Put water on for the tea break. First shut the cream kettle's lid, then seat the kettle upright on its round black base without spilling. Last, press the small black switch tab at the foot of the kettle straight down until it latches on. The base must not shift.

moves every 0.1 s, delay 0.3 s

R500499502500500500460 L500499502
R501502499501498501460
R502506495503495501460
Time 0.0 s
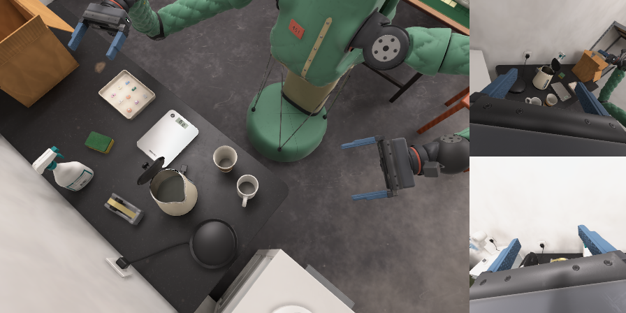C572 R406657370466507406407513534110e413760487 L565664293403523487482476595110e736647346

R502510491505493502460
R502511489506492502476
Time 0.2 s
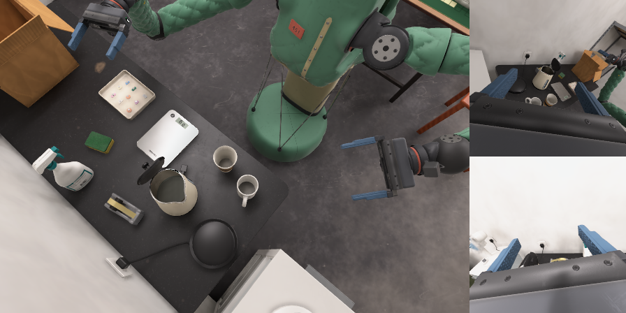C572 R406658370467508406407512533100e413760487 L565664293403523487482476595110e736647346

R503514486507490503500
R505518483509487504500
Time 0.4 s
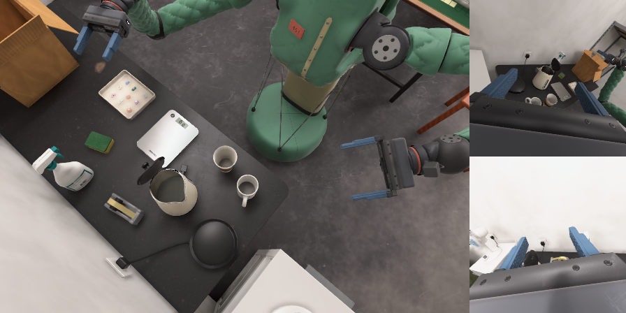C572 R406660368472510405405510529060e413759488 L565664293403523487482476595110e736647346

R505522480510485504500
R505523479511484504500
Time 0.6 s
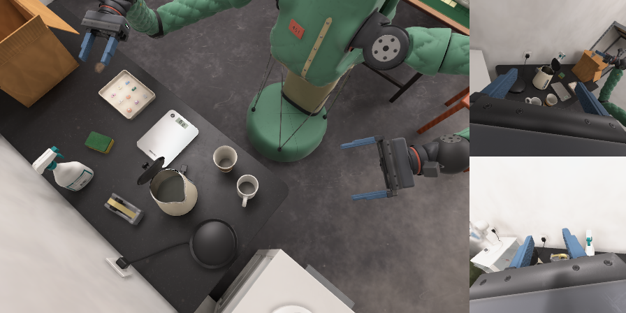C572 R407663365478514404403507524055e412758488 L565664293403523487482476595110e736647346

R505523479511484505500
R505522480511485505500 L501498501
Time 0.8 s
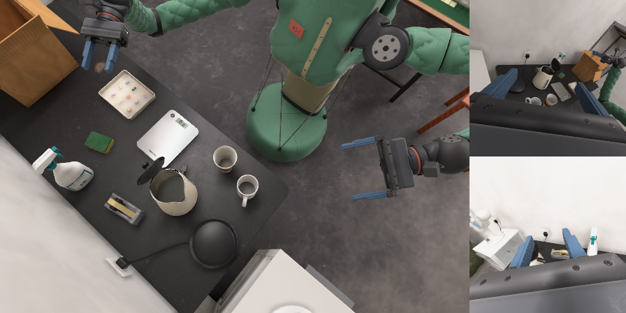C572 R408668360487521403401503514055e411756489 L565664293403523487482476595110e736647346

R506523480511485505500
R506523480511485504500
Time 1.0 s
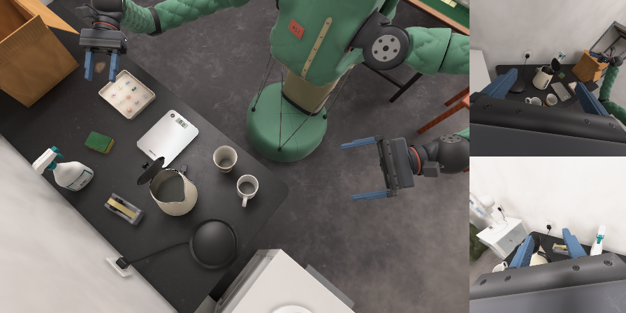C572 R409673356497528404400499503055e410754488 L565664293403523487482476595110e736647346

R505522481511484504500
R505523481511484504500e497493475
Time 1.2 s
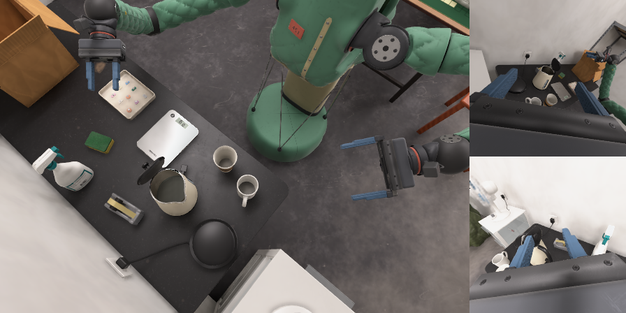C572 R410678351506536407400495492055e409752485 L565664292403523487482476595110e736647346

R504522482511485505500e498494472
R505523481511485505500e498493471
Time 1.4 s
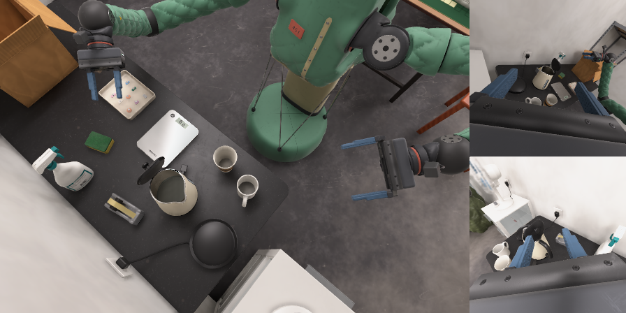C572 R411683347515543411402493480055e408750482 L565664292403523487482476595110e736647346

R504522482511485505500
R504522483511485504500
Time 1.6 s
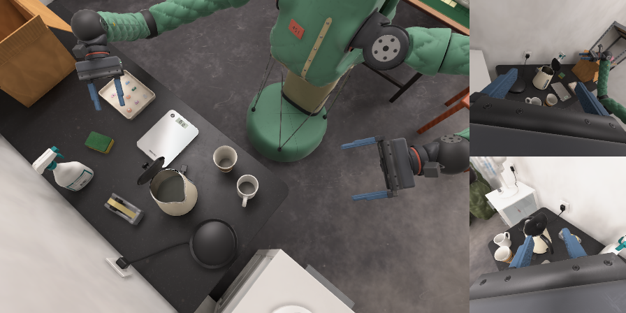C572 R412688343523551417405492469055e407749477 L565664292403523487482476595110e736647346

R504522482511485504500
R504522482511485505500
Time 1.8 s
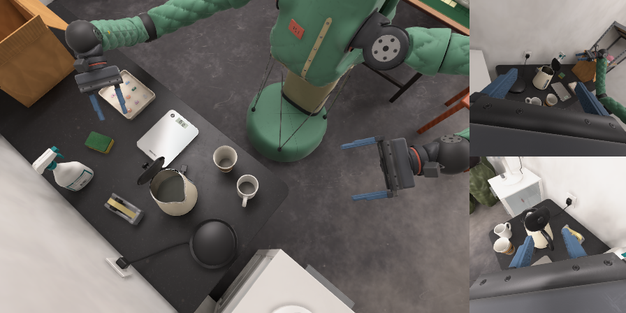C572 R413692338529558424409491458055e407747471 L565664292403523487482476595110e736647346

R504521482511485505500
R503522483511485505500
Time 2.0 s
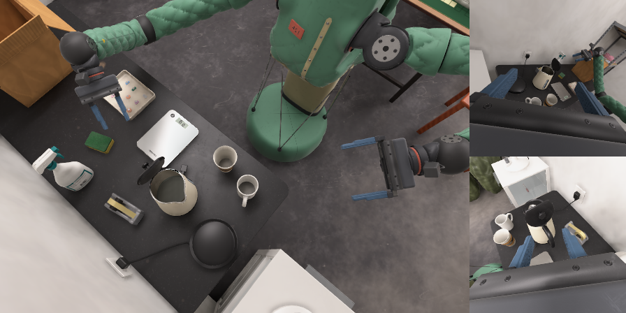C572 R414697334536564432415493448055e406744466 L565664292403523487482476595110e736647346

R502520485510486504500
R501515489508489503500
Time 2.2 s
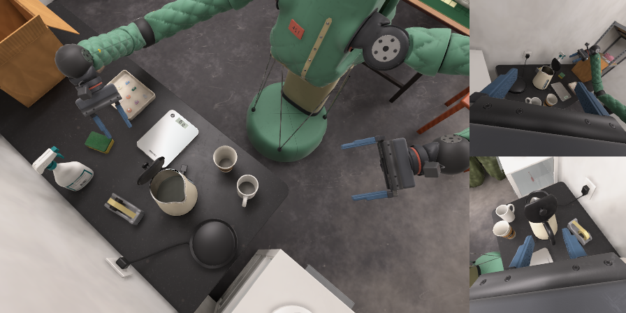C572 R415702330540570441421494439055e406742460 L565664292403523487482476595110e736647346

R502511491506491503500 L500498503
R502509493505493503500e500489484
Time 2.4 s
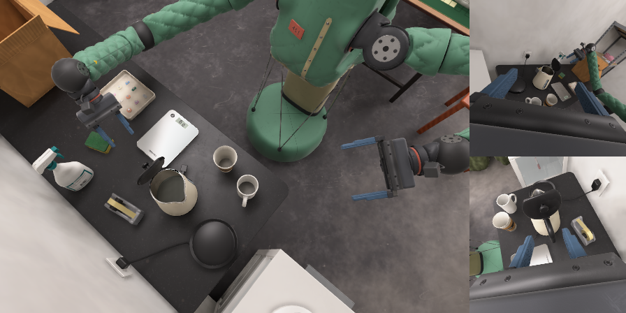C572 R416707327543576451428497431055e406739454 L565664292403523487482476595110e736647346

R501506495504495502500e499489490
hold
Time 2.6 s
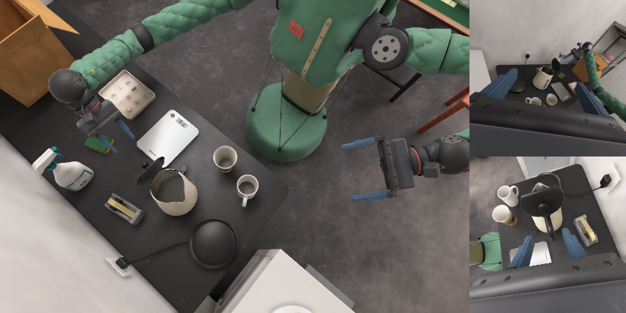C572 R416709325545579458433499426055e407737450 L565664292403523487482476595110e736646347

hold
hold
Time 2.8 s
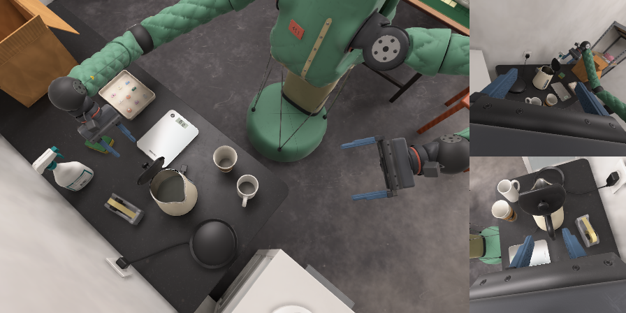C572 R416711323546581462436500423055e406735449 L565664293403523487482476595110e736646347

hold
hold
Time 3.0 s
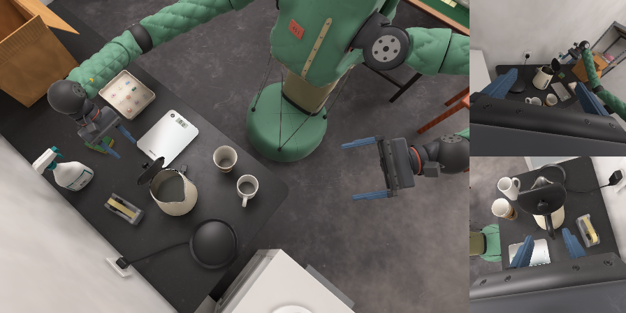C572 R416711323546581463436500423055e406735449 L565664293403523487482476595110e736646347

hold
R500498502
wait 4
Re494487506
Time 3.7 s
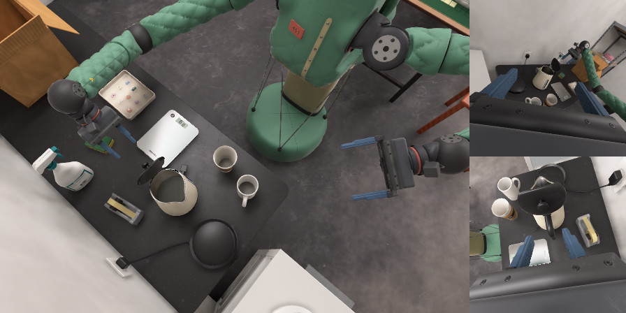C572 R416711323545581463436500423055e406734449 L565664293403523487482476595110e736646347

Re488474514
Re487470517
Re489470515
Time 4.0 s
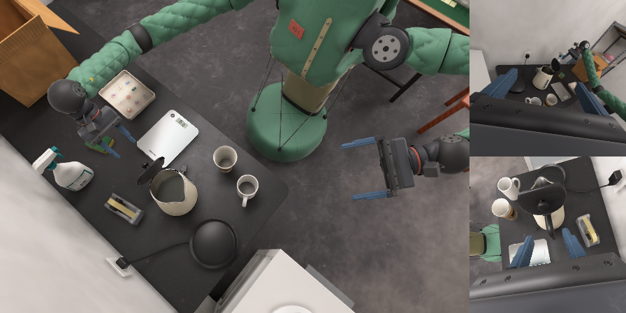C572 R416711323546581463436500423055e405733450 L565664293403523487482476595110e736646347

R500498502e490470515
Re491469513
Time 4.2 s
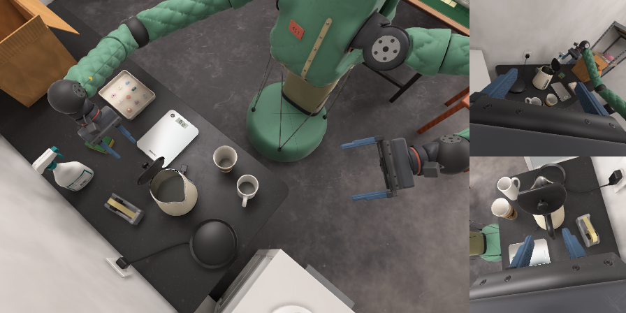C572 R416711323545581463436500423055e402727454 L565664293403523487482476595110e736646347

Re492469512
Re494472508
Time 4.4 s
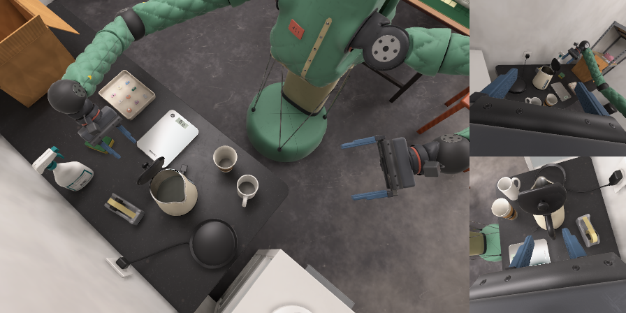C572 R416711323545581463436500423055e400720457 L565664293403523487482476595110e736646347

Re497483503
hold
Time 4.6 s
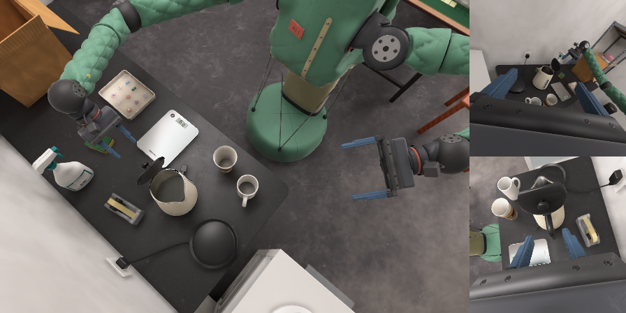C572 R416711323545581463436500423055e398713461 L565664293403523487482476595110e736646347

hold
hold
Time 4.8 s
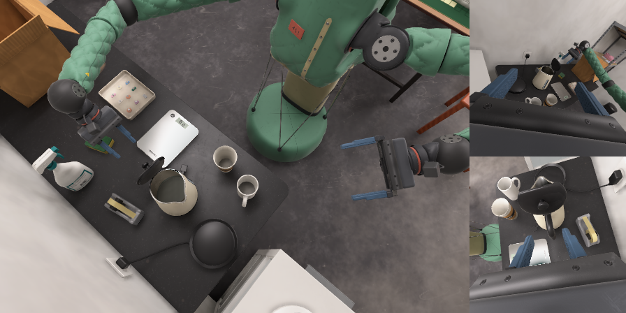C572 R416711323545581463436500423055e397709462 L565664293403523487482476595110e736646347

hold
R511502493501500502500
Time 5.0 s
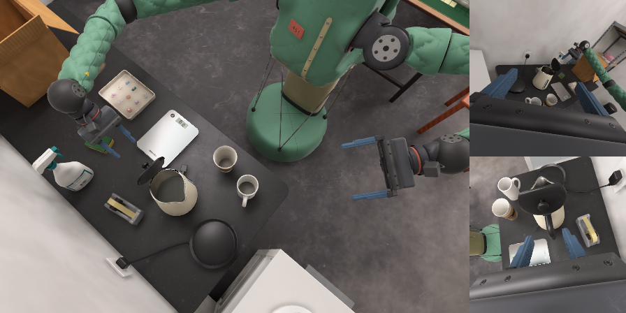C572 R416711323545581463436500423055e397709463 L565664293403523487482476595110e736646346

R522505483503500504500
R530506477504501504500
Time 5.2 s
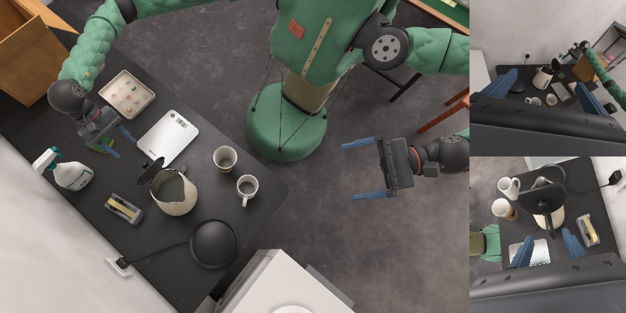C572 R416711323546581463436500423055e397709463 L565664293403523487482476595110e736646346

R528504477503501504500
R527503479
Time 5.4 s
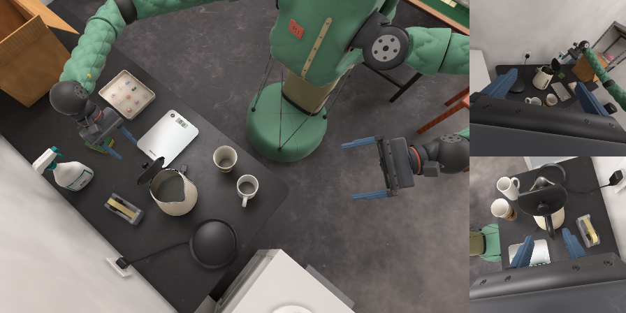C572 R421712320543583464436500423055e398708458 L565663293403523487482476595110e736646347

R524501481501500502500e506498474
R523502483e506498476
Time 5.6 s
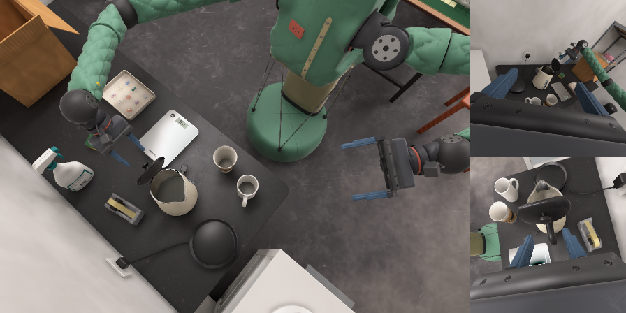C572 R427714315541585466436500423055e399708453 L565664292403523487482476595110e736646346

R522503483e506499477
R521505483
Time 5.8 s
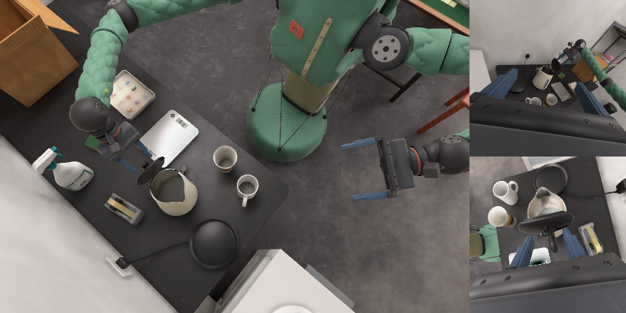C572 R431714311540586467436500423055e400707448 L565664292403523487482476595110e736646346

R517508486
R501506501
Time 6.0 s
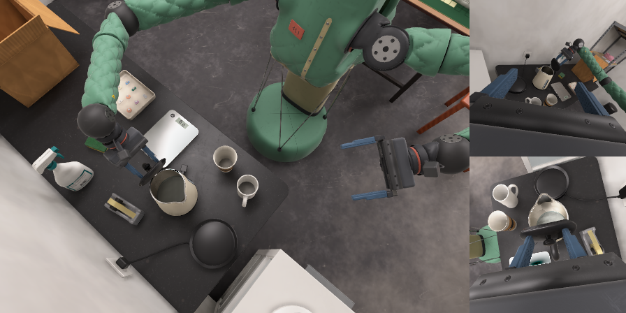C572 R436715307539586467436500423055e401706445 L565664293403523487482476595110e736646347

R482504517500500501500
R469503529501500501500
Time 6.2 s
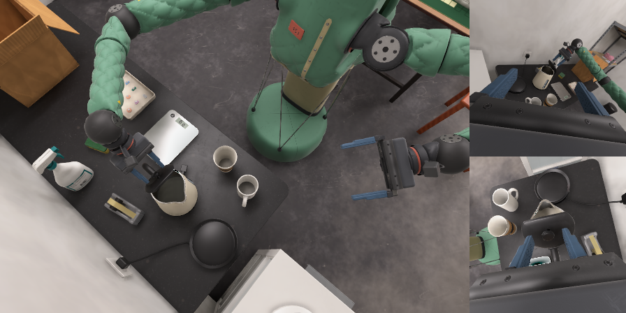C572 R440717303539586467436500423055e402707441 L565664292403523487482476595110e736647347

R468506530501500501500
R471516527502500502500
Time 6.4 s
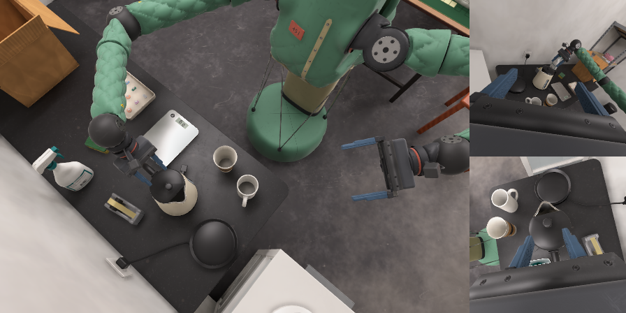C572 R437718306539586467436500423055e401708444 L565664292403523487482476595110e736646347

R477525520
R484531515501500501500
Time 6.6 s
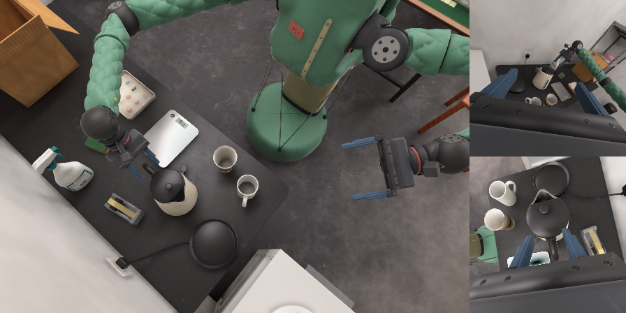C572 R430720312538587468436500423055e399708450 L565663293403523487482476595110e736646347

R488529511501500501500
R495518507
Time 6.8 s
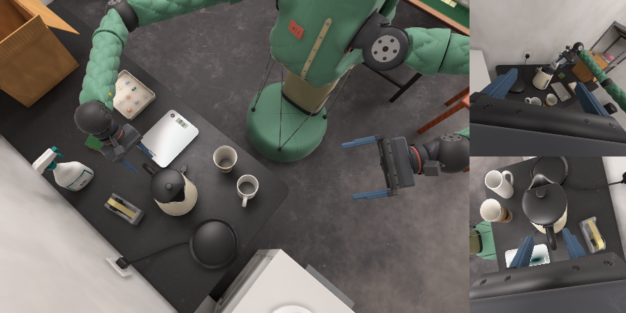C572 R426725316537588469436500423055e399710454 L565663293403523487482476595110e736647347

R498506503 L501498502
hold
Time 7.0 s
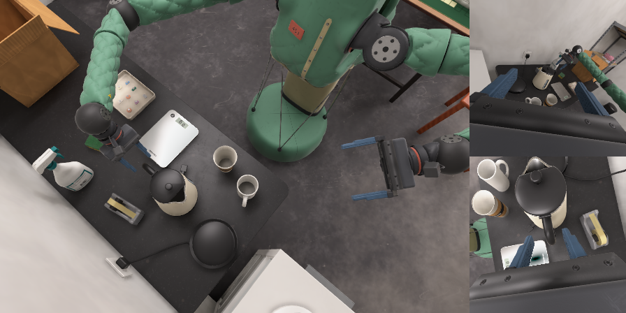C572 R423731318537588470436500423055e398713457 L565664292403523487482476595110e736647347

hold
hold
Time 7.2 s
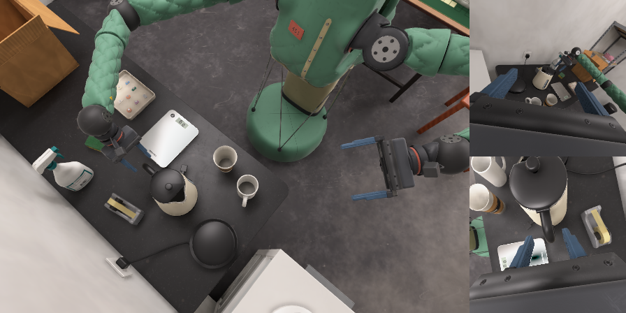C572 R422733319536588470436500423055e398713458 L565664293403523487482476595110e736647347

R500499502 L500499502
R503506499
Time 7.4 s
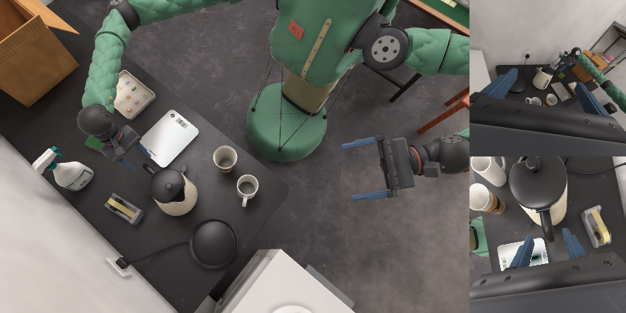C572 R422733319536588470436500423055e398713458 L565664293403523487482476595110e736647347

R508519495500501500500
R513531491
R515537489
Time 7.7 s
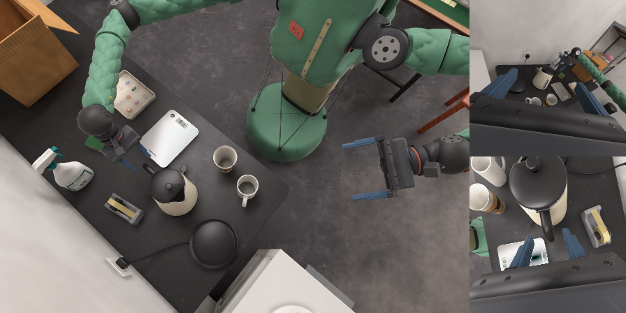C572 R422733319536588470436500423055e398714458 L565664293403523487482476595110e736647347

R514533490
R510525493
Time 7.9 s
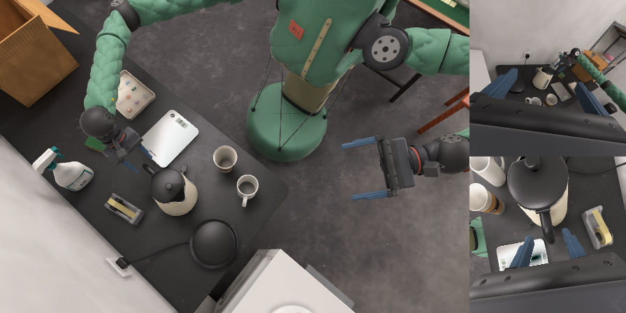C572 R424738317536588470435501424055e399717457 L565664293403523487482476595110e736647347

R507517496499501500500
R506513497
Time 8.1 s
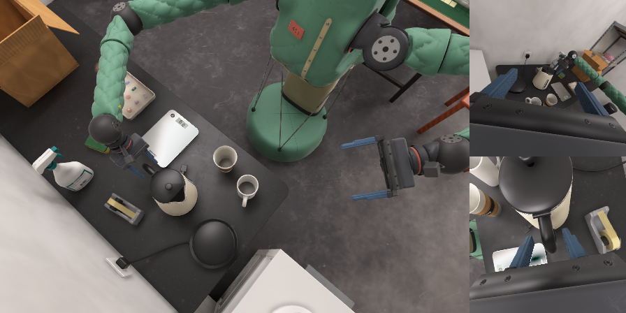C572 R428746314536588470435501424055e400720455 L565664292403523487482476595110e736647347

R505510498
hold
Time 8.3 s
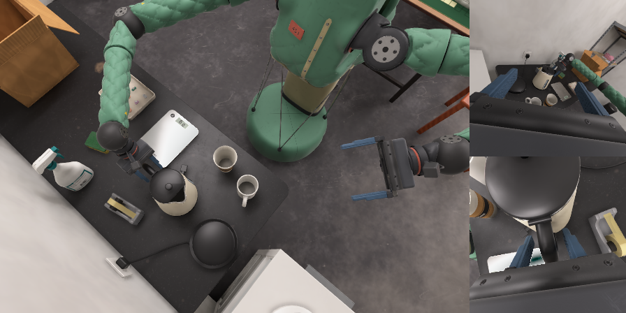C572 R429751313536588470435501424055e401722454 L565664292403523487482476595110e736647347

hold
hold
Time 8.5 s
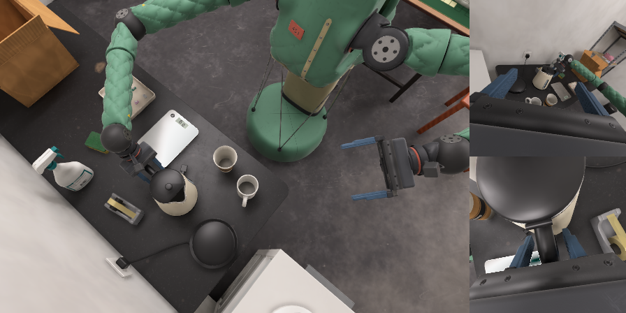C572 R431754312536588469435500424055e401724454 L565664293403523487482476595110e736647347

R500498501500500500460
R500498501500500500460
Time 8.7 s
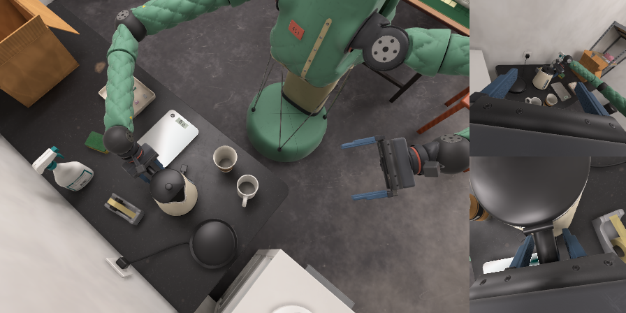C572 R431755312536588469435500424055e401724454 L565664293403523487482476595110e736647347

R500498501500500500460
R500499502500500500460
R500499502500500500476
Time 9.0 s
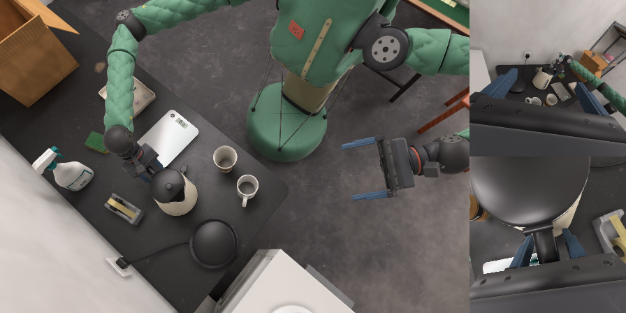C572 R431754312536588469435500424054e401724453 L565664293403523487482476595110e736647347

hold
hold
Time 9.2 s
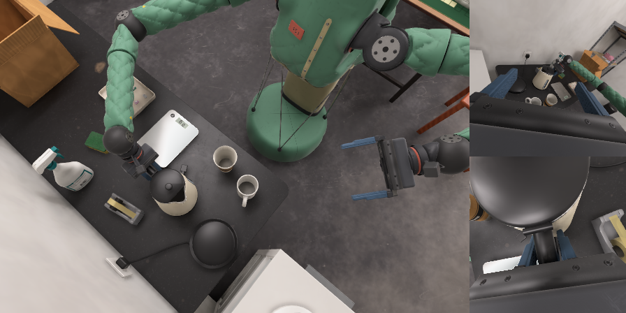C572 R431754312536588470435500424024e401723453 L565664293403523487482476595110e736647347

hold
R500489501
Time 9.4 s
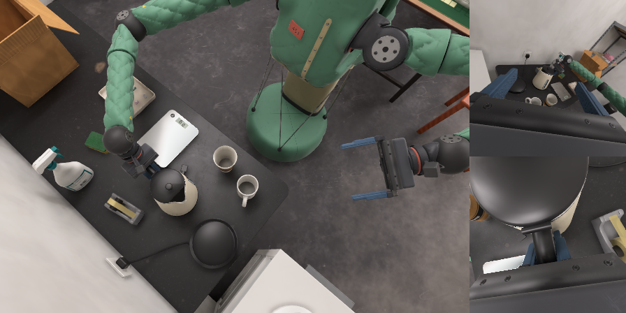C572 R431754312536588470435500424024e401723453 L565664293403523487482476595110e736647347

R500479501
R500470501
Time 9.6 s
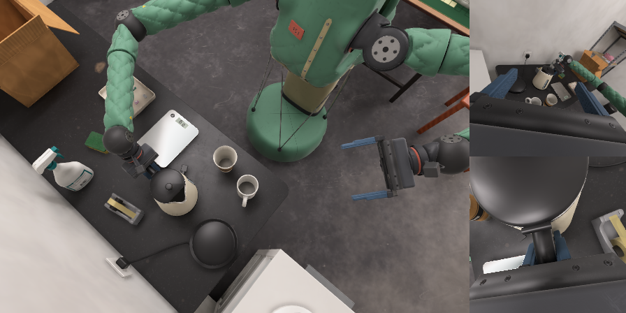C572 R431754312536588470435500424024e401723453 L565664293403523487482476595110e736647347

R501468501
R501476502
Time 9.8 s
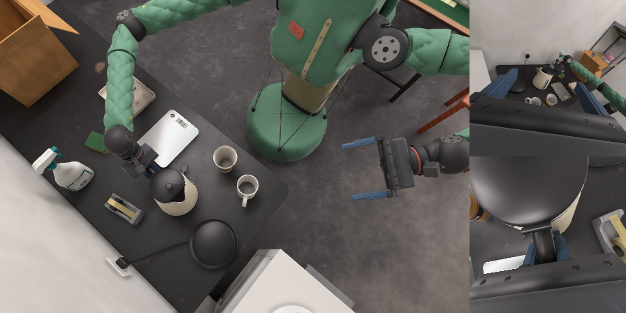C572 R431754312535589471435501424024e401722452 L565664292403523487482476595110e736647347

R499483502497500498500
hold
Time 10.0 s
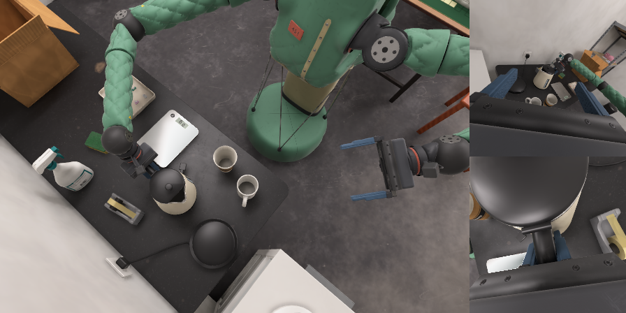C572 R431749312534590472435501424024e401719452 L565664292403523487482476595110e736647347

R499492501497500497500
R502494499496500496500
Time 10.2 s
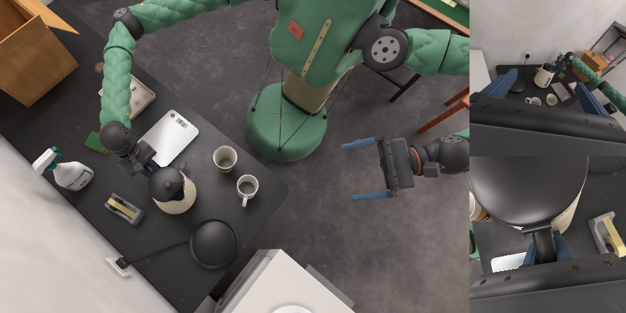C572 R431745312534590471435501424024e401718452 L565664293403523487482476595110e736647347

R509492490497499496500e504501485
R517490478497497497500
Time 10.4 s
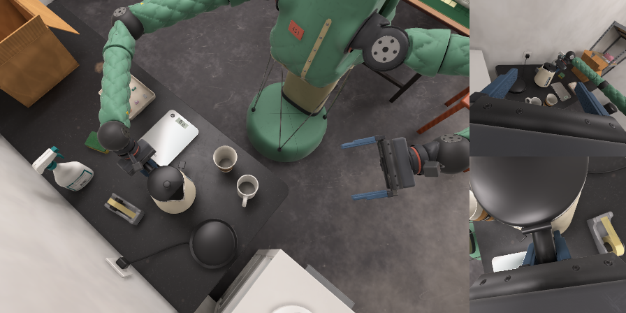C572 R431745312534590471435500424024e401718452 L565664293403523487482476595110e736647347

R525488467497496498500
R529488461497496497500
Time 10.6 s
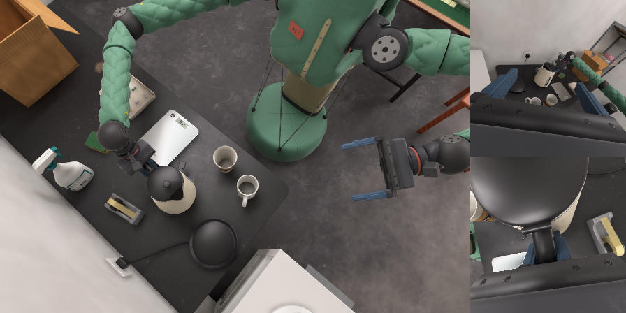C572 R431745311535589470435500424024e401718451 L565664292403523487482476595110e736647347

R530487460498495497500
R531488460498495497500
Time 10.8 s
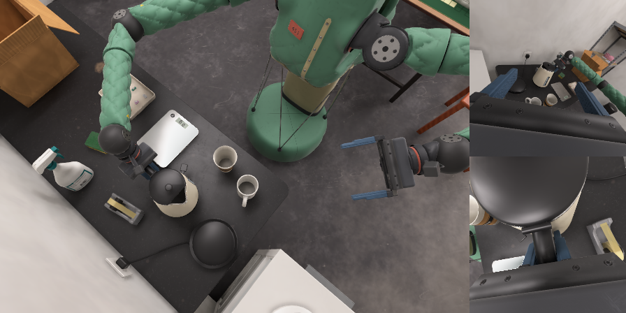C572 R435743306536589471437500422024e403717443 L565664293403523487482476595110e736647347

R531489460497495497500
R530490460497495497500
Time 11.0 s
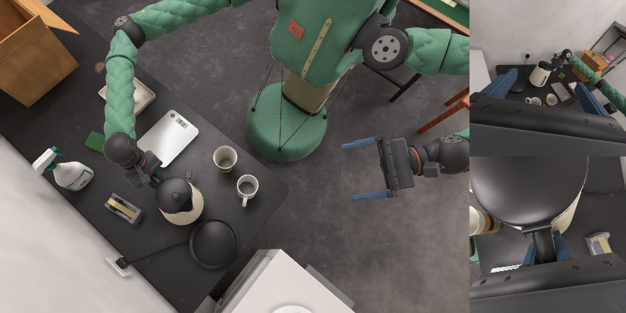C572 R441742297537589472439500421024e406717434 L565664292403523487482476595110e736646347

R529492461498495498500
R529494461498496498500
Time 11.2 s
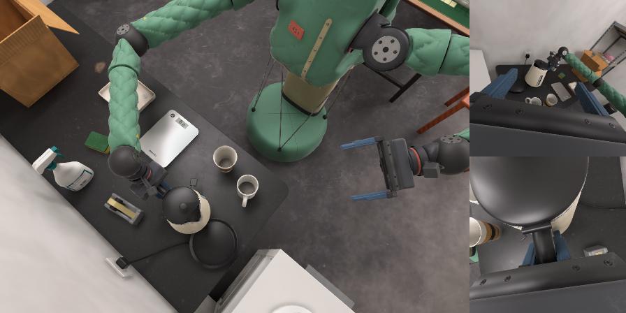C572 R447741289538589474442501419024e410716424 L565664292403523487482476595110e736646347

R526495466498496497500
R522497472498497497500
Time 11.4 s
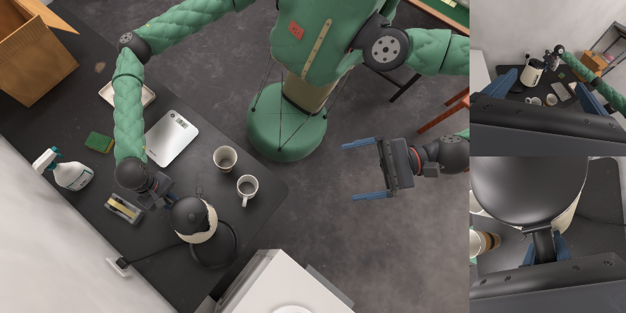C572 R453741280539589475445500417024e415715415 L565664293403523487482476595110e736646347

R514503483498498497500
R507508492
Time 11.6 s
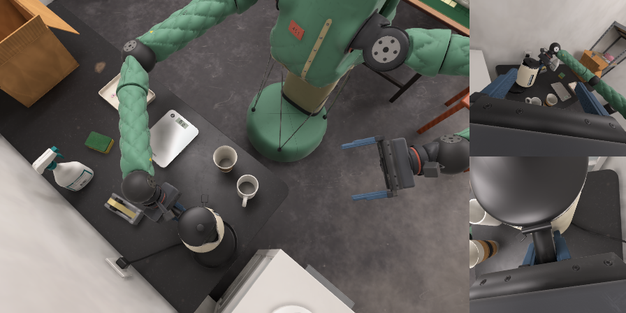C572 R460741272539589476447500415024e420714407 L565664292403523487482476595110e736646347

R501506499
hold
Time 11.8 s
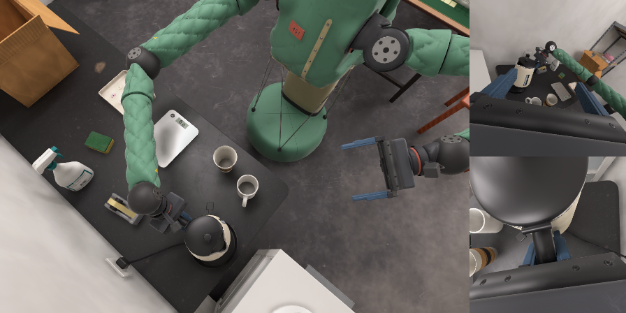C572 R464742266540589477449500414024e423714403 L565664292403523487482476595110e736646347

hold
hold
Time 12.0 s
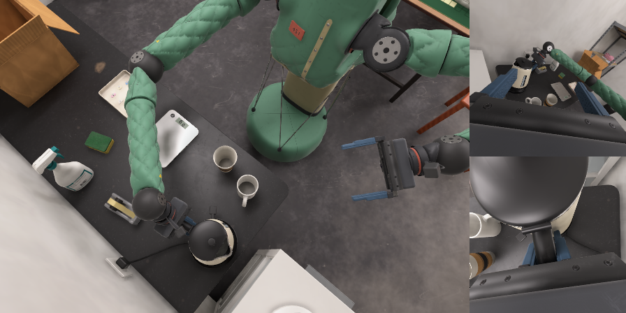C572 R465745265540589477449500414024e424716402 L565664292403523487482476595110e736646347

hold
R500494501
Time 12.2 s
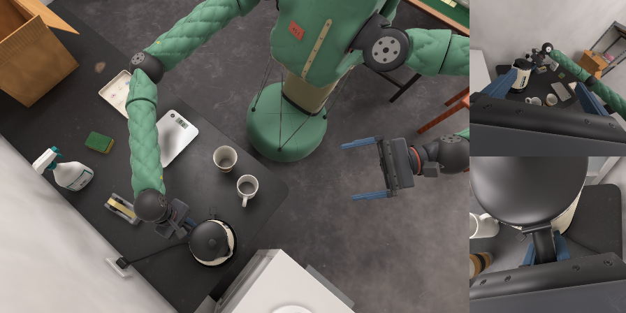C572 R465745265540589477449500414024e424716402 L565664293403523487482476595110e736646347

R500493501498500496500
hold
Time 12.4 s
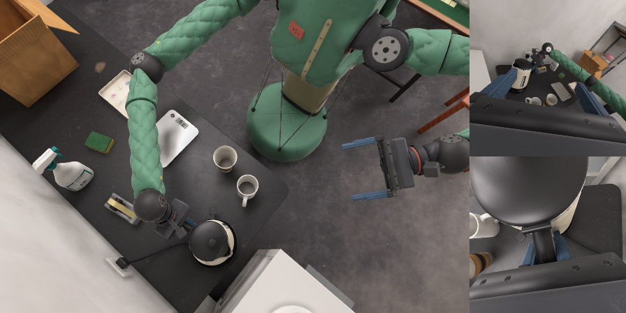C572 R465745265540589477449500414024e424716402 L566664293403523487482476595110e736646347

hold
hold
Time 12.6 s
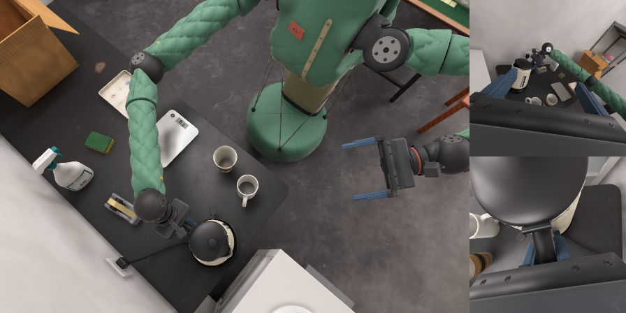C572 R465745265540588477449500414024e424716402 L565664292403523487482476595110e736646347

R501498501
R501502501
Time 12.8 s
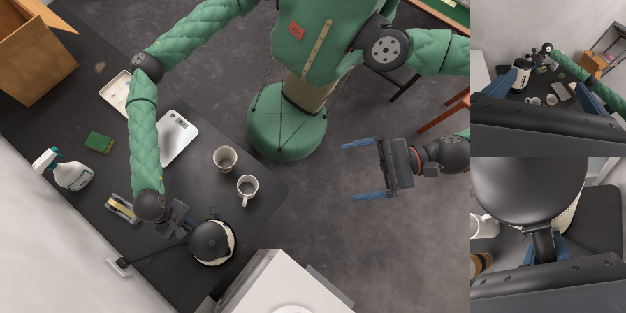C572 R465745265541588477449501414024e424716402 L565664292403523487482476595110e736646347

R501504501
R501503502498499497500
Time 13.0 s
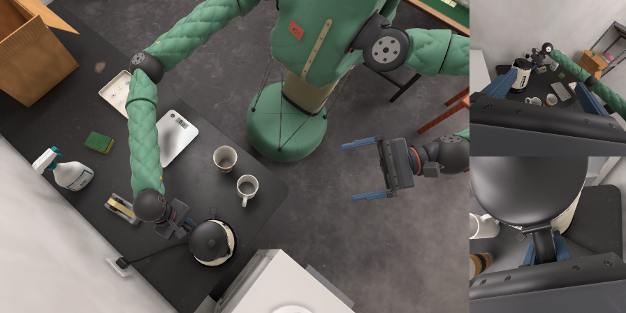C572 R465745265541588476449501414024e424716402 L565664293403523487482476595110e736646347

R501502502
R500502502
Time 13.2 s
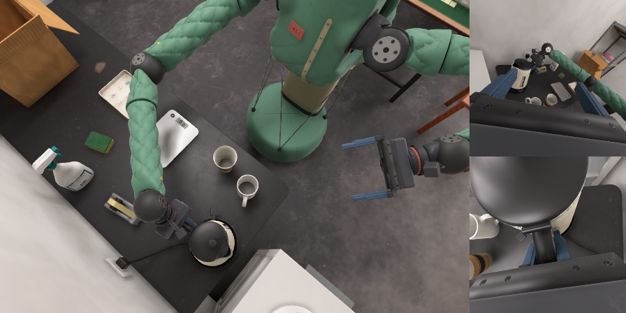C572 R465747264541588476449500414024e424717402 L565664293403523487482476595110e736646347

hold
hold
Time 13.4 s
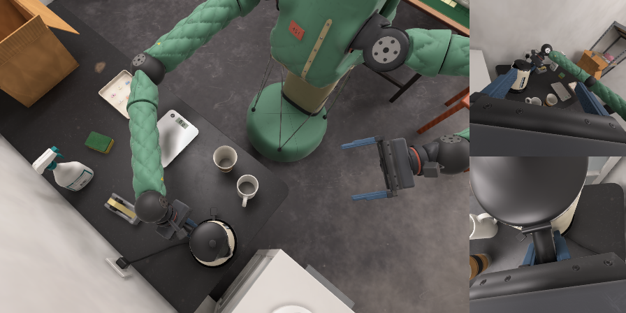C572 R465749264541588476450500413024e424718402 L565664292403523487482476595110e736646347

R501498501500500500531
hold
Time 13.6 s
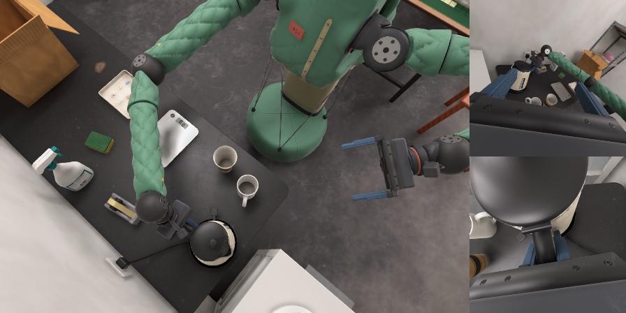C572 R465750265541588477450500413024e424719402 L565664293403523487482476595110e736646347

R501499501
hold
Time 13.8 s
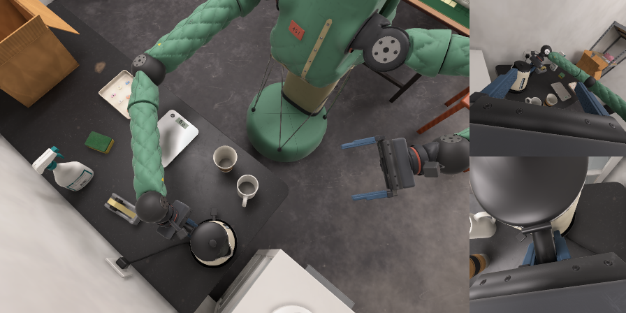C572 R465750265541588477450500413024e425718402 L565664293403523487482476595110e736646347

hold
hold
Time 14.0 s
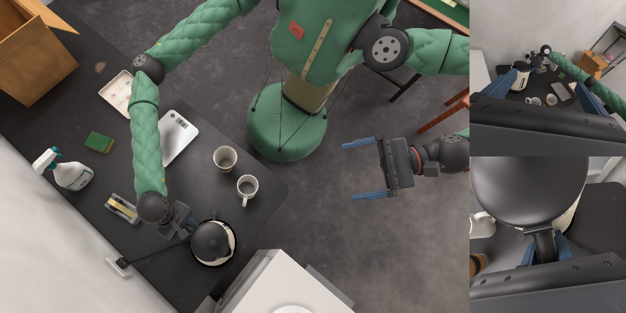C572 R466750264541588477450500413051e425718402 L566664293403523487482476595110e736646347

hold
hold
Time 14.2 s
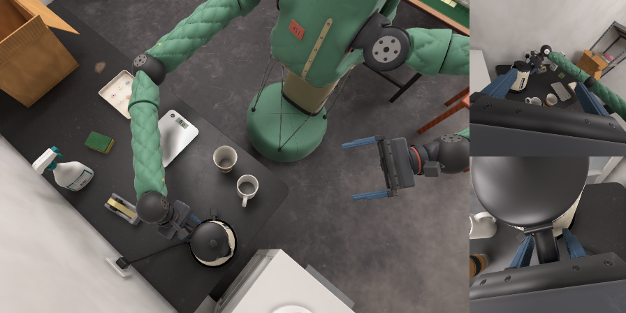C572 R466750264541588477450500413055e425719402 L565664293403523487482476595110e736646347

hold
hold
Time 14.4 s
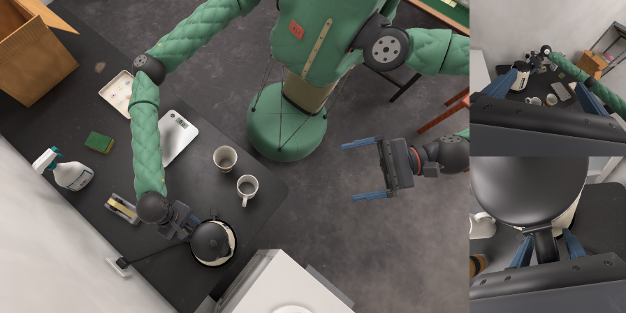C572 R466751264541588477450501413055e425719402 L565664292403523487482476595110e736646347

hold
R500499502
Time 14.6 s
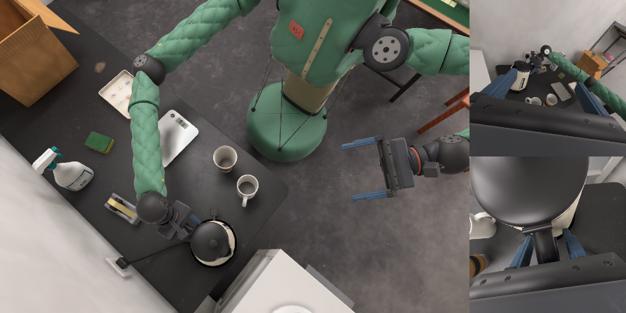C572 R466750264541588477450501413055e425719402 L565664293403523487482476595110e736646347

hold
hold
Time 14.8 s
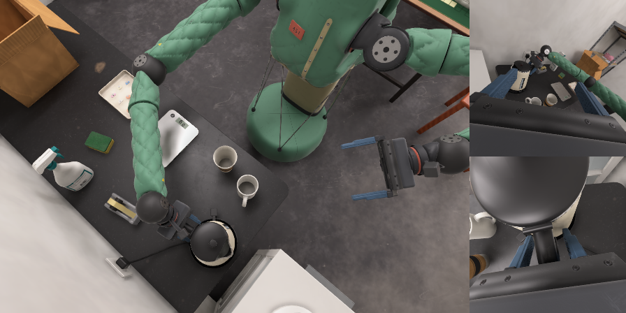C572 R466750264541588477450501413055e425719402 L565664293403523487482476595110e736646347

hold
R486494509
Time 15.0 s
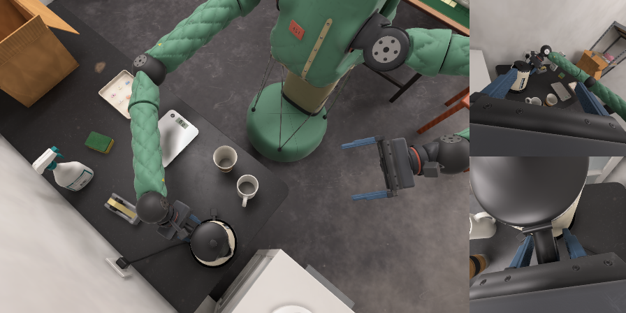C572 R466751265541588477450501413055e425719402 L565664293403523487482476595110e736646347

R473491518
R461488524
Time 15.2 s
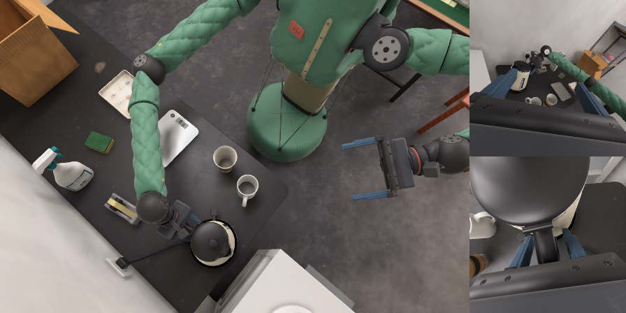C572 R466751265541588477450501413055e425719402 L565664293403523487482476595110e736646347

R461489527
R470490531500504500500 L500498502
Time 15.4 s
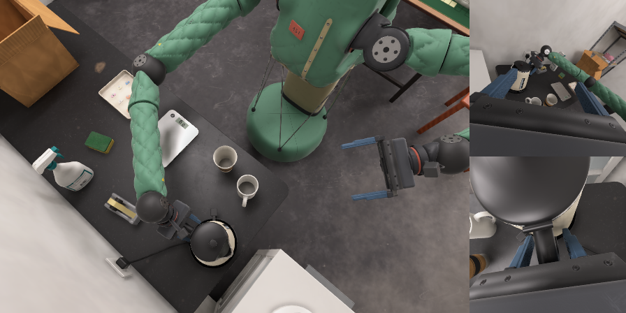C572 R462750266541588477450501413055e422718405 L565664292403523487482476595110e736646347

R484492535500509501500
R504495537500514500500
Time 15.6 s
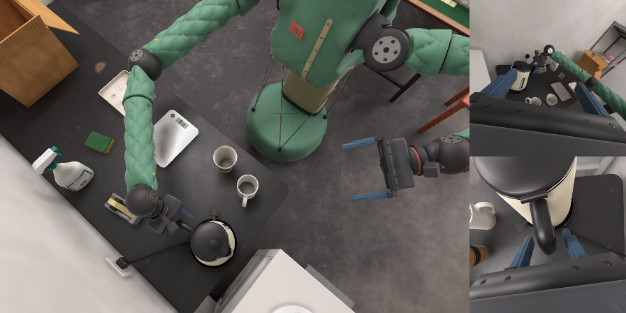C572 R454748271541588476450500413055e418717410 L565664293403523487482476595110e736646347

R519499536499517500500
R528503532499518499500
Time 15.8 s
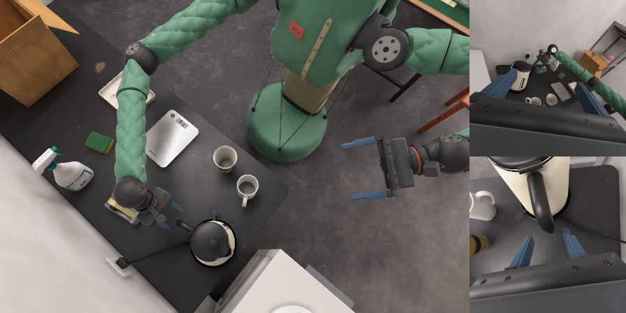C572 R449746277540588475447500415055e414717418 L565664293403523487482476595110e736646347

R530504526500518499460 L501499501
R531508517500518499460
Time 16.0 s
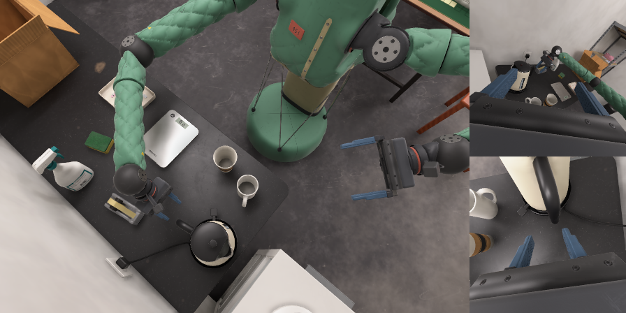C572 R450746285537588470438500421055e410719426 L565664293403523487482476595110e736646347

R533511509499518499460
R536516499499518499460
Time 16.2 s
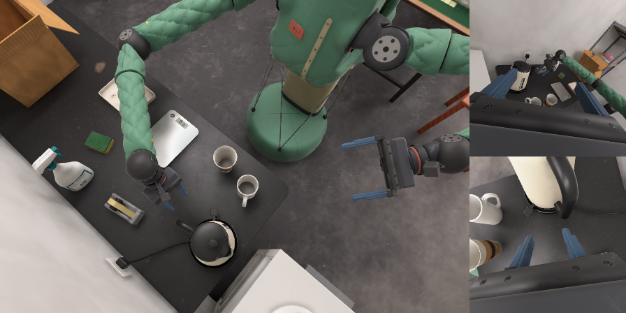C572 R456746291533588465428499430055e408720432 L565663293403523487482476595110e736646347

R536518491500518499474 L500498502
R534519487500516499500
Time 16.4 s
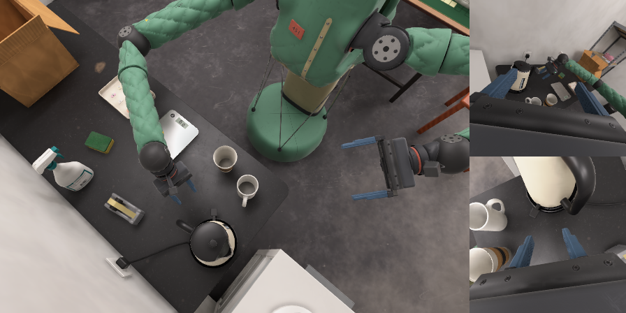C572 R462748294528588461420499440037e407722434 L566664293403523487482476595110e736647347

R529516488499514500500
R518509494499509500500
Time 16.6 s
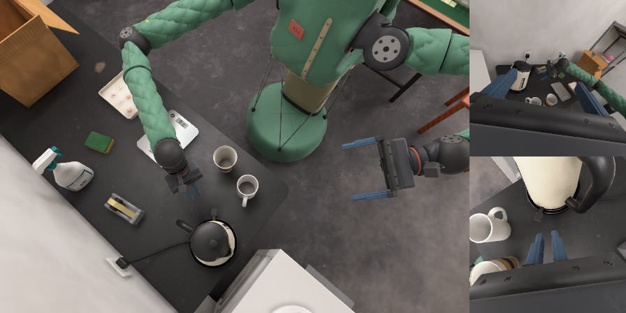C572 R470752293524587457413500451014e409724430 L565664293403523487482476595110e736646347

hold
hold
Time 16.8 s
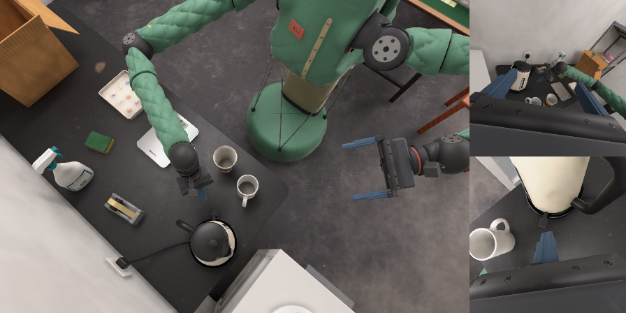C572 R476756290520587455408500461000e412726427 L565664292403523487482476595110e736646346

L499498502
hold
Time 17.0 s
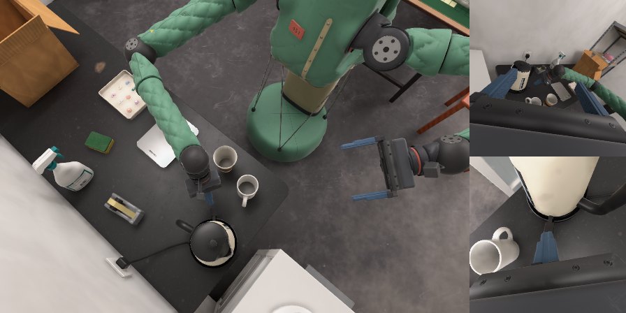C572 R479758289517587453406500466000e412727426 L565664292403523487482476595110e736646347

hold
hold
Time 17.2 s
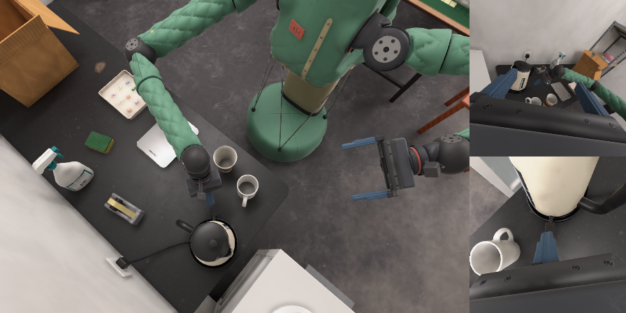C572 R479758289517587453406500466000e412727426 L565664293403523487482476595110e736646347

R499499501 L500498502
hold
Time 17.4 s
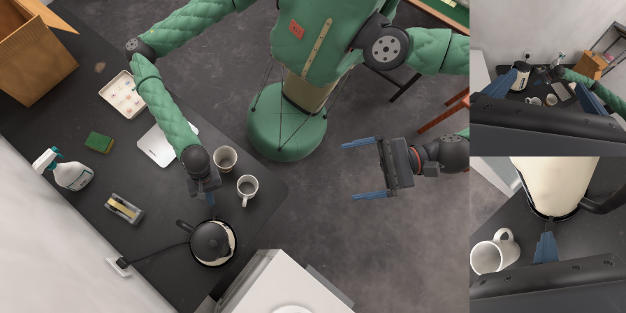C572 R480758289517587453406500466000e412727425 L565664292403523487482476595110e736646346

hold
hold
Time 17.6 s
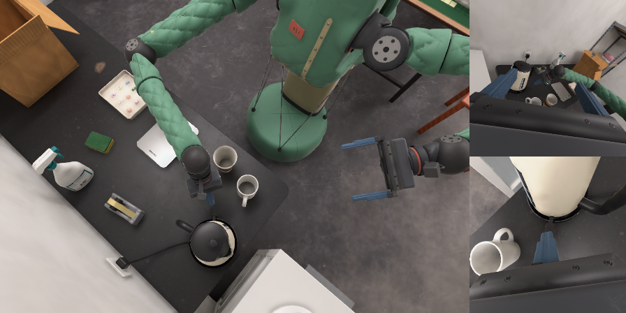C572 R480758289517587453406500466000e412727425 L565664292403523487482476595110e736646346

R502508493
R505518486
R506526485
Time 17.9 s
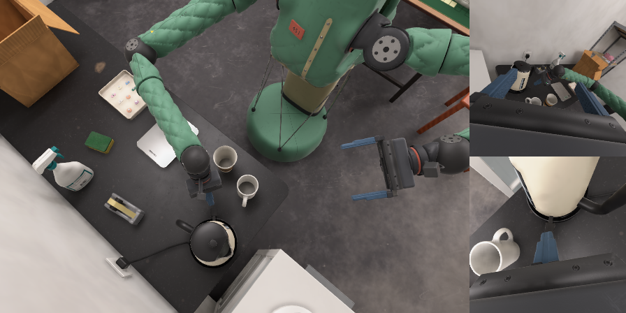C572 R479758289517587453406500466000e412727426 L565664292403523487482476595110e736646346

R505524489
R502520495
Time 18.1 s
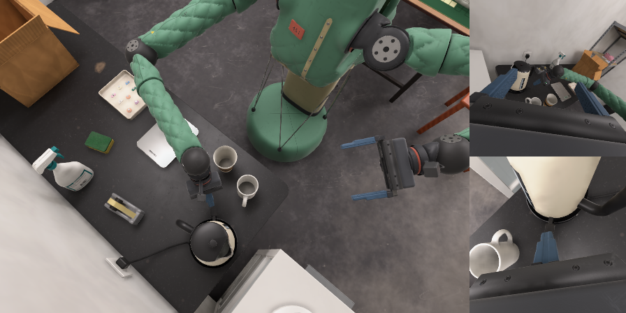C572 R480762286517587454406500466000e414729423 L565664293403523487482476595110e736646346

R500516500
R500512502
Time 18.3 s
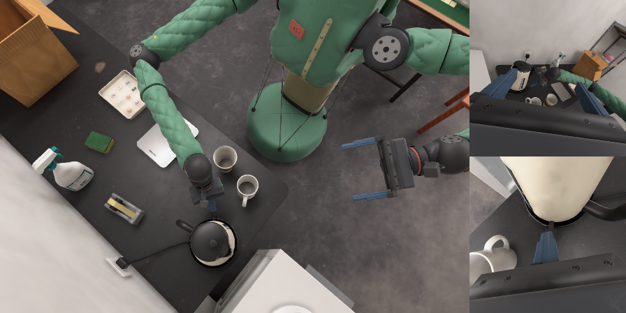C572 R481767283517587454406500466000e416731421 L565664292403523487482476595110e736646346

R500509501
R500508500
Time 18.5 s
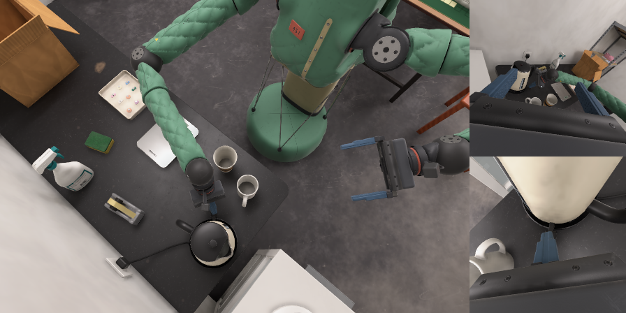C572 R481771283517587454406500466000e417733421 L565664292403523487482476595110e736646346

R500507501
R500504501
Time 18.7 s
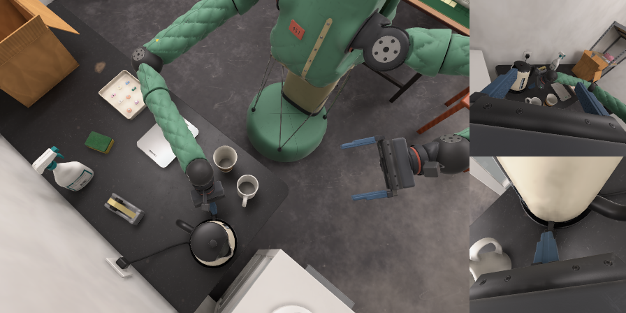C572 R481773283517587453406500466000e417735422 L565664293403523487482476595110e736646347

R500501502
hold
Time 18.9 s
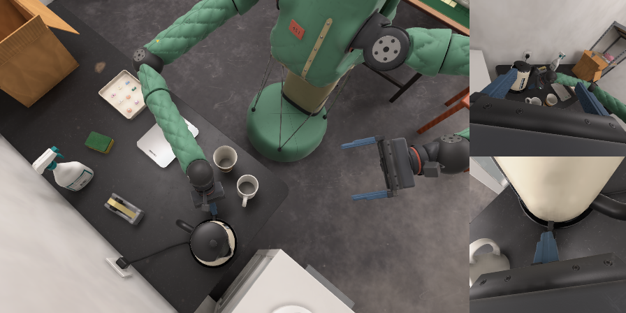C572 R481775283517587453406500466000e417735422 L565664292403523487482476595110e736646346

hold
R500498501
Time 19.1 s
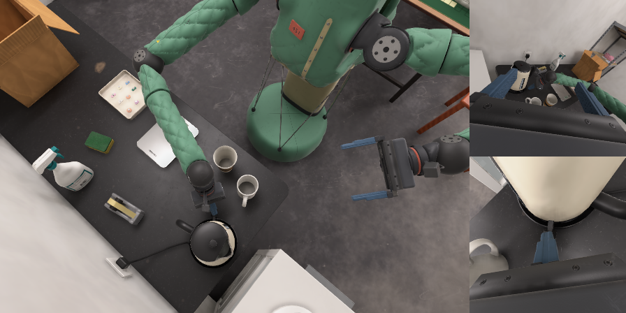C572 R481776283517587453406500466000e417736422 L565664292403523487482476595110e736646346

hold
hold
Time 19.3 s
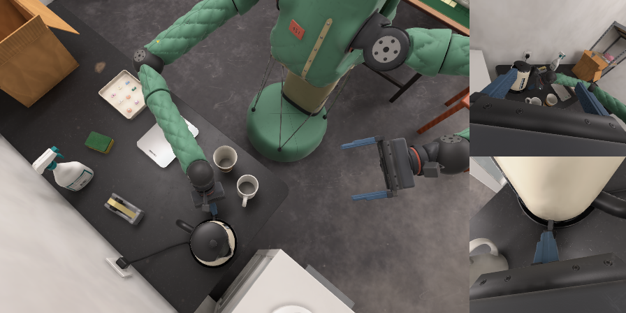C572 R481776283517587453406500466000e417736422 L565664292403523487482476595110e736646346

R501498501
hold
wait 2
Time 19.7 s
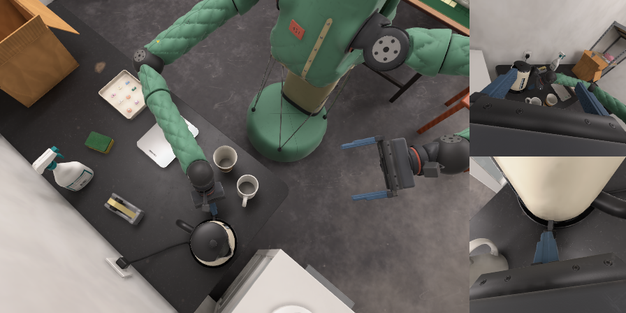C572 R481776283517587453406500466000e417736422 L565664292403523487482476595110e736646346

R500483501
R499468502
R497457509
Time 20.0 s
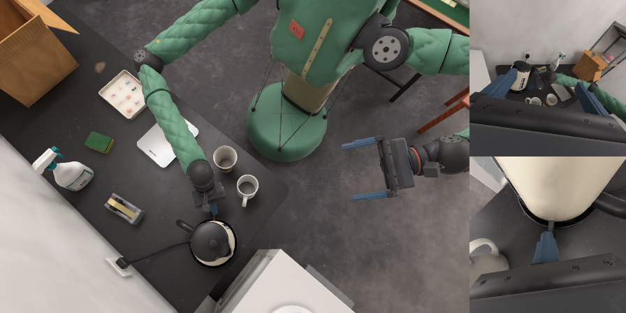C572 R482776283517587453406500466000e417736422 L565664292403523487482476595110e736646346

R494457518500500500540
R491457526500500500540e486479515
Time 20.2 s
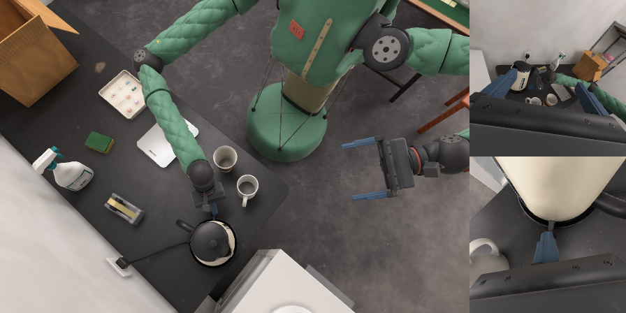C572 R482772283517587453406500466000e417733421 L565664292403523487482476595110e736646346

R489459531500500500540
R487459535500500500540
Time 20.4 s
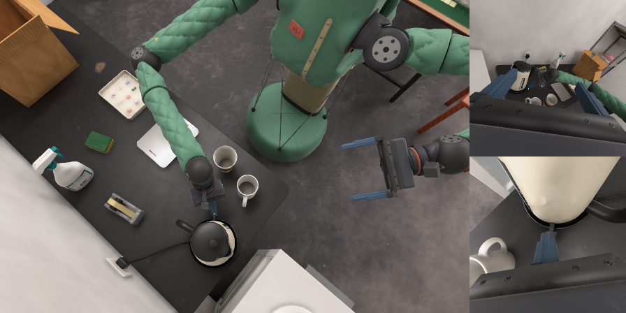C572 R481764285517587453406500466000e414729423 L565664292403523487482476595110e736646346

R488462535500500500540
R489465533501500500540
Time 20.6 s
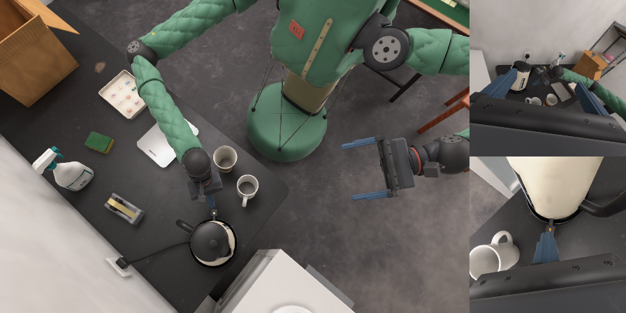C572 R479755290517587453406500466019e410724428 L565664292403523487482476595110e736646346

R491471528501500499540
R494481517500499499522
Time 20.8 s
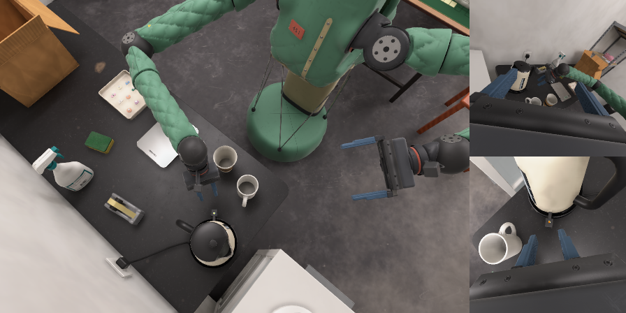C572 R476747297516587453406500466058e407721434 L565664293403523487482476595110e736646346

R498493507500499500500
hold
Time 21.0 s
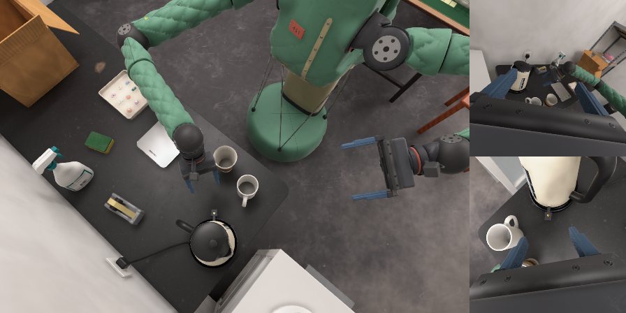C572 R474741303516587453406500466098e405718438 L565664293403523487482476595110e736646346

hold
L501498502
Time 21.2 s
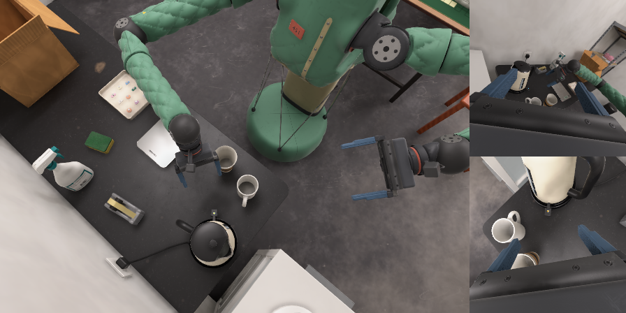C572 R473738306517587453406500466110e404717439 L565664293403523487482476595110e736646346

L501498503
hold
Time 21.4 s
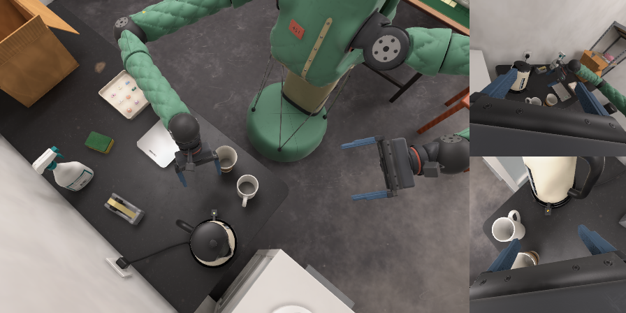C572 R473738306517587454406500466110e404717439 L565664292403523487482476595110e736646346

R500499502
R500499502
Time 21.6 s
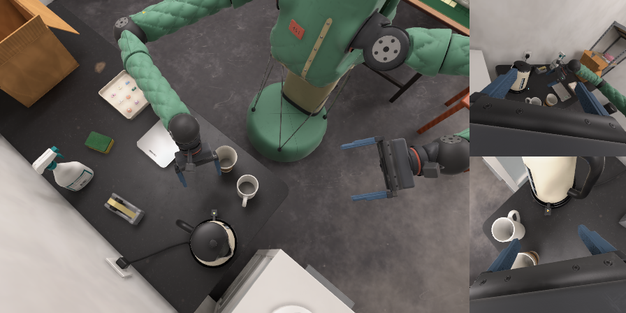C572 R473738306517587454406500466110e404717439 L565664292403523487482476595110e736646346

hold
hold
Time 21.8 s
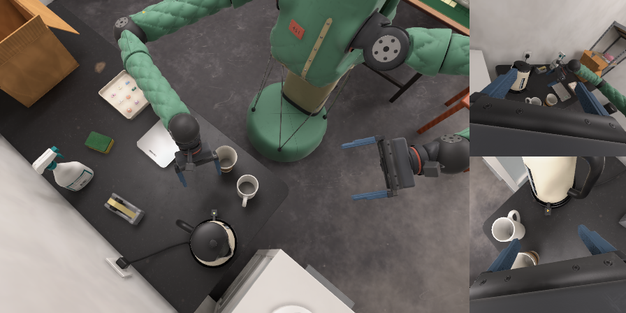C572 R473738306517587454406500466110e404717439 L565664293403523487482476595110e736646347

hold
hold
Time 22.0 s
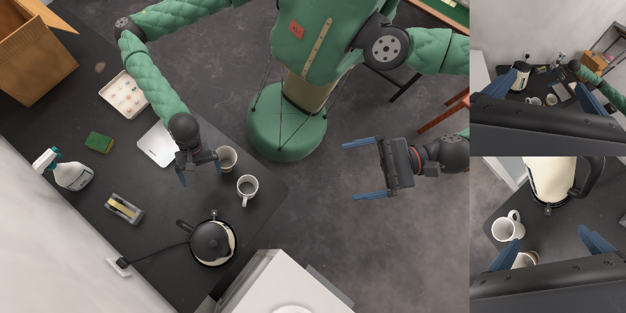C572 R473738306517587454406500466110e404717439 L565664293403523487482476595110e736646347

hold
hold
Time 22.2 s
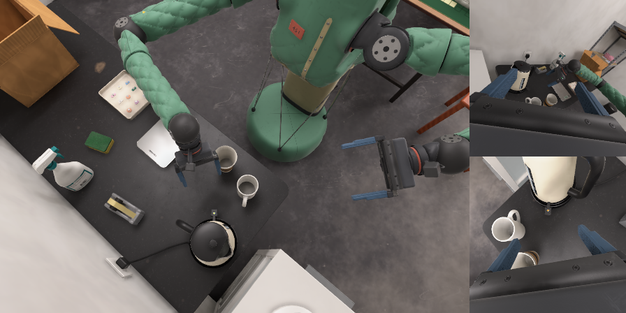C572 R473738306517587454406500466110e404717439 L565664293403523487482476595110e736646347

hold
hold
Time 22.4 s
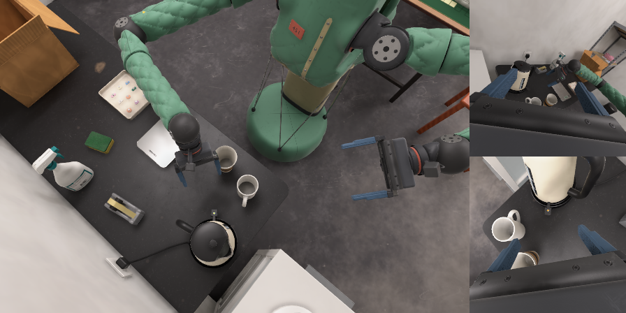C572 R473738306517587454406500466110e404717439 L565664293403523487482476595110e736646347

done
